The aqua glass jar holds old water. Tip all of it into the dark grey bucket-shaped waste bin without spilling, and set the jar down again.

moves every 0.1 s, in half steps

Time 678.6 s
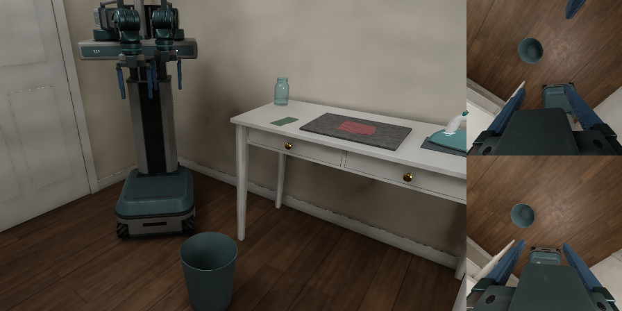C524 R417570522500600500401500486080e407507545 L438570558500600500401500486080e434507584

R500496502 L500496502
R496496499498500500500 L504496501498498500500
R490496492494500499500 L510496502497494497500
R478496481489500496500 L522496503495490495500
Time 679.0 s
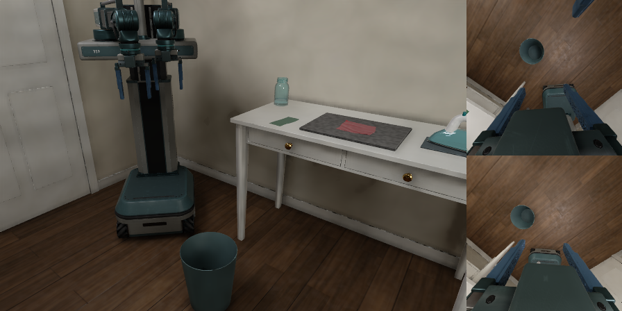C524 R416570521500600498401500486080e406507545 L440570558501600499401501484080e435507584

R466494468481498494500 L536496502491484492500
R456490456475498493500 L553494503486476489500
R450486448471498494500 L570492509483468486500
R446480445469498493500 L581488513481466484500
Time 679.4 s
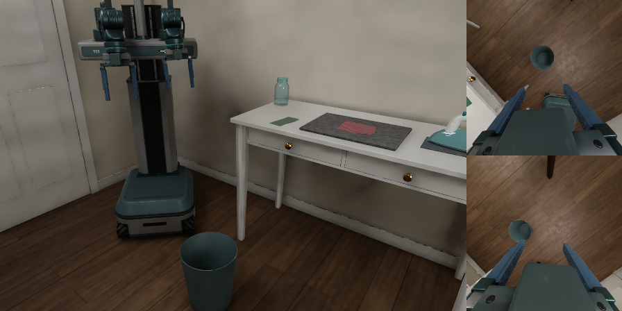C524 R406569510505597478401502485080e395507547 L453570559511599489407507463080e440507590

R446476445467498493500 L586486517481464484500
R446472447467498493500 L589484523481462482500
R446468447467498493500 L590482530481462482500
R446464449466498495500 L590478536481464482500
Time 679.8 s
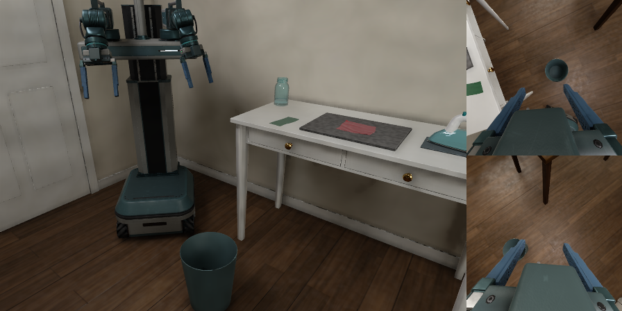C524 R394563498511589455402503482080e382507550 L473567564528594481422511438080e447507599

R447460452466498495500 L591476542484464480500
R447456454466498495500 L593474551484462480500
R448454456468498497500 L590472558484462480500
R453456463472498498500 L590470567484462480500
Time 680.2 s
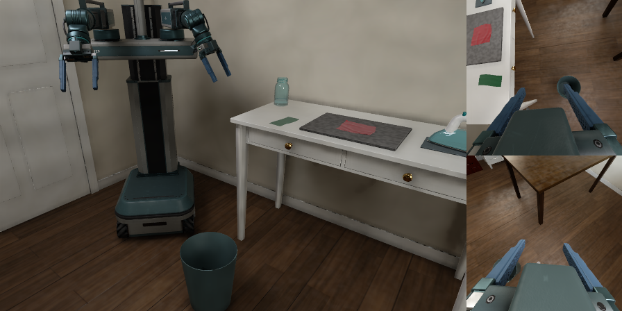C524 R383555488514575436402501480080e370507552 L493562575547586480445511417080e454507610

R461462471476498497500 L589470572486462481500
R472468480482500498500 L589470581488462481500
R482478488488500499500 L585468588488462481500
R491486496494500501500 L580468595488462481500
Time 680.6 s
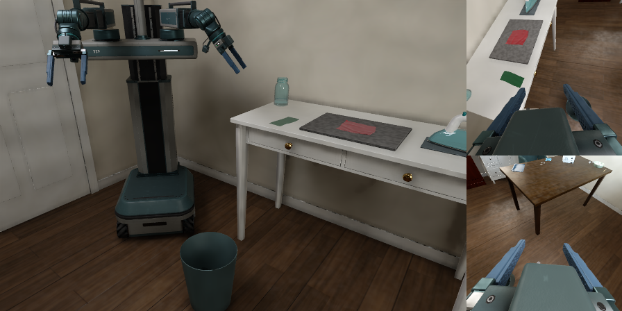C524 R378550484516567428402500479080e363507553 L513556593562577488472508404080e461507622

L574468600490462481500
L570470603492464482500
L563474606493466484500
R498496502 L556476610495466487500
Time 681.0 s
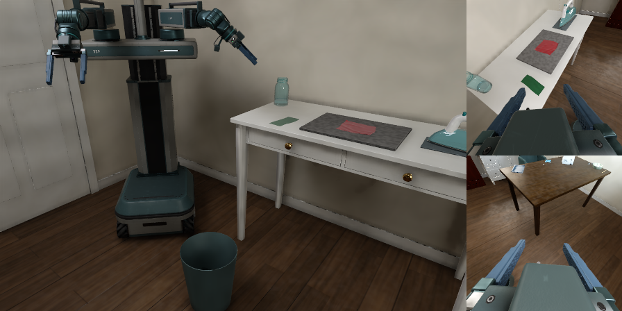C524 R378550484515567427402500479080e363507554 L528551616573569501499503400080e467507634

L551478613497466487500
L546482616498468489500
L542486618497472493500
L538490619499474496500
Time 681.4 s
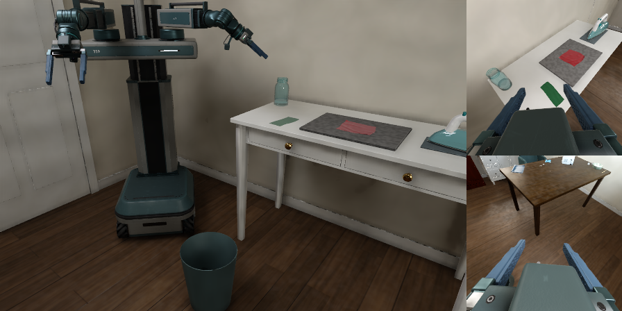C524 R378550484515567427402500479080e363507554 L538548641575564517522500402080e473507647

L533492620500474498500
L531494619500474498500
L529496621500474500500
L527496622502474500500
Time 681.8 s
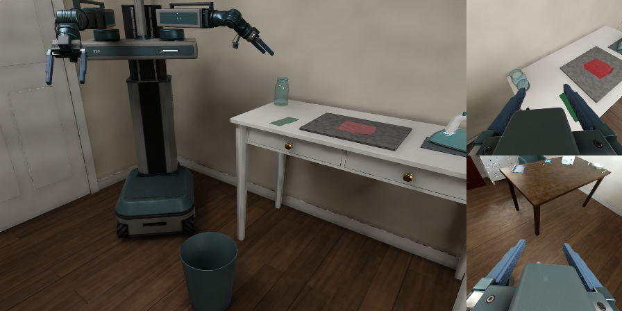C524 R378550483515567427402500479080e363507553 L546548667570564531541500409080e480507661

L527496622502474500500
L526496618500474500500
L522496607500476500500
L517496592500480500500
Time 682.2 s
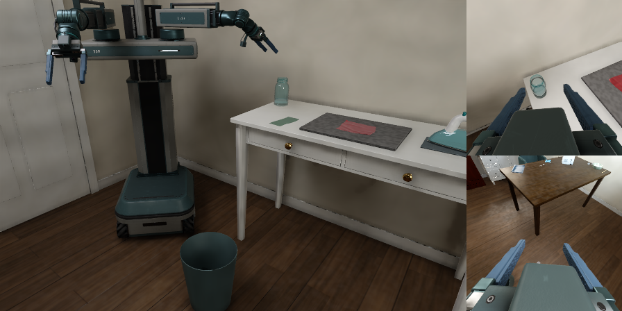C524 R378550484515567427402500479080e363507554 L551548692563564543557500418080e487507674

L513496572500484500500
L509496551502488500500
L505496534502492500500
L502496519
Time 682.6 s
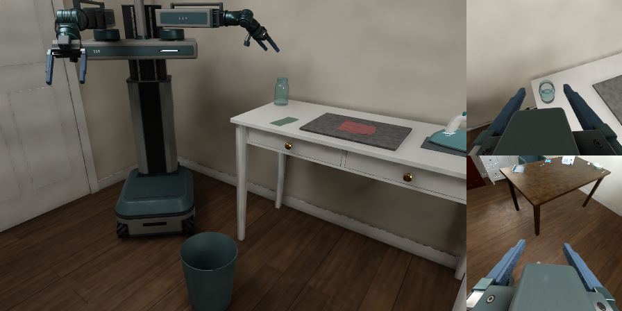C524 R378550484515567427402500479080e363507554 L553548702560564549563500422080e492507680

L498496508500498498500
L498496502
hold
L500498502500500500500
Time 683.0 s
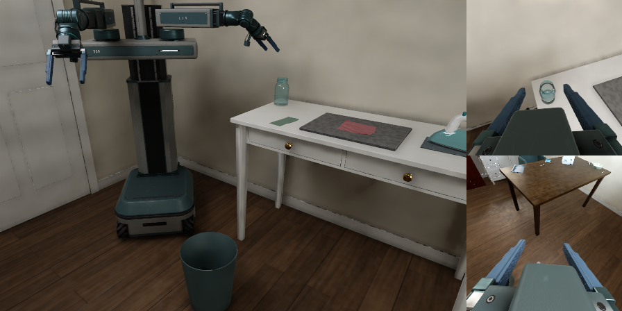C524 R378550484515567427402500479080e363507554 L553548702560564549563500423080e492507680

L500498502
hold
R497496503 L497496503
hold
hold
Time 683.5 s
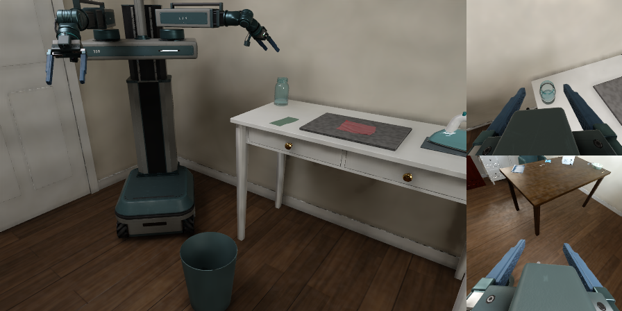C524 R378550484515567427402500479080e363507554 L553548702560564549563500423080e492507680

hold
L500498502
R498504502e500508500 L500504502e500508500
R498514502e500518500 L498516502e500518500
R498528502e500532502 L498528502e500532500
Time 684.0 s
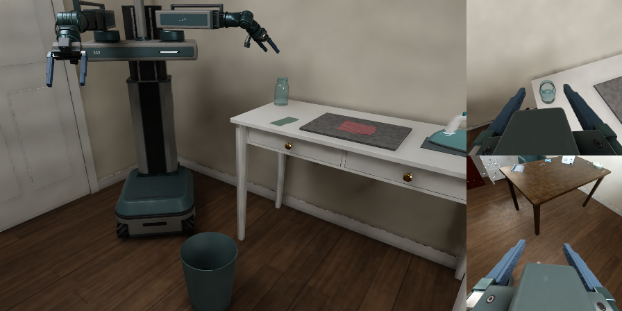C524 R377552484515567427402500479080e363509554 L553550702560564549563500423080e492509681

R500538502e500540500 L498540502e500540500
R500548502e500544498 L500550502e504544501
R500554502e501544494 L500554502e505544503
R498550502498500500500e501544496 L498550502e504544501
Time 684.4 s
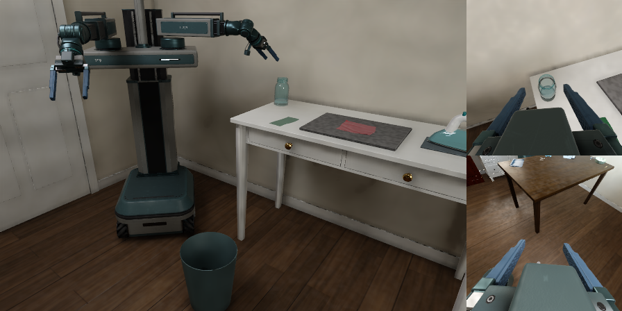C524 R378563484515568429402500479080e363519553 L553561703559565548563500423080e492519681

R498550502e500544498 L498550502e502544500
R498546502e500544500 L498548502e502544500
R498544502e500544500 L498546502e500544500
R497548503e500544500 L498548502e500544500
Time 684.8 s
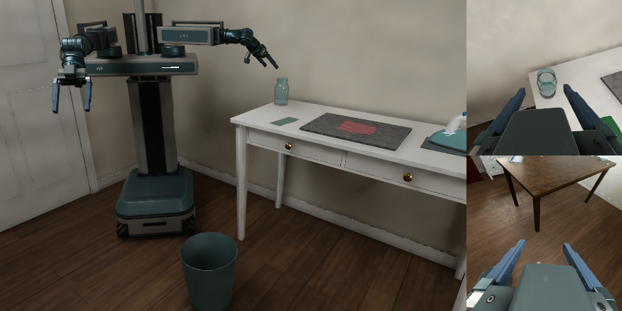C524 R377573484515568428402500479080e363529553 L553571703559565548563500423080e492529681

R500546502e500544500 L500546502e502544500
R500546502e500544498 L500546502e502544500
R500546502e500544500 L498546502e500544500
R498548502e500544498 L498548502e500544500
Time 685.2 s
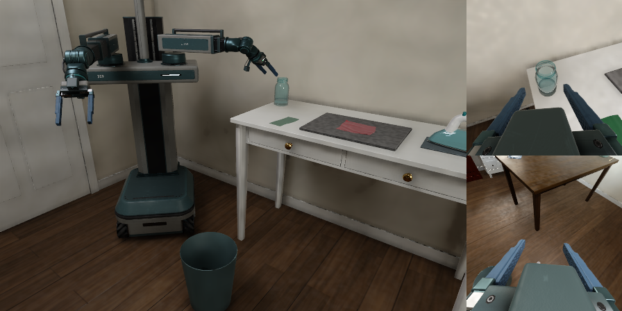C524 R378583484515568428402500479080e363539553 L553581703559565548563500423080e492539681

R498548502e500544498 L498548500e502544500
R498546502e500544500 L500546500e502544500
R500540502e500544502 L500540502e498544498
R500528502e499538506 L498530502e497538497
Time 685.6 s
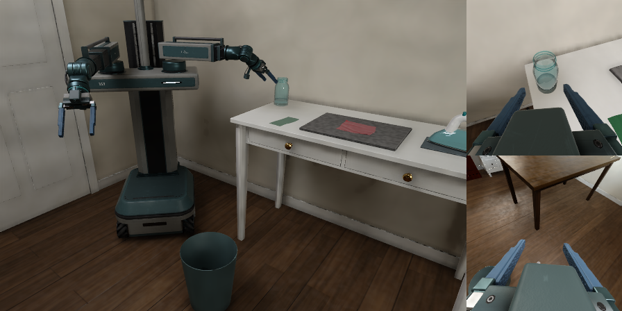C524 R378592484515567428402500479080e363549553 L553590702559564549563500423080e492549681

R498514502e499522504 L498516502e496522499
R498502502
hold
hold
hold
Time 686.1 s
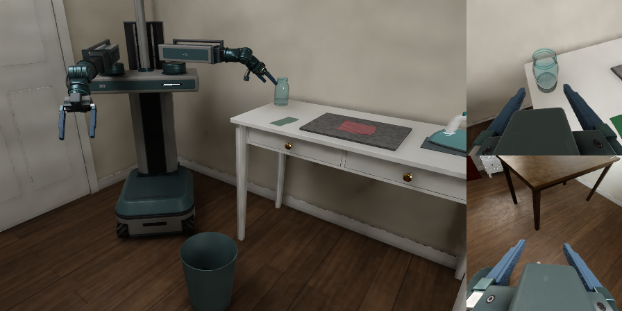C524 R377593484515567427402500479080e363551554 L553591702560564549563500423080e492551680

L507498506
L518500512498502502500
L534504524
L544504532498502502500
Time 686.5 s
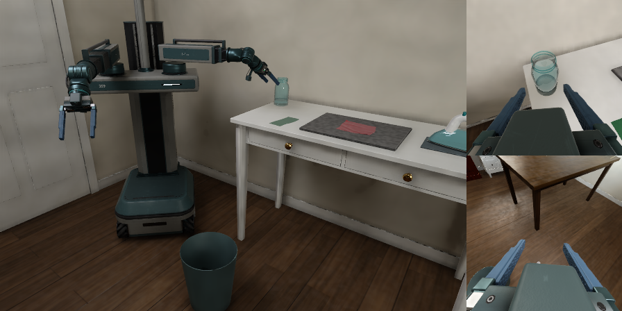C524 R377593484515567427402500479080e363551554 L557592705559565548563500422080e496551683

L549502537498502502500
L549500539
L545496538
L538496533
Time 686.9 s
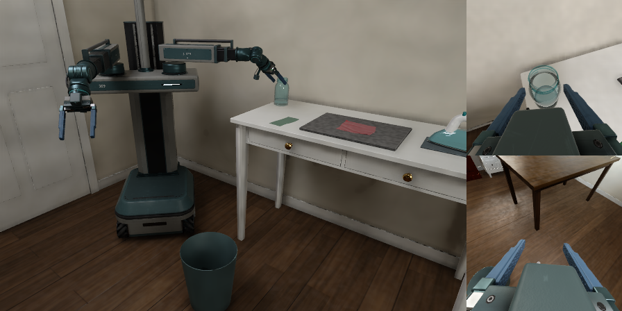C524 R377593484515567427402500479080e363551554 L568593713559566547562500422080e506551689

L531496527
L524496522
L515496514
L507496508
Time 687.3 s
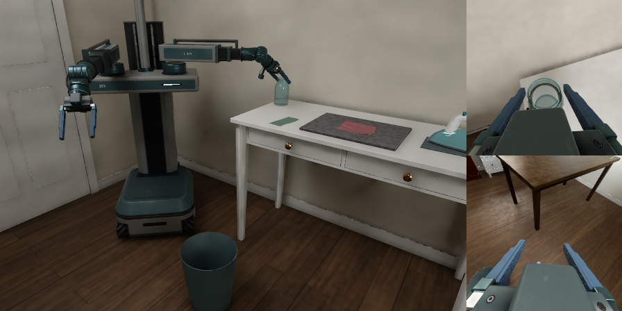C524 R377593484515567427402500479080e363551554 L574593718559566547562500422080e512551692

L501496504
hold
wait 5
L498498502500500502460
L500500500500502502460
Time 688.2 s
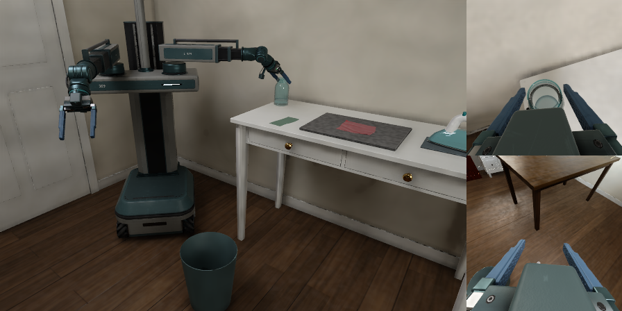C524 R377593484515567427402500479080e363551554 L575593718559566547562500421080e512551693

L500500500500502502460
hold
hold
L498498502500500500460
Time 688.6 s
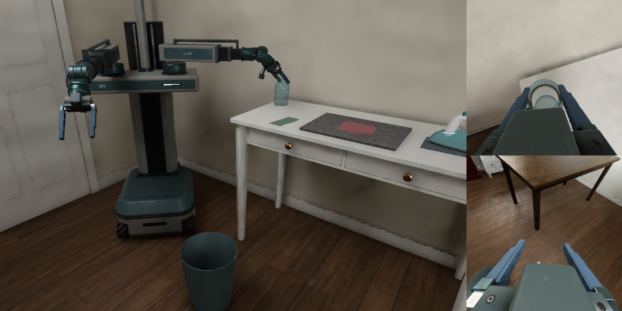C524 R377593484515567427402500479080e363551554 L575593718559566546561500421059e512551693

L498498502500500500490
L498498502500500500490
L498498502500500500490
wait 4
R498492502 L498492502
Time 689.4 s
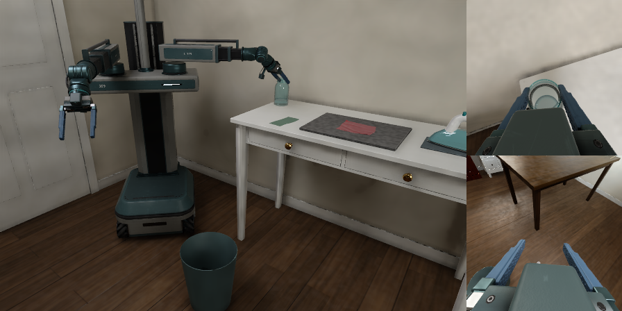C524 R377593484515567427402500479080e363551554 L575593718559566546561500421059e512551693

R498478502e500482500 L498480502e502482498
R498462502e500466500 L498462502e502466498
R498454502e500458500 L498452502e500458498
R498456502e500458500 L498452500e498458498
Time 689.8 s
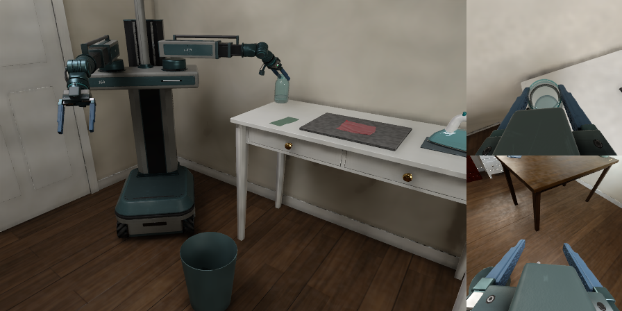C524 R378588484515567427402500479080e363545554 L575588718559566546561500421059e512545693

R498468502e500472500 L498466500e498472498
hold
L496494501
hold
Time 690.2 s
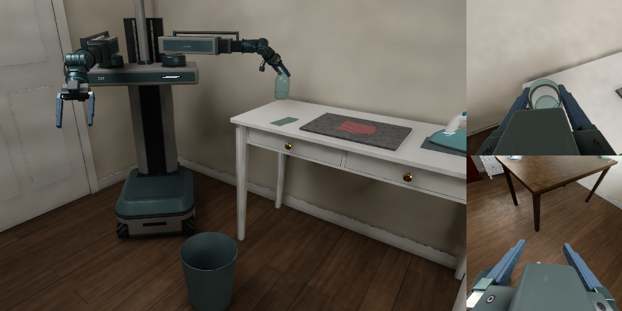C524 R378583484515567427402500479080e363541554 L575583718559566546561500421059e512541693

hold
L497496495
L497496485500504500500
L498496471500510500500
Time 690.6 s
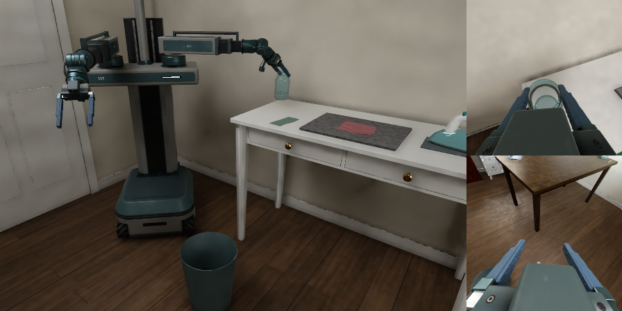C524 R378583484515567427402500479080e363541554 L575583716560566546561501420059e512541692

L497496456500516500500
L495496440500520500500
L493494427500524500500
L491496410498530500500
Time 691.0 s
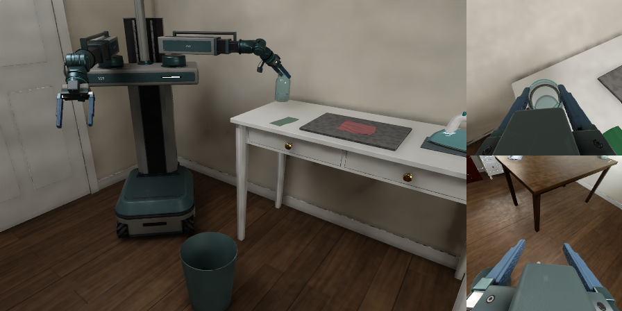C524 R378583484515567427402500479080e363541554 L574583703565566537548501412059e508541686

L487496399498534500500
L482494394500536500500
L481494391500536500500
L479496391500536500500
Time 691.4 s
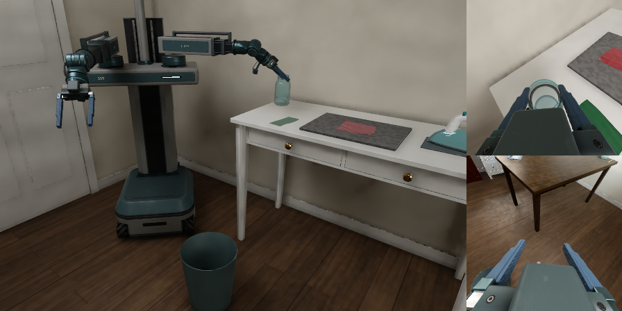C524 R378583484515567427402500479080e363541554 L571583680573566518524500403059e501541677

L474496392500536502500
L470496391498536500500
L468494393498536500500
L464496394500534500500
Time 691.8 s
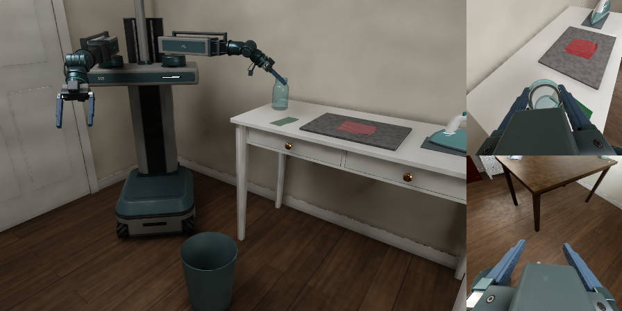C524 R377584484515567427402500479080e363541554 L567583659575566500500500400059e496541669

L461496395500534500500
L459496397500536500500
L455496398500536500500
L450494399500534500500
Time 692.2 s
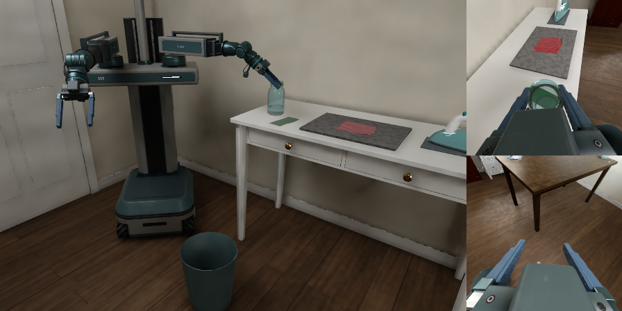C524 R377584484515567427402500479080e363541554 L557583632572566479471500404059e490541660

L448494401500534500500
L447494403500534502500
L445496406500534502500
L441494405500534500500
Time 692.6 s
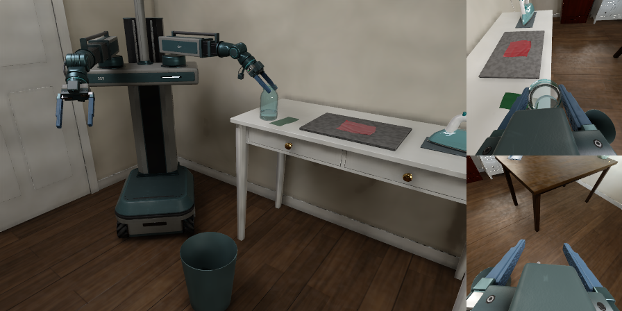C524 R377584484515567427402500479080e363541554 L546583610564566461448500415059e486541651

L436494406500534500500
L434494410500534502500
L433494412500534502500
L431494413500534500500
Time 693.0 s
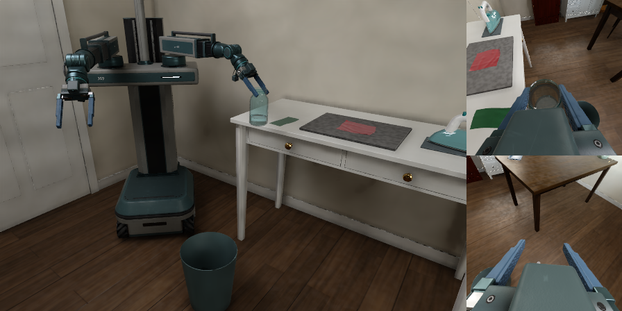C524 R377584484515567427402500479080e363541554 L532583590552566446428500431059e481541642

L426494416500532500500
L424494418500532500500
L423494420500532500500
L421496421500534500500
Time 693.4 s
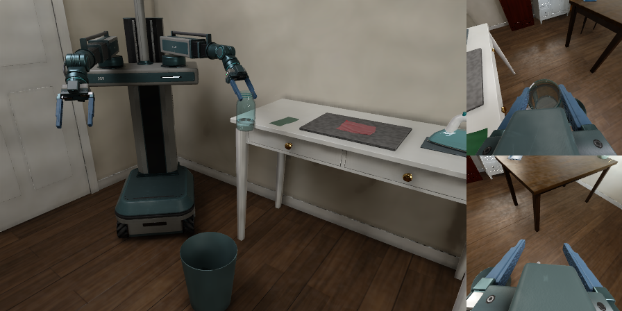C524 R377584484515567427402500479080e363541554 L516583571538566435413500450059e476541632

L418496425500534500500
L421496432500530500500
L425494439500528500500
L431494448500526500500
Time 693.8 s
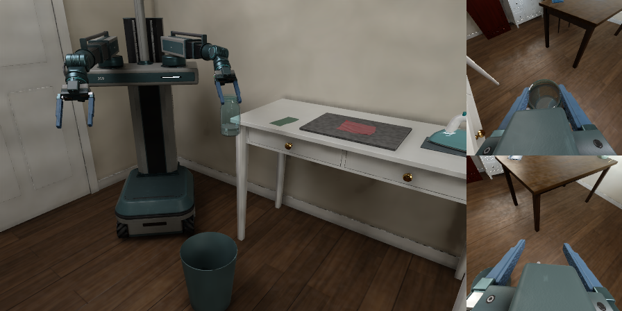C524 R377584484515567427402500479080e363541554 L498583555521566428404500472059e471541622

L441496459500522500500
L453496469500516500500
L462494475500512500500
L475494484500508500500
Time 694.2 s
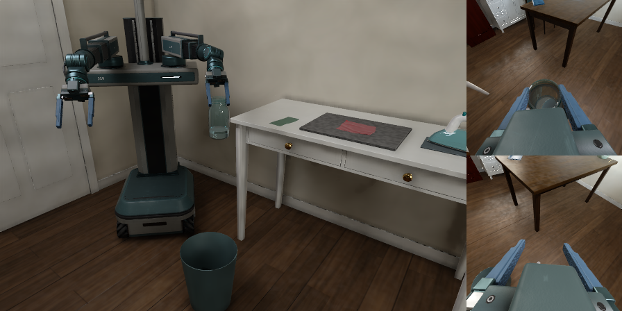C524 R377584484515567427402500479080e363541554 L488583547512566426401500485059e468541616

L485494493500506502500
hold
L498496502
hold
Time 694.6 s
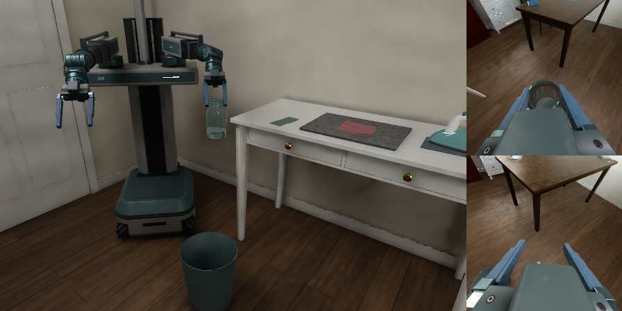C524 R377584484515567427402500479080e363541554 L486583545509566425401499488059e468541615

hold
hold
hold
R500496502 L499496504
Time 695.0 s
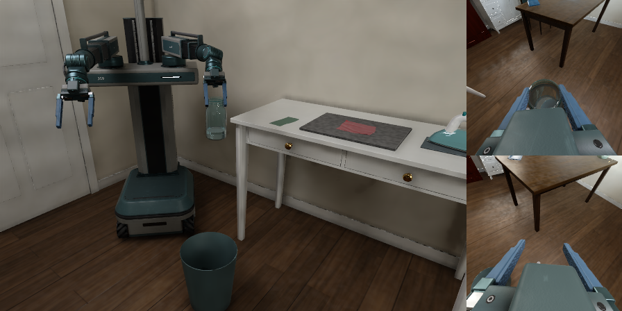C524 R377584484515567427402500479080e363541554 L486583545509566425401499487059e468541615

R500502502 L499500504
R500508502e500514498 L499508504e498514500
R498516502e500520498 L498516502e498520500
R498522502e500526498 L498522502e498526500
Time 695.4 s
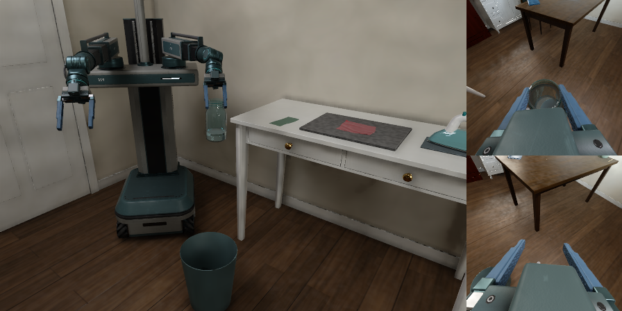C524 R377585484515567427402500479080e363544554 L486585545509566425401499487059e468544615

R498528502e500534498 L500528502e500534500
R500534502e500538498 L499534504e500538500
R500540502e501542496 L499540504e498542498
R500546502e501544496 L497544503e499544496
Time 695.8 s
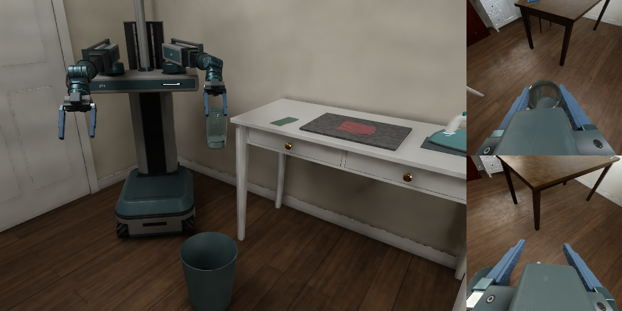C524 R377594484515567427402500479080e363552554 L486594545509566426401499487059e468552615

R500550502e502544492 L498550502e499544494
R500550502e501544494 L500550502e501544494
R498548502e501544496 L500548502e501544496
R498548502e499544496 L499546504e500544498
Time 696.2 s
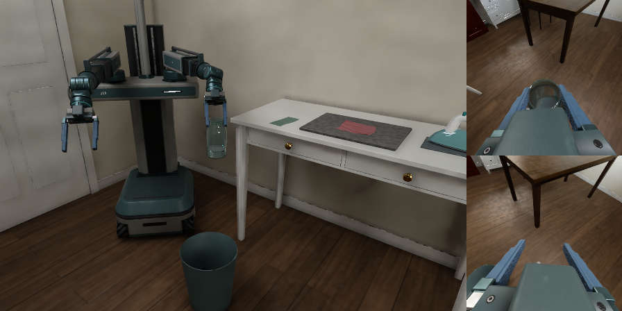C524 R377605484515568428402500479080e363562553 L486605545509567427401499487059e468562614

R498546502e500544498 L499544504496500499500e498544500
R500546502e500544498 L500546502e498544498
R500546502e500544498 L498546502e498544498
R500546502e500542498 L498544502e498542498
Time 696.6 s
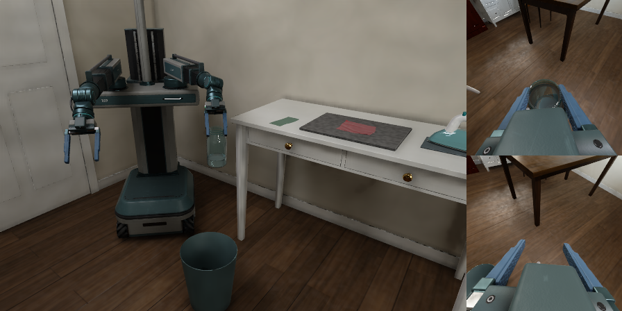C524 R377614484515568429402500479080e363572553 L486613545509568427401500487059e468572614

R500546502e500544498 L499544504e500544500
R500546502e500544498 L499544504e500544498
R498546502e500542498 L500546502e500542498
R498544502e498544500 L500544502e500544498
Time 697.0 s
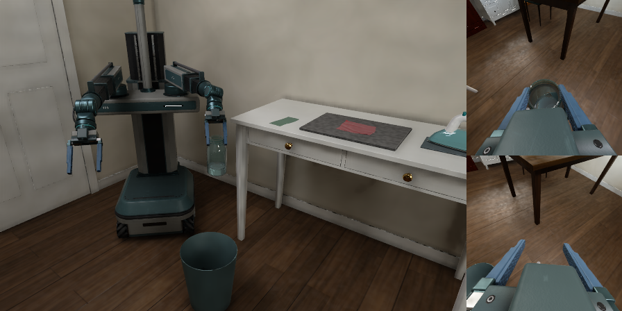C524 R377625484515568429402500479080e363582553 L486625545509567427401500487059e468582614

R498544502e500544500 L498544502e500544500
R500546502e500544498 L497544503e498544500
R500548502e500544498 L500546502e500544498
R500548502e500544498 L500546502e500544498
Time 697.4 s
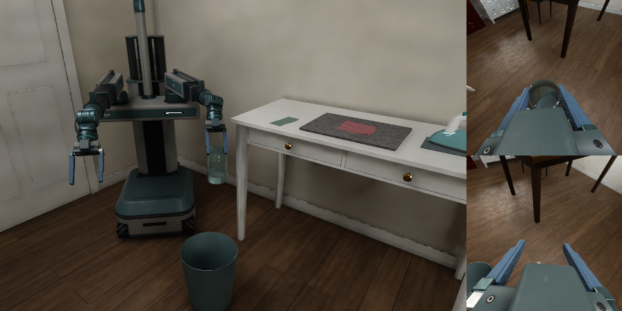C524 R377635484515568429402500479080e363592553 L486635545509567427401500487059e468592614

R500544502e500542500 L500542502e500542500
R500544502e500544500 L499544504e500544500
R500544502e500544498 L499544504e500544500
R498544502e498542498 L500544502e498542498
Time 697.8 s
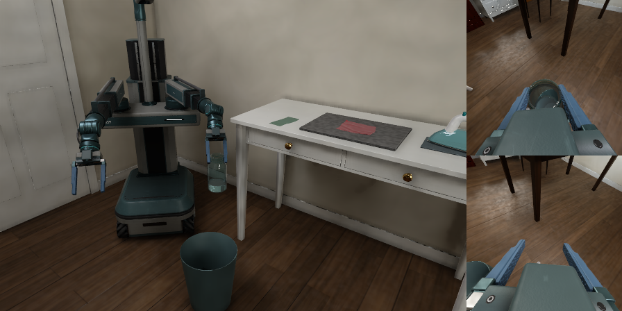C524 R378645484515568428402500479080e363602553 L486644546509567427401500487059e468602614

R498544502e498544498 L498544502e498544498
R498548502e501544496 L498548502e498544498
R500546502e501544496 L500546502e500544498
R500546502e500544498 L500544502e500544498
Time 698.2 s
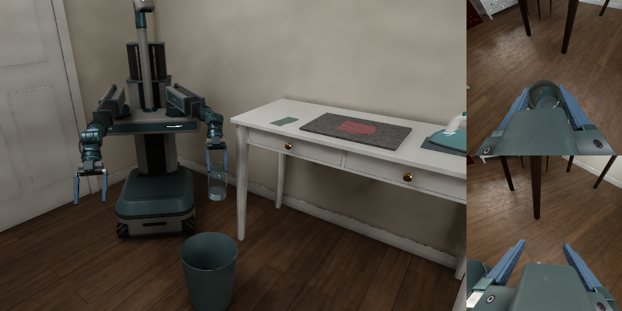C524 R377655484515568428402500479080e363612553 L486655545509567427401500487059e468612614

R500544502e500544498 L500542502e500544500
R500546500e501544496 L500546502e500544498
R500546502e500544498 L500546502e500544498
R500546502e500544498 L500544502e500544500
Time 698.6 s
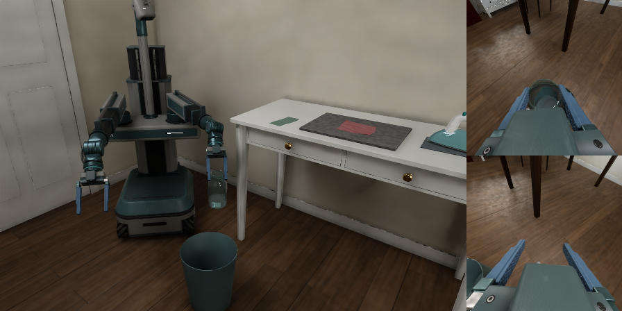C524 R377665484515568428402500479080e363622553 L486665545509567427401500487059e468622614

R500544502e500544498 L498544502e498544500
R498546500e500544498 L499546504e498544500
R498544502e498542498 L499544504e500542500
R500542502e500544500 L500540502e500544502
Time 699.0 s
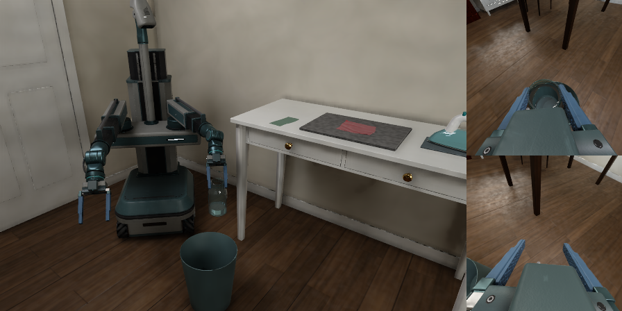C524 R377675484515568428402500479080e363632553 L486675546509567427401500487059e468632614

R500536502e499544504 L500534502e499544504
R500528500e499536504 L500528502e499536504
R498518502e500526502 L500518502e500526502
R500510502e500516500 L500510502e498516500
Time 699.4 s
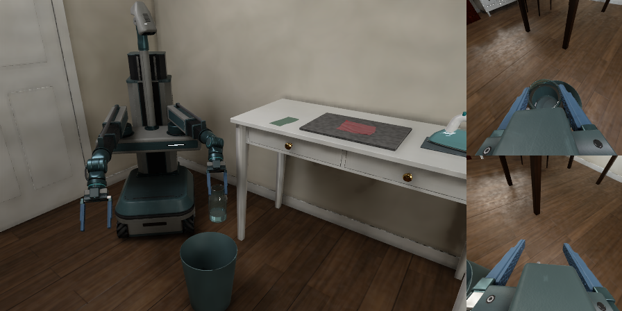C524 R377682484515567427402500479080e363640554 L486682545509566425401500487059e468640615

R500504502e500510500 L498504502e498510498
hold
hold
hold
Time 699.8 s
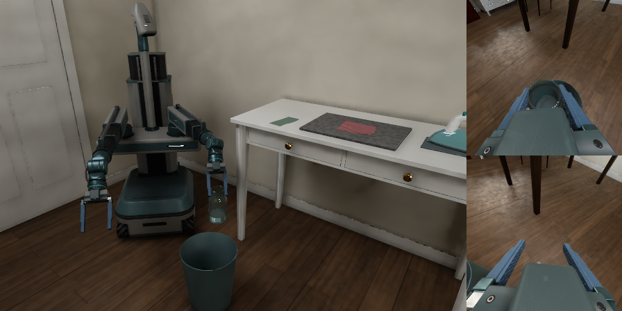C524 R377683484515567427402500479080e363641554 L486683545509566426401500487059e467641614

L501498504503500497500
L501504504507500495500
L501512504512500490500
L503518505517500485500
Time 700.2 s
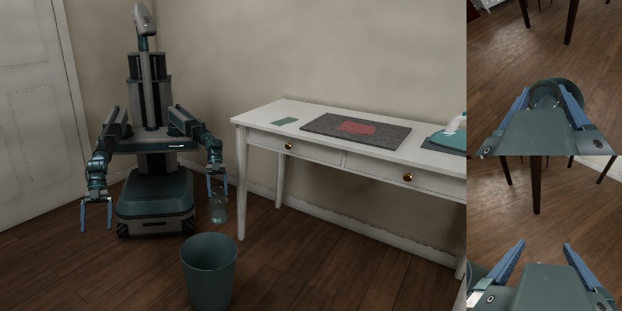C524 R377683484515567427402500479080e363641554 L486685546512569429401505487059e466641613

L503522507522500482500
L502524509527500481500
L502520509527500481500
L502516509527500481500
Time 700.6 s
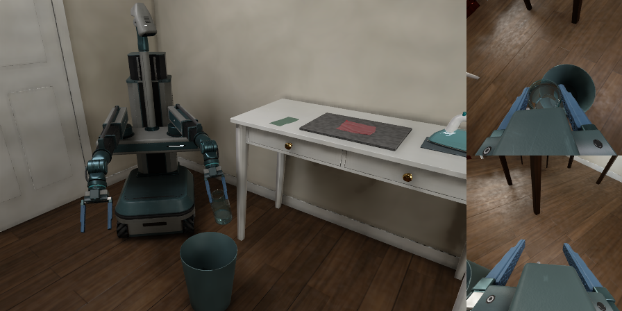C524 R377683484515567427402500479080e363641554 L487691547523579443403521490059e462641606

L501512506527500479500
L501510506527500479500
L501506506527500481500
L501502506527502479500
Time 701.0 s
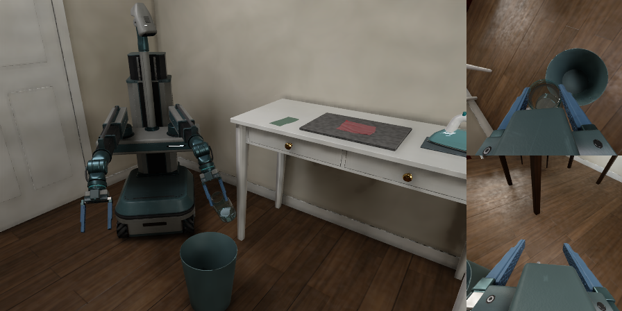C524 R377683484515567427402500479080e363641554 L487694548536584460407537496059e456641598

L501496504527502479500
L501492504527500479500
L501490504527500479500
L499486504527500479500
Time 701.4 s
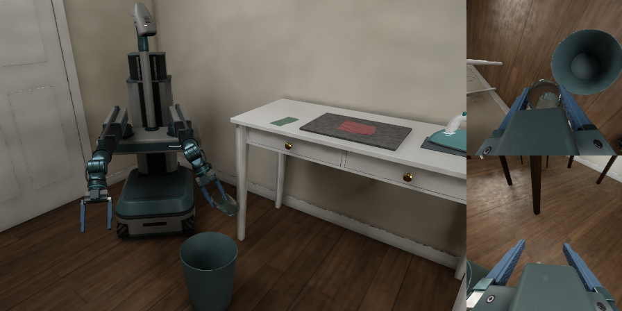C524 R377683484515567427402500479080e363641554 L488694549549584477414552505059e450641588

L499480504527500479500
L502476502527500479500
L500474502527500479500
L500472502527500481500
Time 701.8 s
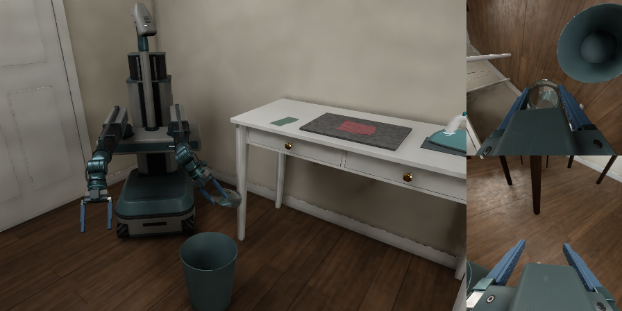C524 R377683484515567427402500479080e363641554 L488690549562578493423562516059e444641579

L498470502524500483500
L500470500520500484500
L500474500517500487500
L500476502515502489500
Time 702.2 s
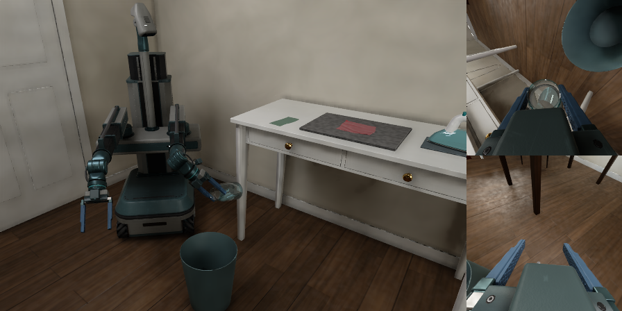C524 R377683484515567427402500479080e363641554 L488686549570572504430567525059e439641572

L500480502510502492500
L498486502508500493500
L498490500
hold
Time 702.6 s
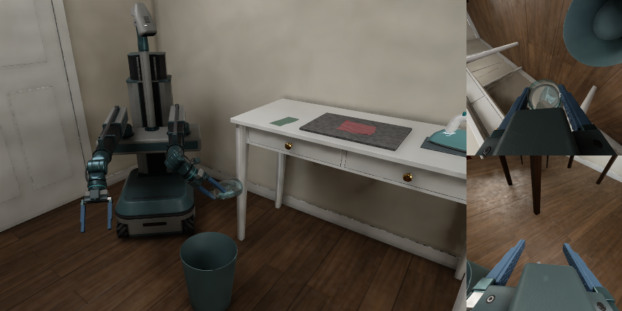C524 R377683484515567427402500479080e363641554 L488684549573568508433568529059e438641570

L500492502
L500492502503500497500
hold
R500502500e500506498 L500498502e498506498
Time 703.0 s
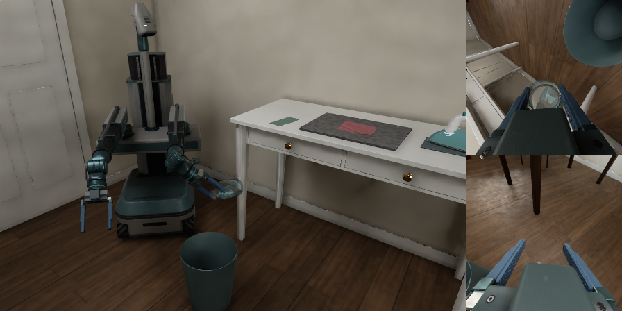C524 R377683484515567427402500479080e363641554 L488684549573568508433568530059e438641570

R500512500e500518498 L500510502e498518500
R500526500e500530500 L500522502e498530500
R500536502e498538498 L498534502e498538498
R500546502e499544496 L498544502e500544498
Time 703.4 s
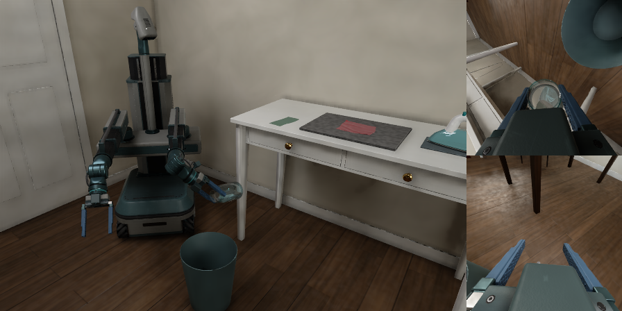C524 R377689484515567427402500479080e363647554 L488690549573568508433568530059e438647570

R498554502e500544492 L500550500e504544499
R498550500e500544492 L500548500e504544499
R500546500e501544496 L500542502e500544498
R500546502e500544498 L500542502e498544500
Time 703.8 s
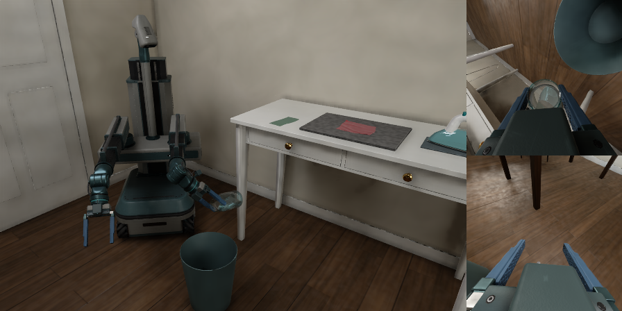C524 R377699484515568428402500479080e363657553 L488700549572569508432567529059e439657570

R500546502e500544500 L500542502e498544500
R500546502e500544498 L500544502e500544498
R500544502e500544498 L498542502e498544500
R500546500e500544498 L498542502e498544498
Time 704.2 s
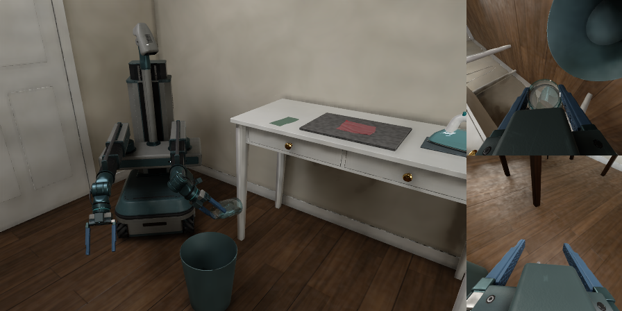C524 R377710484515568428402500479080e363667553 L488711549572569508432567529059e439667570

R500546500e500544498 L500542502e498544498
R500546502e500544498 L500542502e500544498
R500544502e500544498 L500542500e498544498
R500544500e500542498 L498542500e498542498
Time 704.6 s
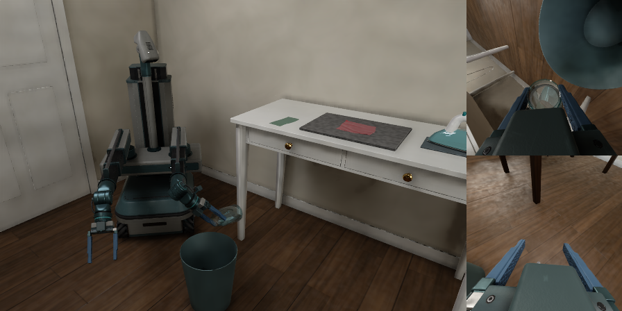C524 R377720484515568428402500479080e363677553 L488721549572569508432567529059e439677570

R500538500e500544502 L500536502e496544499
R500528502e499538506 L500524502e492538498
R500514502e499522504 L498510502e496522499
hold
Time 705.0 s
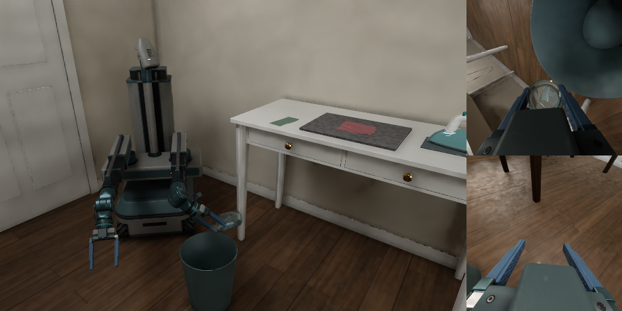C524 R377727484515567427402500479080e363685554 L488728549573568508433568530059e438685570

hold
L500492500
hold
hold
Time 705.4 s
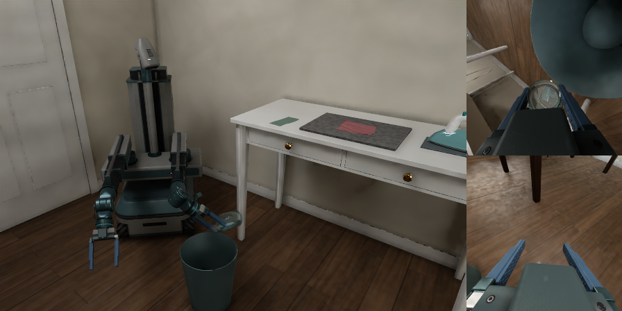C524 R377727484515567427402500479080e363685554 L488728549573568508433568530059e438685570

hold
hold
hold
hold
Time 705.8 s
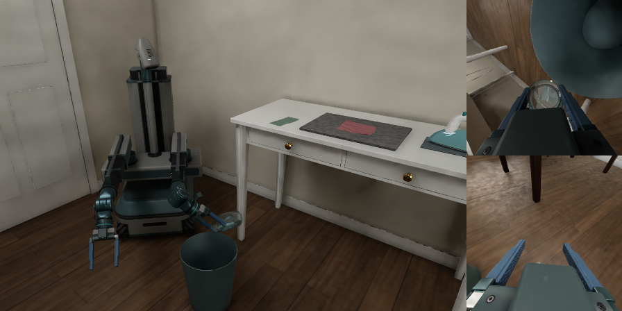C524 R377727484515567427402500479080e363685554 L488728549573568508433568530059e438685570

hold
L498488500505500495500
L498484498510500492500
L495478493512502490500
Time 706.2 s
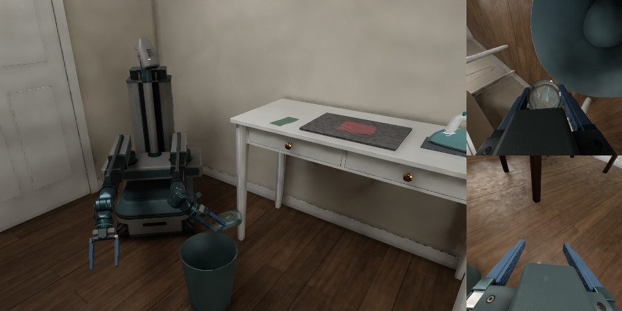C524 R377727484515567427402500479080e363685554 L488727549574566510435569531059e437685568

L494474489513502488500
L496474489511502488500
L498478491510502490500
L499480496510502492500
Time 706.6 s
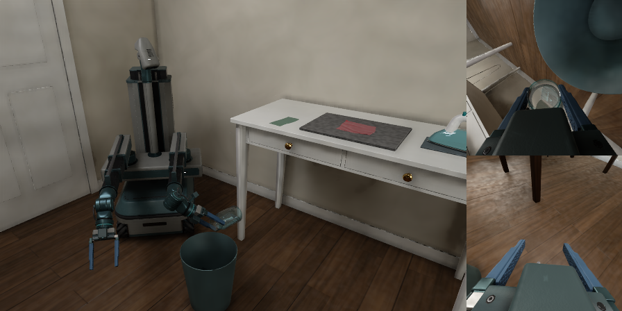C524 R377727484515567427402500479080e363685554 L487723546578561513440570537059e434685564

L498480498510500492500
L498480500510500492500
L498480500510500492500
L498478500508500491500
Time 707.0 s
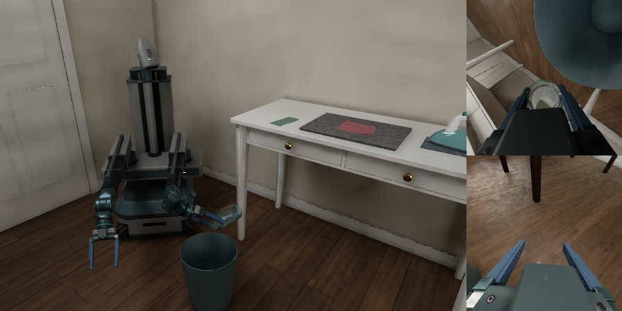C524 R377727484515567427402500479080e363685554 L487721546581556516443570542059e433685561

L498478502508500491500
L500478502510500490500
L500478500510500492500
L498478500510500492500
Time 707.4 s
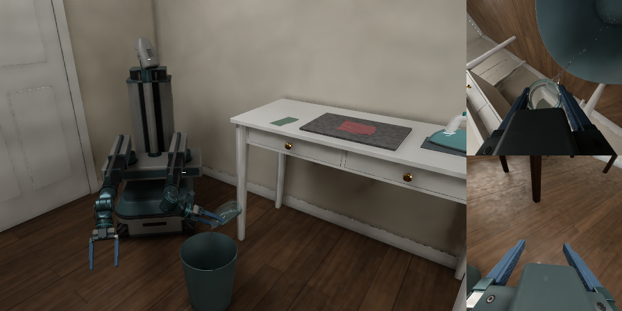C524 R377727484515567427402500479080e363685554 L487718546584551519446571546059e431685559

L498478500510500492500
L498478500510500492500
L500476500510500492500
L498476500510500492500
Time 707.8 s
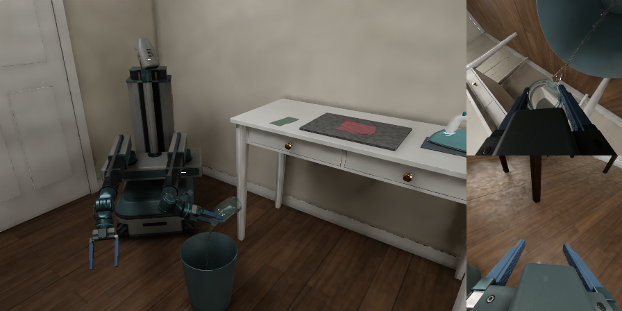C524 R377727484515567427402500479080e363685554 L486715546585547522449570550059e430685557

L498476500508500491500
L498478500508500491500
L498476500510500492500
L498476500510500492500
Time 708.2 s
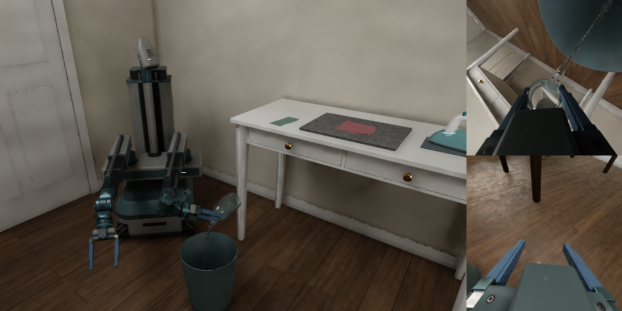C524 R377727484515567427402500479080e363685554 L486712545587542525452570553059e429685555

L498476500510500490500
L498474500510500490500
L498472500510500490500
L498468500513500488500
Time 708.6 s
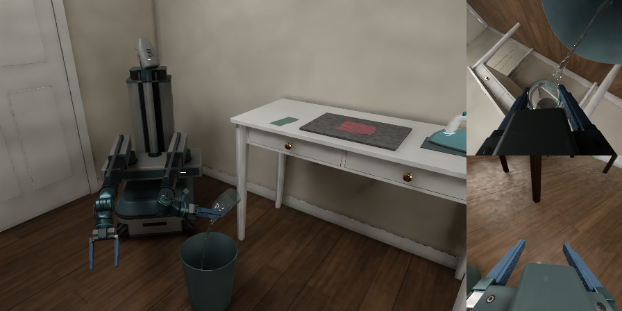C524 R377727484515567427402500479080e363685554 L486707545590535527456568558059e427685553

L498462498515500487500
L497456495520500484500
L497450497522500482500
L497448497520500482500
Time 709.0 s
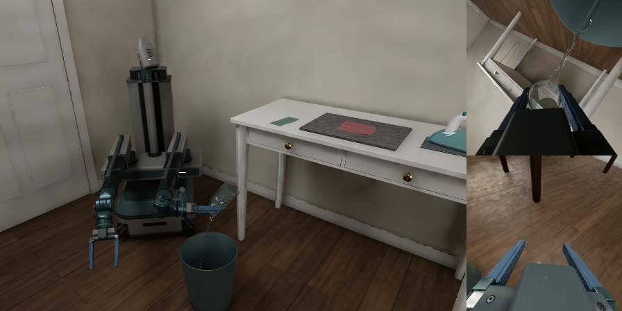C524 R377727484515567427402500479080e363685554 L485699544592522531462564567059e426685550

L497446497520500482500
L495446495522500482500
L495446495522500482500
L497446497520500482500
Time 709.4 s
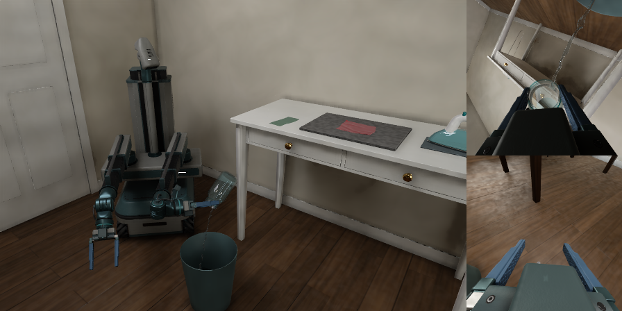C524 R377727484515567427402500479080e363685554 L484689543594506533470557577059e424685548

L497448497520500482500
L497456497517500485500
L497464497513500486500
L498472498510500490500
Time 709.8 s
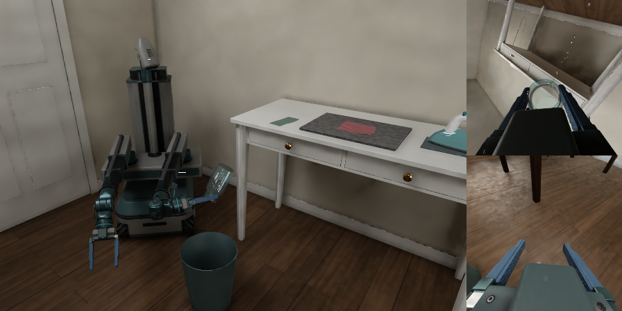C524 R377727484515567427402500479080e363685554 L483680542594492533475550583059e423685547

L500482500
L500488502
hold
L500492500
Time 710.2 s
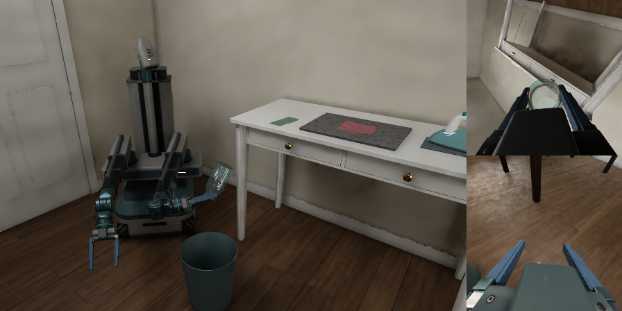C524 R377727484515567427402500479080e363685554 L483679542594490533476548584059e423685547

hold
hold
hold
hold
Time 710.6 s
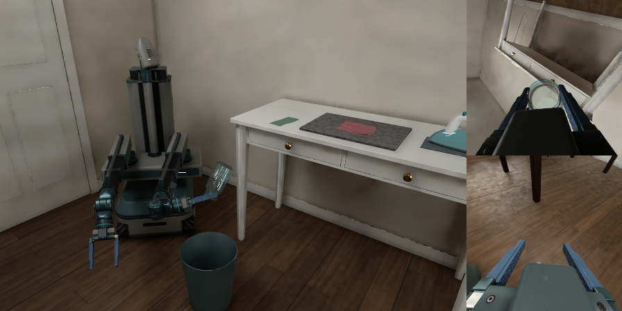C524 R377727484515567427402500479080e363685554 L483679542594490533476548584059e423685547

hold
hold
L502492502502500498500
hold
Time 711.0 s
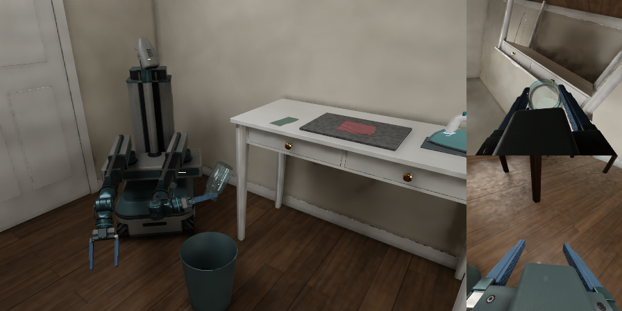C524 R377727484515567427402500479080e363685554 L483679542594490533476548584059e423685547

hold
hold
hold
hold
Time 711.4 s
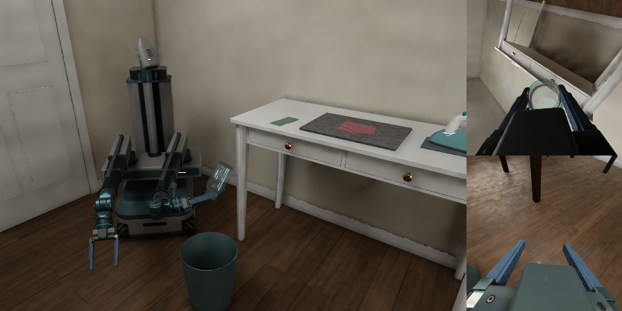C524 R377727484515567427402500479080e363685554 L484679542594490533476548584059e423685547

hold
hold
hold
hold
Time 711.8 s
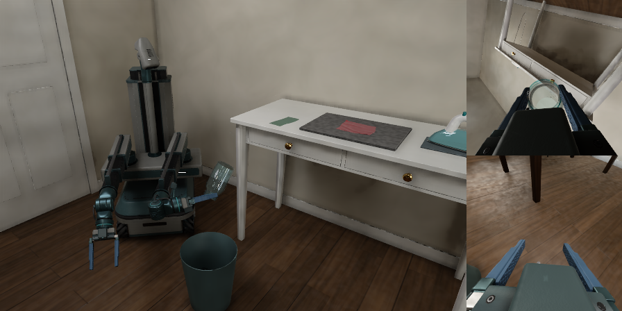C524 R377727484515567427402500479080e363685554 L484679542594490533476548584059e423685547

hold
hold
hold
hold
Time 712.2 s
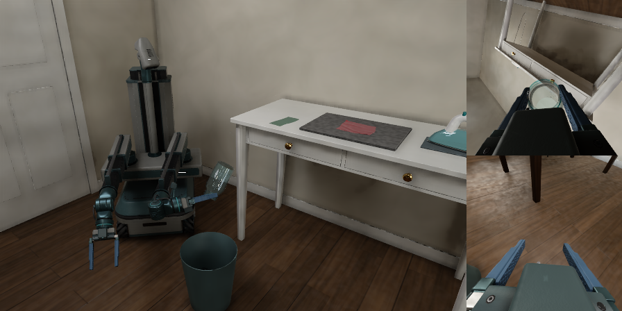C524 R377727484515567427402500479080e363685554 L484679542594490533476548584059e423685547

hold
hold
hold
hold
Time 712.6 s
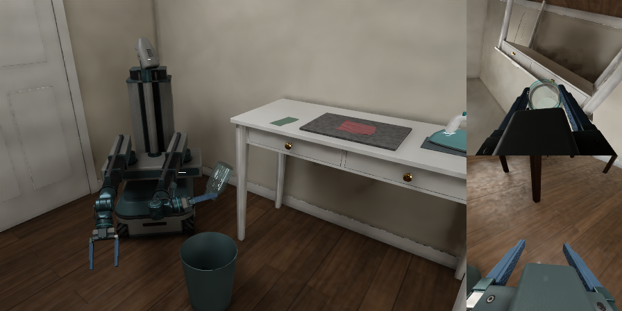C524 R377727484515567427402500479080e363685554 L484679542594490533476548584059e423685547

R500492500 L500490500
R500484500e500490500 L500482502e500490500
R500474502e500478500 L500470502e500478502
R500462502e500466500 L500458502e500466502
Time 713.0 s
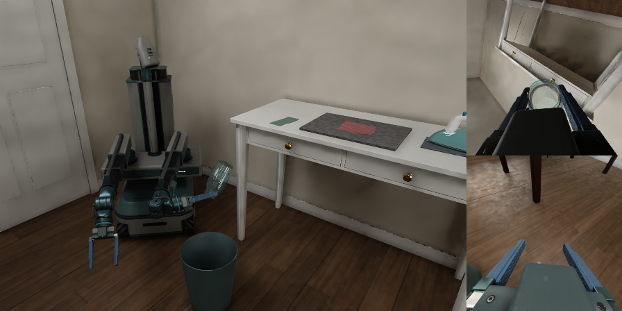C524 R377725484515567427402500479080e363682554 L484676542594489533476548584059e423682547

R500450500e500460502 L500448500e500460500
R500440500e497456503 L500438500e502456500
R500438502e497456505 L500436502e502456502
R500442502e497456503 L500440502e502456502
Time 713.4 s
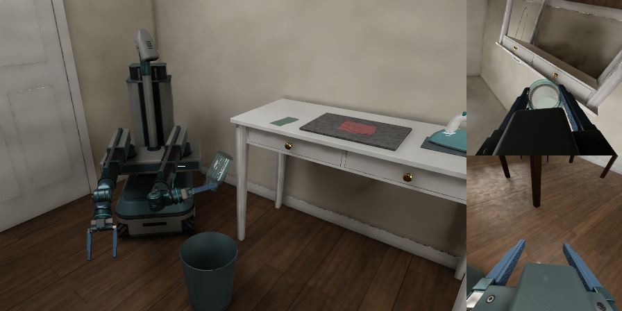C524 R377714484516565426402500479080e363673555 L484666542594488533477548585059e424673547

R500446500e500458500 L500444502e500458502
R500446500e500458500 L500444500e500458500
R500446502e500458500 L500446502e500458500
R500444502e500456502 L500444502e500456502
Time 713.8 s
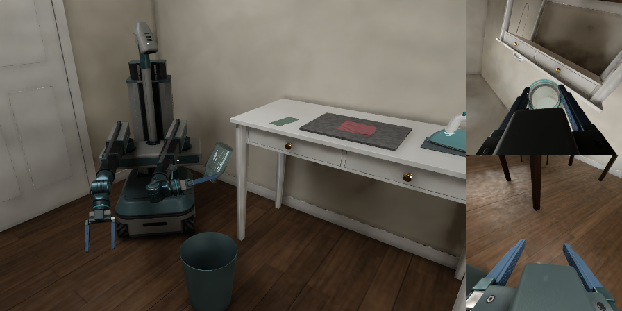C524 R377704484516565426402500479080e363663555 L484656542594488533477548585059e424663547

R500446502e498456500 L500444502e500456502
R500446500e498456498 L500444500e500456500
R500446500e498456500 L500444502e500456500
R500446502e500456500 L500446502e500456502
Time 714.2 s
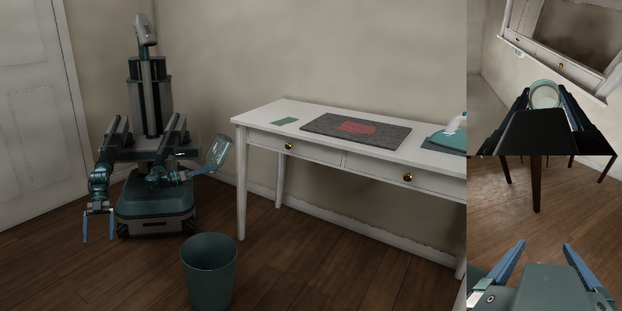C524 R377694484516566426402500479080e363653555 L484646542594488533477548585059e424653547

R500446502e500456500 L500444502e500456500
R500450500e500456498 L500448500e500456500
R500460500e500458492 L500458502e500458500
R500472502e499472496 L500470502e500472500
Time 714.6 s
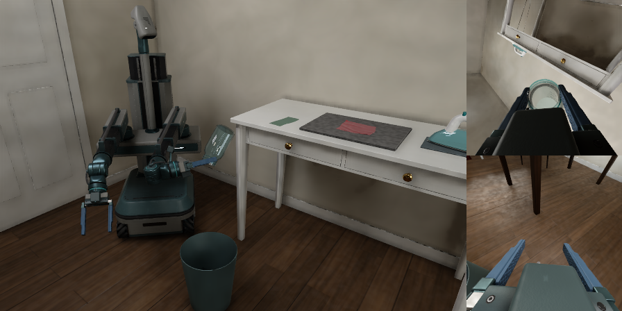C524 R377685484515567427402500479080e363643554 L484637542594489533476548584059e423643547

hold
hold
hold
hold
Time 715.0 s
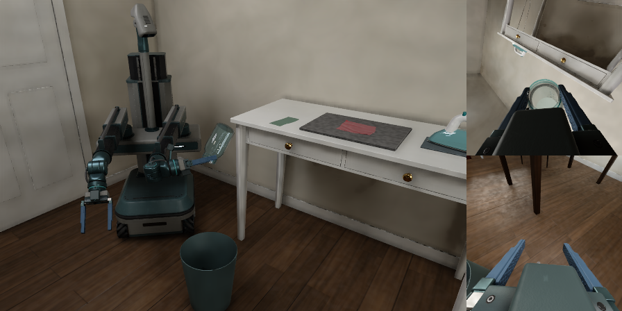C524 R377684484515567427402500479080e363642554 L484636542594489533476548584059e423642547

L502500502498500502500
L501512504493502505500
L503530507483502511500
L505548507476500517500
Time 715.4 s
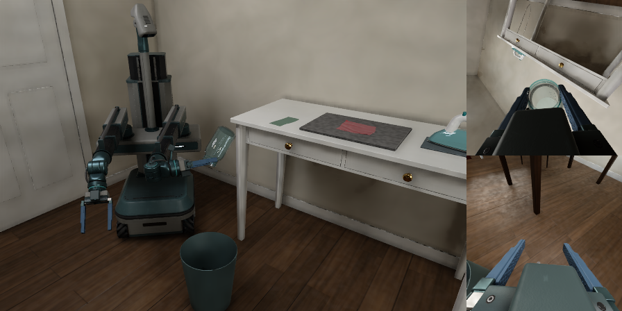C524 R377684484515567427402500479080e363642554 L484640542595497532474553581059e423642548

L509568508470500524500
L508582510463502529500
L506586511459502530500
L504586509458502532500
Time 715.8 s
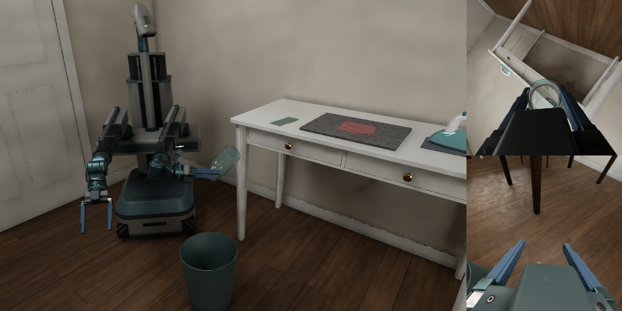C524 R377684484515567427402500479080e363642554 L486656544593522529463565566059e426642552

L506582510460502532500
L506578510460502532500
L505572507460502532500
L503564507460502532500
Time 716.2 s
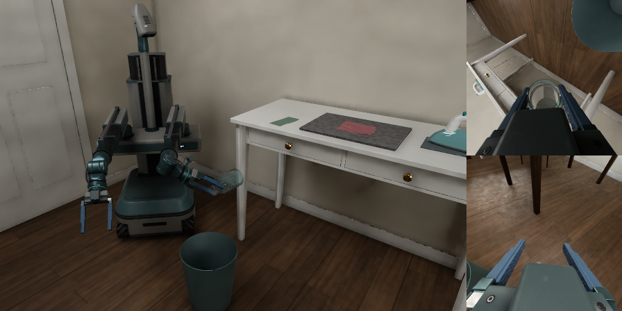C524 R377684484515567427402500479080e363642554 L487678546581557513443571541059e433642563

L501556506458500532500
L501548504458500532500
L502540502460500532500
L500528502460500532500
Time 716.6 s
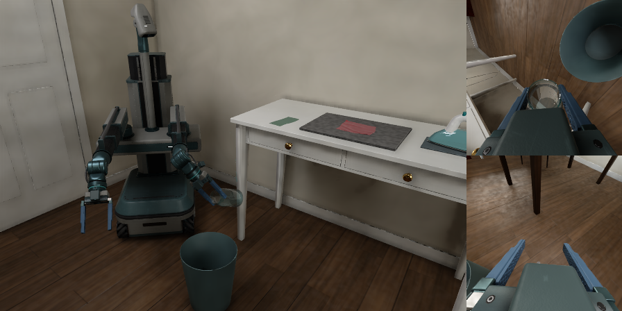C524 R377684484515567427402500479080e363642554 L488691546563577490425563519059e443642578

L498518502458500532500
L496508501458500534500
L496498499460502532500
L497488497460502532500
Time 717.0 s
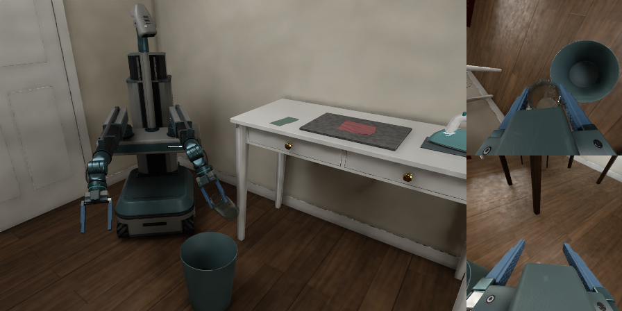C524 R377684484515567427402500479080e363642554 L487694546544583465412547502059e453642594

L495478497460500532500
L495468495460500532500
L493460494463500531500
L495456495465500529500
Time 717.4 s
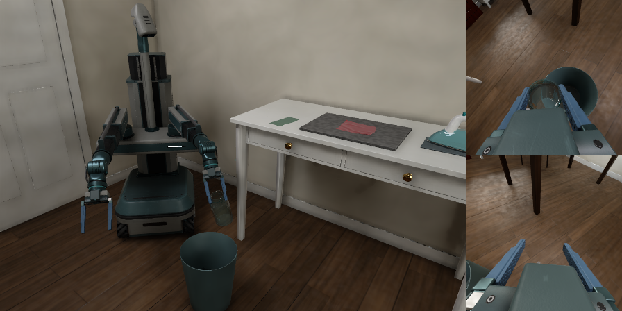C524 R377684484515567427402500479080e363642554 L486689544521574436402519490059e462642608

L495458495471500522500
L497462497478500516500
L496472499485500511500
L498480500492500509500
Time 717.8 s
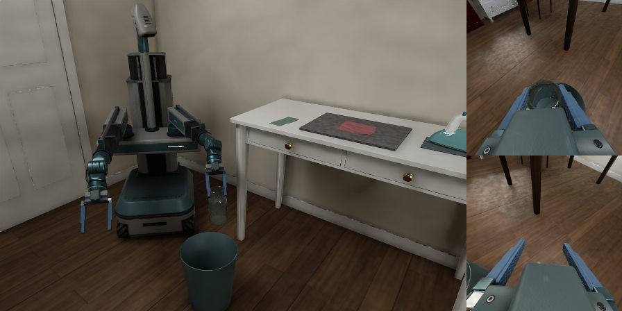C524 R377684484515567427402500479080e363642554 L485682543512564424401504488059e466642614

hold
hold
hold
hold
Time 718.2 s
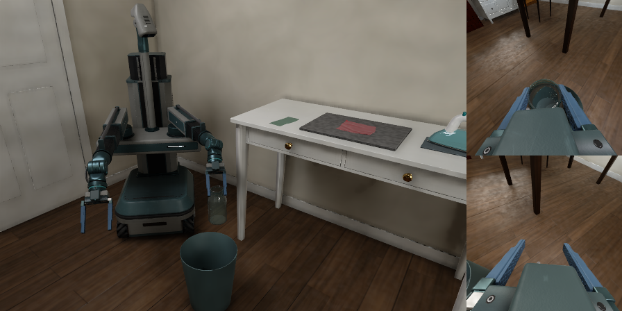C524 R377684484515567427402500479080e363642554 L485681543510562422401501488059e467642614

hold
hold
hold
hold
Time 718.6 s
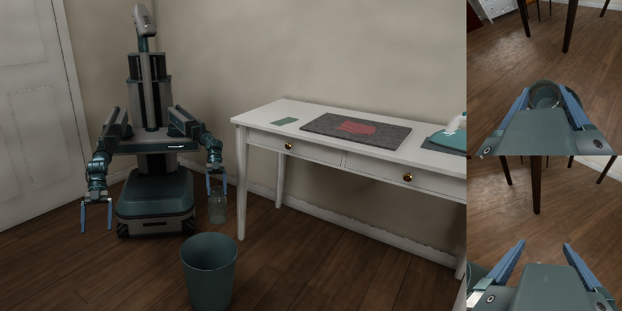C524 R377684484515567427402500479080e363642554 L485681543510562422401501488059e467642614

hold
hold
hold
hold
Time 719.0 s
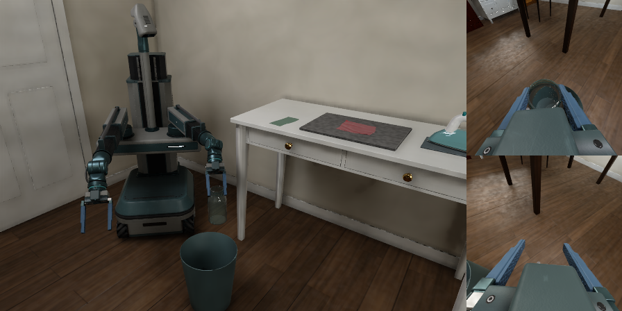C524 R377684484515567427402500479080e363642554 L485681543510562422401501488059e467642614

R500494500 L500490502
R500488500e498492498 L500486502e502492500
R498480502e498484498 L500476502e502484500
R498472502e498478500 L500470502500500500500e502478502
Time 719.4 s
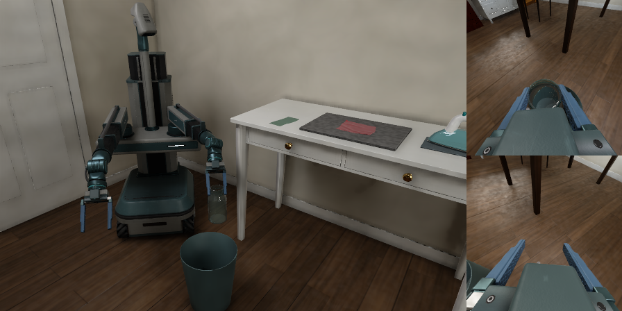C524 R377682484515567427402500479080e363640554 L485679543510562422401501488059e467640614

R500468502e500474500 L500468502e502474502
R500462500e500468500 L500460502e502468500
R500456500e500460500 L500454502e500460500
R500450502e500458502 L500448502e500458502
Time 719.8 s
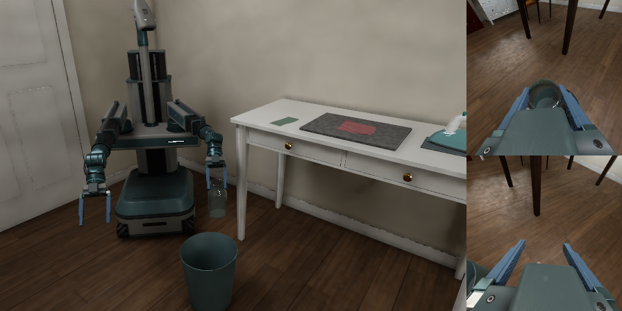C524 R377676484515567427402500479080e363633554 L485673543510562422401501488059e467633614

R500444502e499456504 L498444502e499456504
R500440502e499456506 L498438502500500500500e499456506
R500440502e499456506 L500438502e501456506
R500444502e500456502 L500444502e502456502
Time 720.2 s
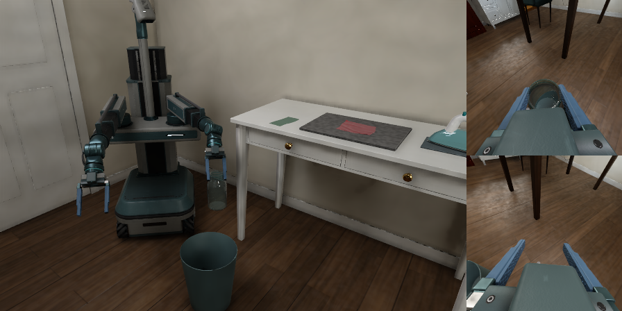C524 R377664484516565426402500479080e363623555 L485661543510560421401501488059e467623615

R498446500e498456500 L500446500504500501500e500456500
R498444500e498456500 L498444500e500456500
R500446502e500456500 L500444502e500456502
R500446502e500456500 L499446504e500456502
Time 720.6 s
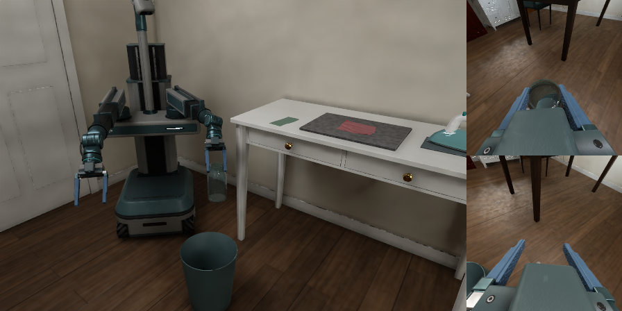C524 R377654484516565426402500479080e363613555 L485651543510560421401500488059e467613615

R500446502e500458500 L500446502e500458502
R498446502e500456500 L498446502e500456500
R500446502e500456500 L498444502e500456500
R500446502e500456500 L500444502e500456502
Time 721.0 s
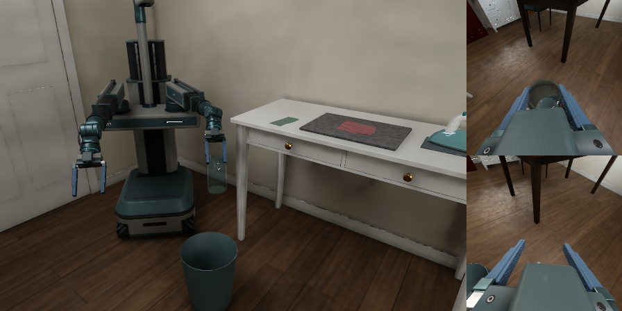C524 R377644484516565426402500479080e363603555 L485641543510560421401500488059e467603615

R500444502e500456500 L500444502e502456502
R498446502e500456500 L500446502e500456500
R498446500e500456498 L500446502e500456500
R500446500e500456500 L500446502e500456500
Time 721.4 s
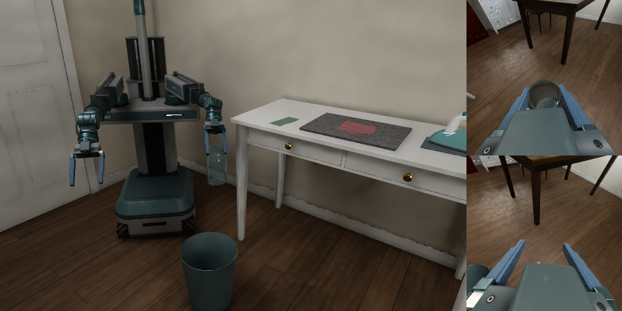C524 R377634484516565426402500479080e363593555 L485631543510560421401501488059e467593615

R500444502e500456500 L498444502e500456502
R500444502e500456502 L498444502e500456502
R500446502e500458500 L500444502e500458502
R500446502e500456500 L500444502e500456502
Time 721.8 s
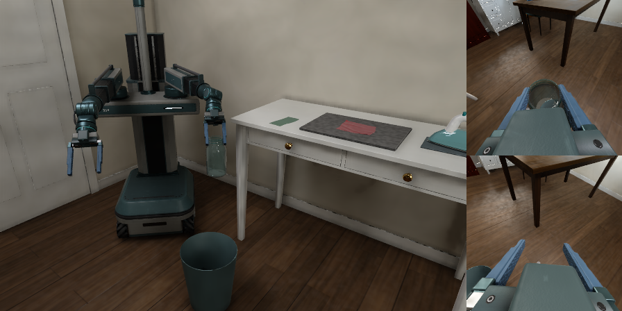C524 R377624484516565426402500479080e363583555 L485621543510560421401500488059e467583615

R500446502e500456500 L500446502e500456500
R498446502e500456500 L498446502e500456500
R498448502e498458500 L498448502e500458500
R498446502e500456500 L499446504e500456502
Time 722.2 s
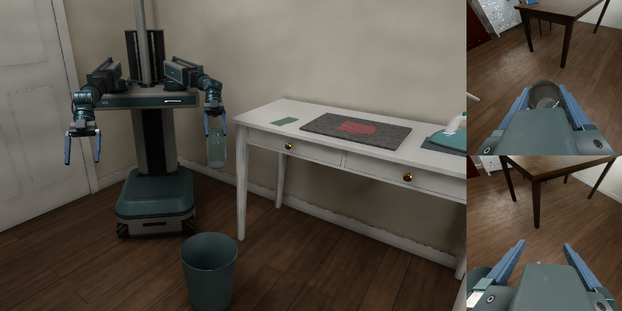C524 R377614484516566426402500479080e363573555 L485611543510561421401501488059e467573615

R500444502e500456500 L499444504e502456502
R500446502e500456500 L500444502e500456502
R500446502e500456500 L500446502e500456500
R500446502e500456500 L500446502e500456500
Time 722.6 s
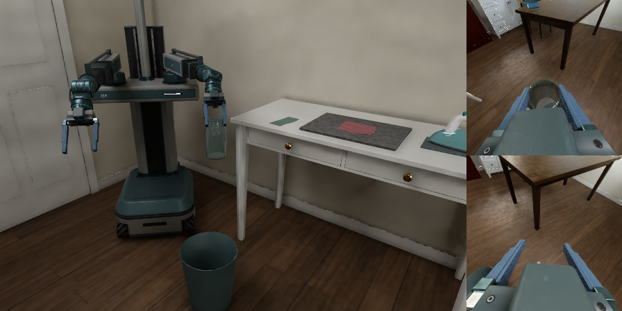C524 R377604484516566426402500479080e363563555 L485601543510560421401501488059e467563615

R500446502e500458500 L498446502e500458500
R500446502e500456500 L498444502e500456500
R498446502e500456500 L500446502e500456500
R498450502e498456498 L500450502e500456498
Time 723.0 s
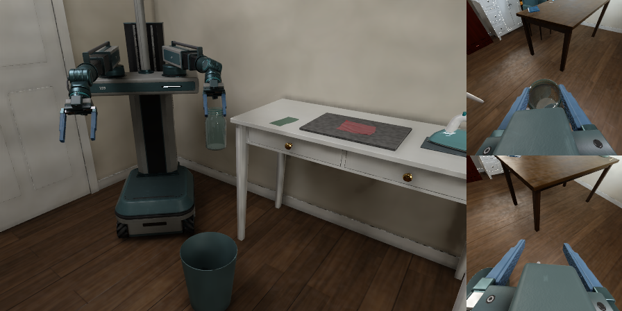C524 R377594484516566426402500479080e363553555 L485591543510560421401501488059e467553615

R498456502e501458494 L499456504e501458496
R500464502e501462494 L497462503e501462496
R500472502e501474496 L498472502e500474498
R500480502e500486498 L500480502e500486498
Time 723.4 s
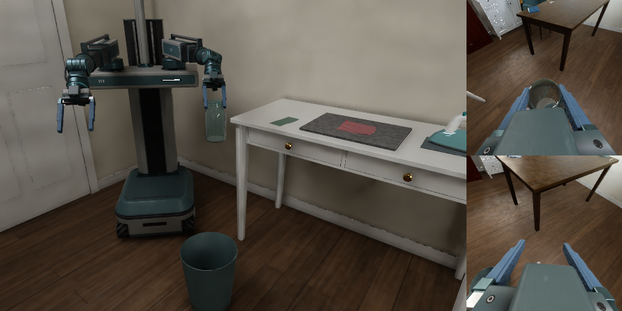C524 R377587484515567427402500479080e363545554 L485584543510562422401500488059e467545615

Re500492500 L500486502e500492498
R500492502 Le500498498
hold
hold
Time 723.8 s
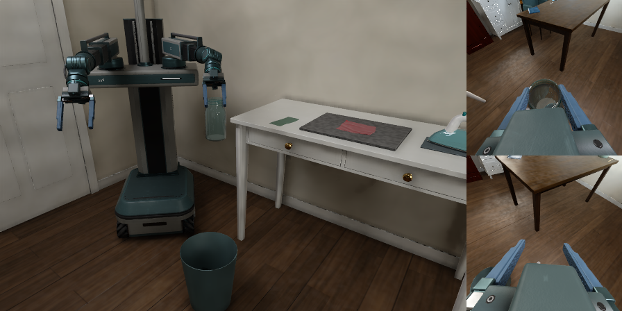C524 R378586484515567427402500479080e363543554 L485583543510562422401501488059e467543614

hold
R498496502 L508496510500498500500
L519496518500492500500
L538496531500486500500
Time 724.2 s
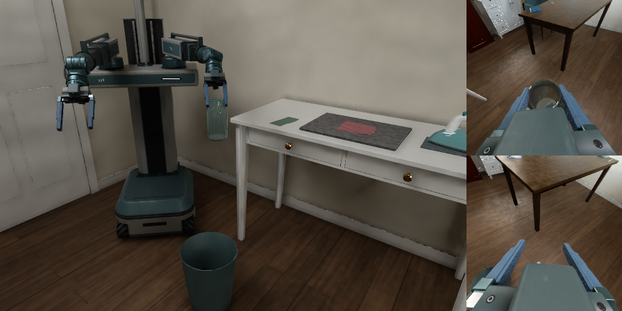C524 R377586484515567427402500479080e363543554 L487583545512562422401500486059e467543616

L558494545500480500500
R500496502 L576494564500472500500
L587496578500466500500
L594496588500464500500
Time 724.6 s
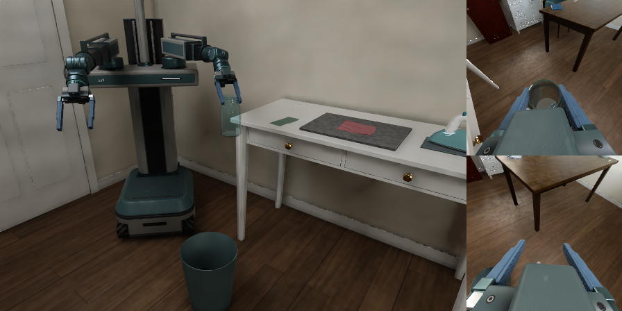C524 R377586484515567427402500479080e363543554 L503583557527562426406500466059e472543625

L595496592500462500500
L592494594500462500500
L589494597500462500500
L586496603500462500500
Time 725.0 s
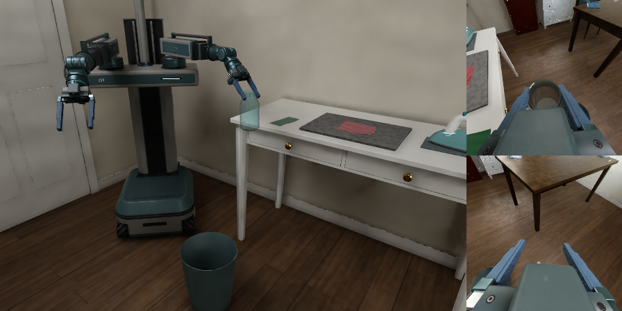C524 R377586484515567427402500479080e363543554 L524583578546562436419500442059e478543637

L581496606500460500500
L577496607500460500500
L573496608500462500500
L568496611500462500500
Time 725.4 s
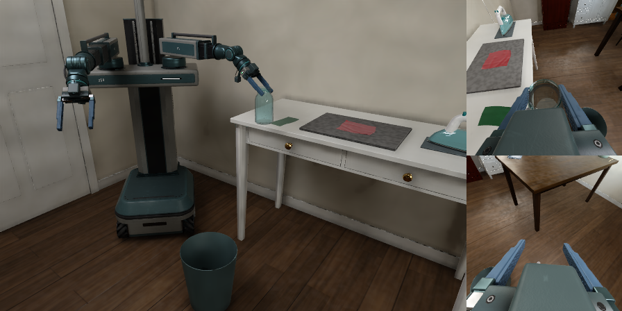C524 R378586484515567427402500479080e363543554 L541583600562562452439500421059e483543648

L565496614500462500500
L561496616500462500500
L557496617500460498500
L550496617500460498500
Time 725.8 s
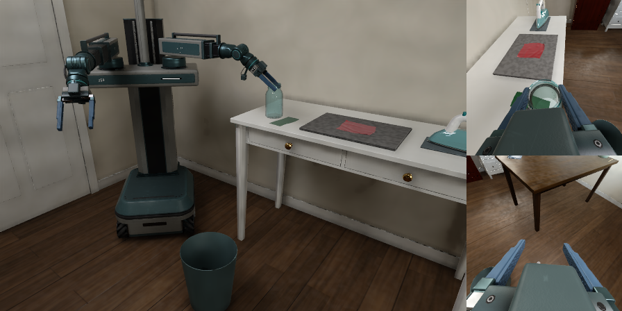C524 R378586484515567427402500479080e363543554 L555583625573562471464500407059e488543658

L548496619500462500500
L544496618500462500500
L540496619500460500500
L533496620500460500500
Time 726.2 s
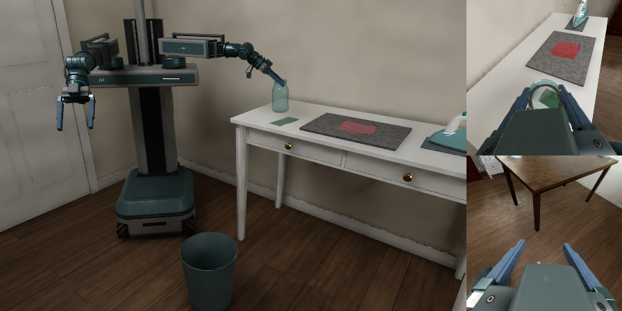C524 R378586484515567427402500479080e363543554 L564583648578562491488500401059e494543667

L529496623500462500500
L525496622500462500500
L521496621500462500500
L517496618500462500500
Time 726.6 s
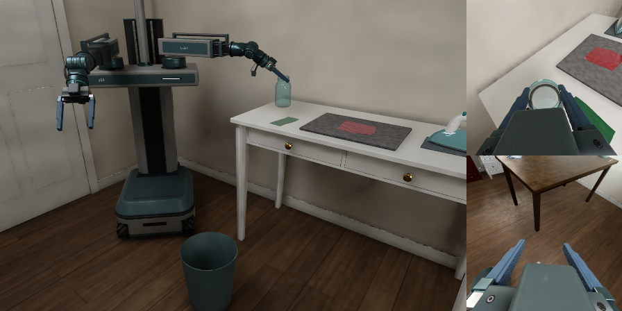C524 R378586484515567427402500479080e363543554 L571583674577562513517499401059e499543676

L513496618502462500500
L508496612502462500500
L506496606500464500500
L503496591500470500500
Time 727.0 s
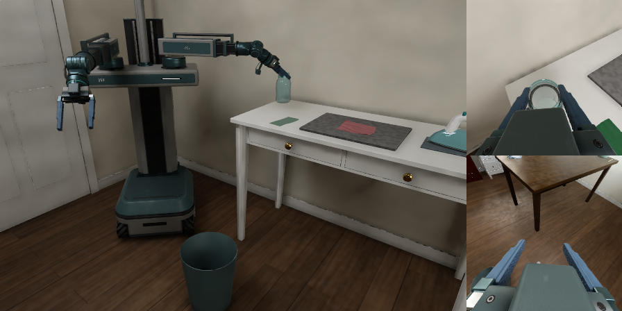C524 R378586484515567427402500479080e363543554 L574583701569562536546500411059e506543685

L500496576500476500500
L497496561500480500500
L496496546500484500500
L497496532500490500500
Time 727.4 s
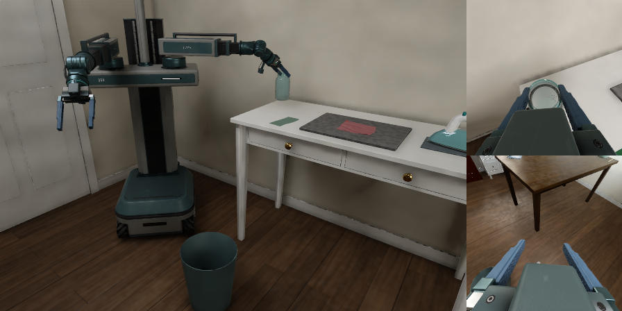C524 R378586484515567427402500479080e363543554 L574583715563563547560500420059e510543690

L498494520500494500500
hold
hold
hold
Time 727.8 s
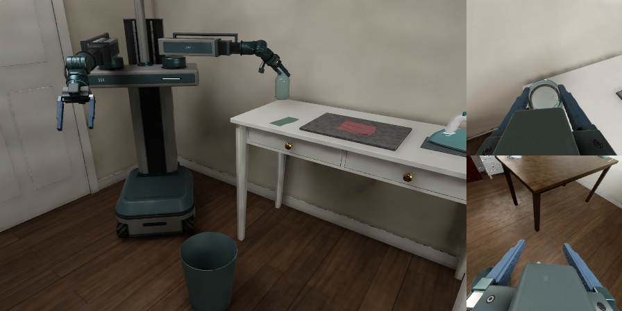C524 R378586484515567427402500479080e363543554 L574583718561562548562500421059e511543691

L498502502498500502500
L498508502495500505500
L497508503495500505500
L498506502495500505500
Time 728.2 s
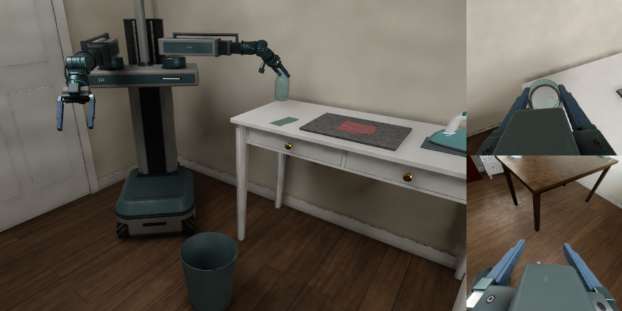C524 R378586484515567427402500479080e363543554 L575584718560565547562500421059e512543692

L498502502
hold
hold
hold
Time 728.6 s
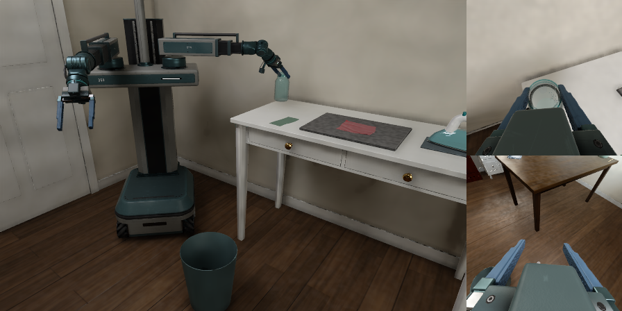C524 R378586484515567427402500479080e363543554 L575585718559567546562500421059e512543693

hold
R498502502 L498500502
R498516502e500518500 L498514502e500518498
R498530502e500534500 L498530502e500534498
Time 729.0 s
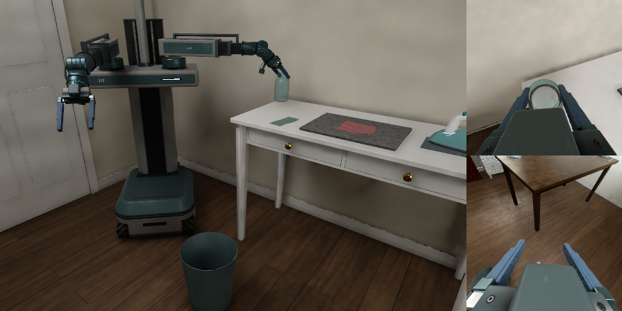C524 R378587484515567427402500479080e363545554 L575587718559567546562500421059e512545693

R498536502e500540500 L498536502e500540498
R498530502e500532500 L498528502e500532498
Re500516500 Le500516498
R498500502 L496500501
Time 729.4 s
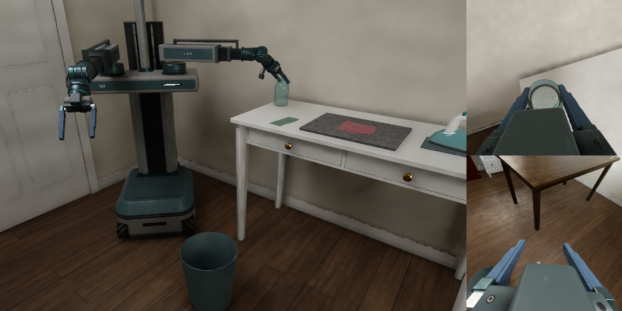C524 R377594484515567427402500479080e363551554 L574593718559566546562500421059e512551693

hold
hold
hold
L498496502500500500500
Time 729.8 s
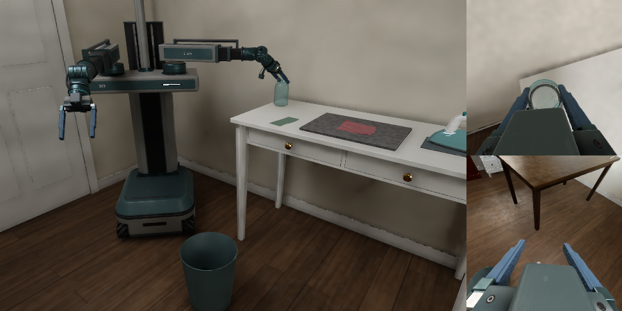C524 R377593484515567427402500479080e363551554 L574593718559566546562500421059e512551693

R500496502
hold
hold
R498498500
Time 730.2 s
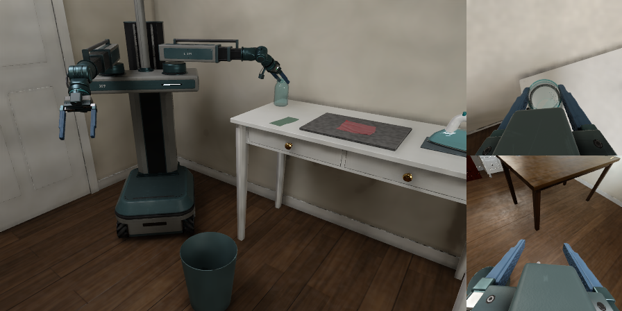C524 R378593484515567427402500479080e363551554 L574593718559566546562500421059e512551693

hold
hold
hold
L498496502500500500521
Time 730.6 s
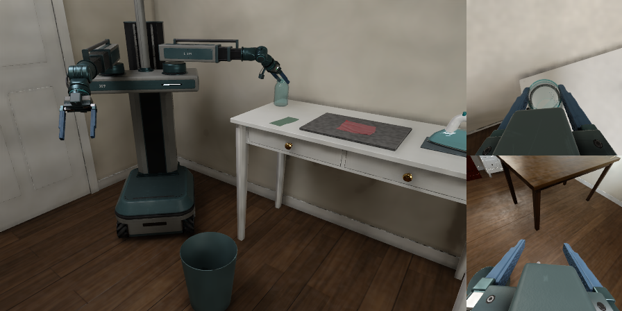C524 R378593484515567427402500479080e363551554 L574593718559566546562500421059e512551693

hold
hold
hold
hold
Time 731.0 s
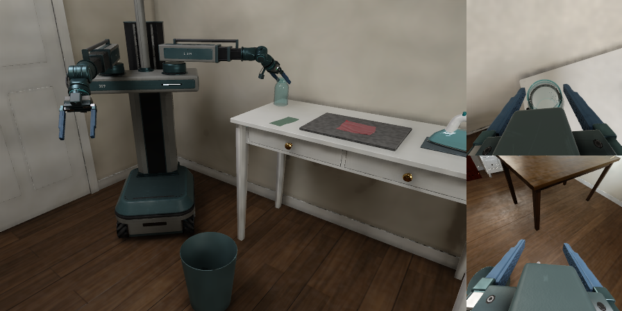C524 R378593484515567427402500479080e363551554 L574593718559566546562500421080e512551693

hold
hold
L495498497
L489500494
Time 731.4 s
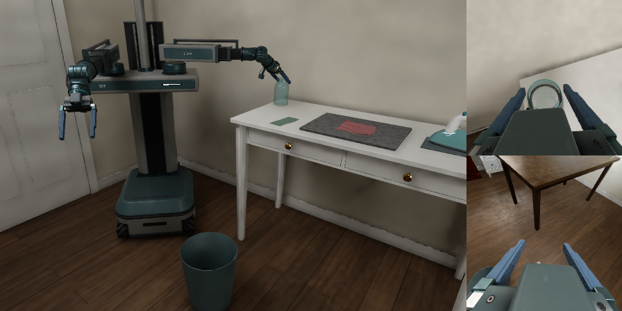C524 R378593484515567427402500479080e363551554 L574593717559566546562500421080e512551692

L481500486
L470498479
L459498471500500500500
L452498465
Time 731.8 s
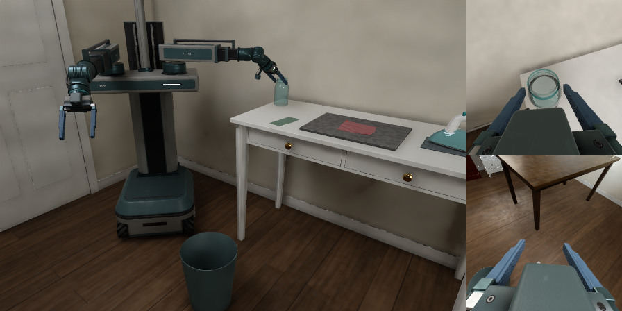C524 R378593484515567427402500479080e363551554 L568593713559567546562500421080e506551689

L449498460
L447498462
L450498465
L459498471
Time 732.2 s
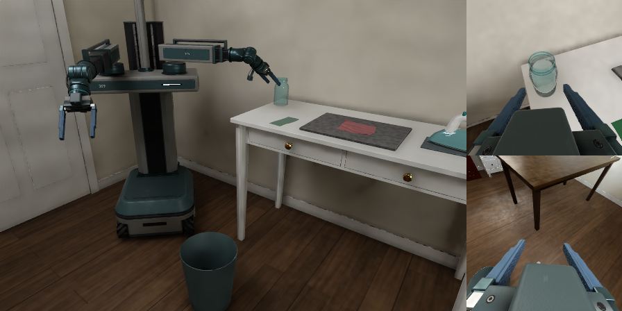C524 R378593484515567427402500479080e363551554 L557593704559566546562500421080e496551683

L472498480
L482498488
hold
hold
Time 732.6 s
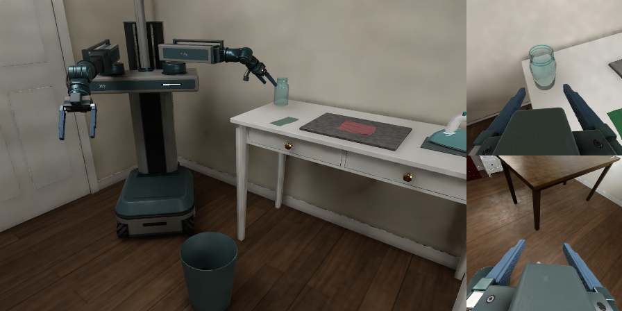C524 R378593484515567427402500479080e363551554 L553593701559566546562500421080e492551680

hold
L498498502
hold
hold
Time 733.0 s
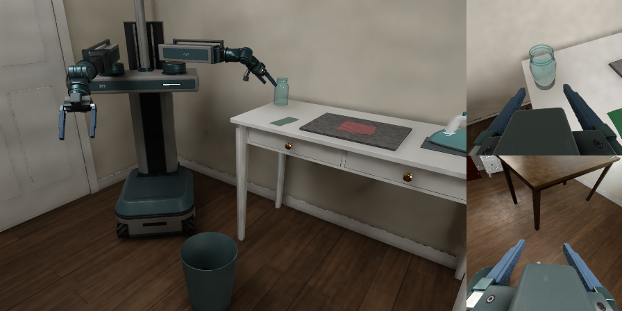C524 R378593484515567427402500479080e363551554 L553593701559567546562500421080e492551680

hold
hold
hold
hold
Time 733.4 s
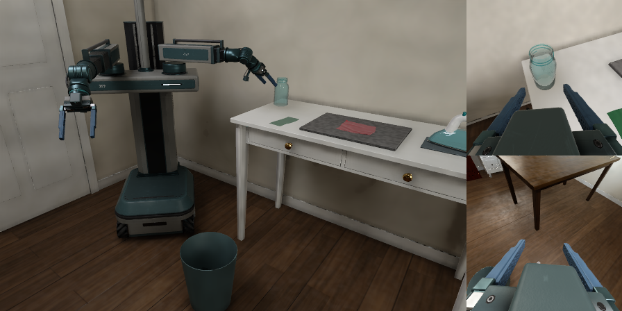C524 R378593484515567427402500479080e363551554 L553593701559567546562500421080e492551680

hold
hold
hold
hold
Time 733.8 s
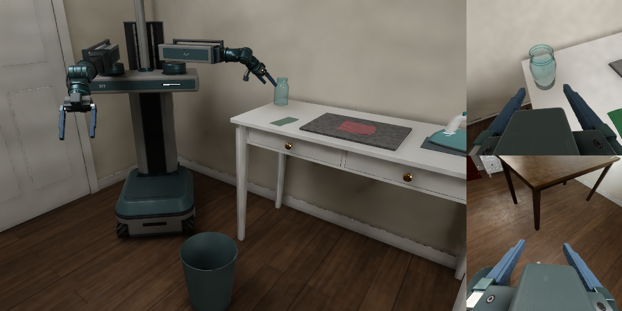C524 R378593484515567427402500479080e363551554 L553593701559567546562500421080e492551680

hold
hold
hold
hold
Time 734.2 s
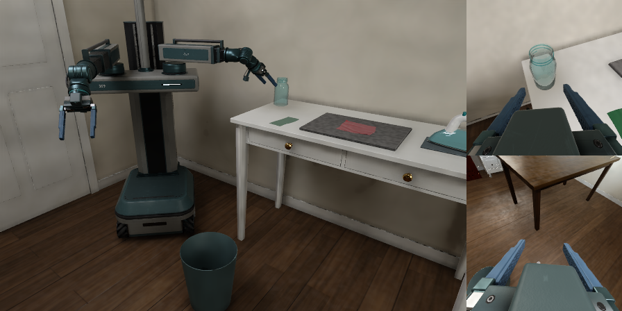C524 R378593484515567427402500479080e363551554 L553593701559567546562500421080e492551680

done
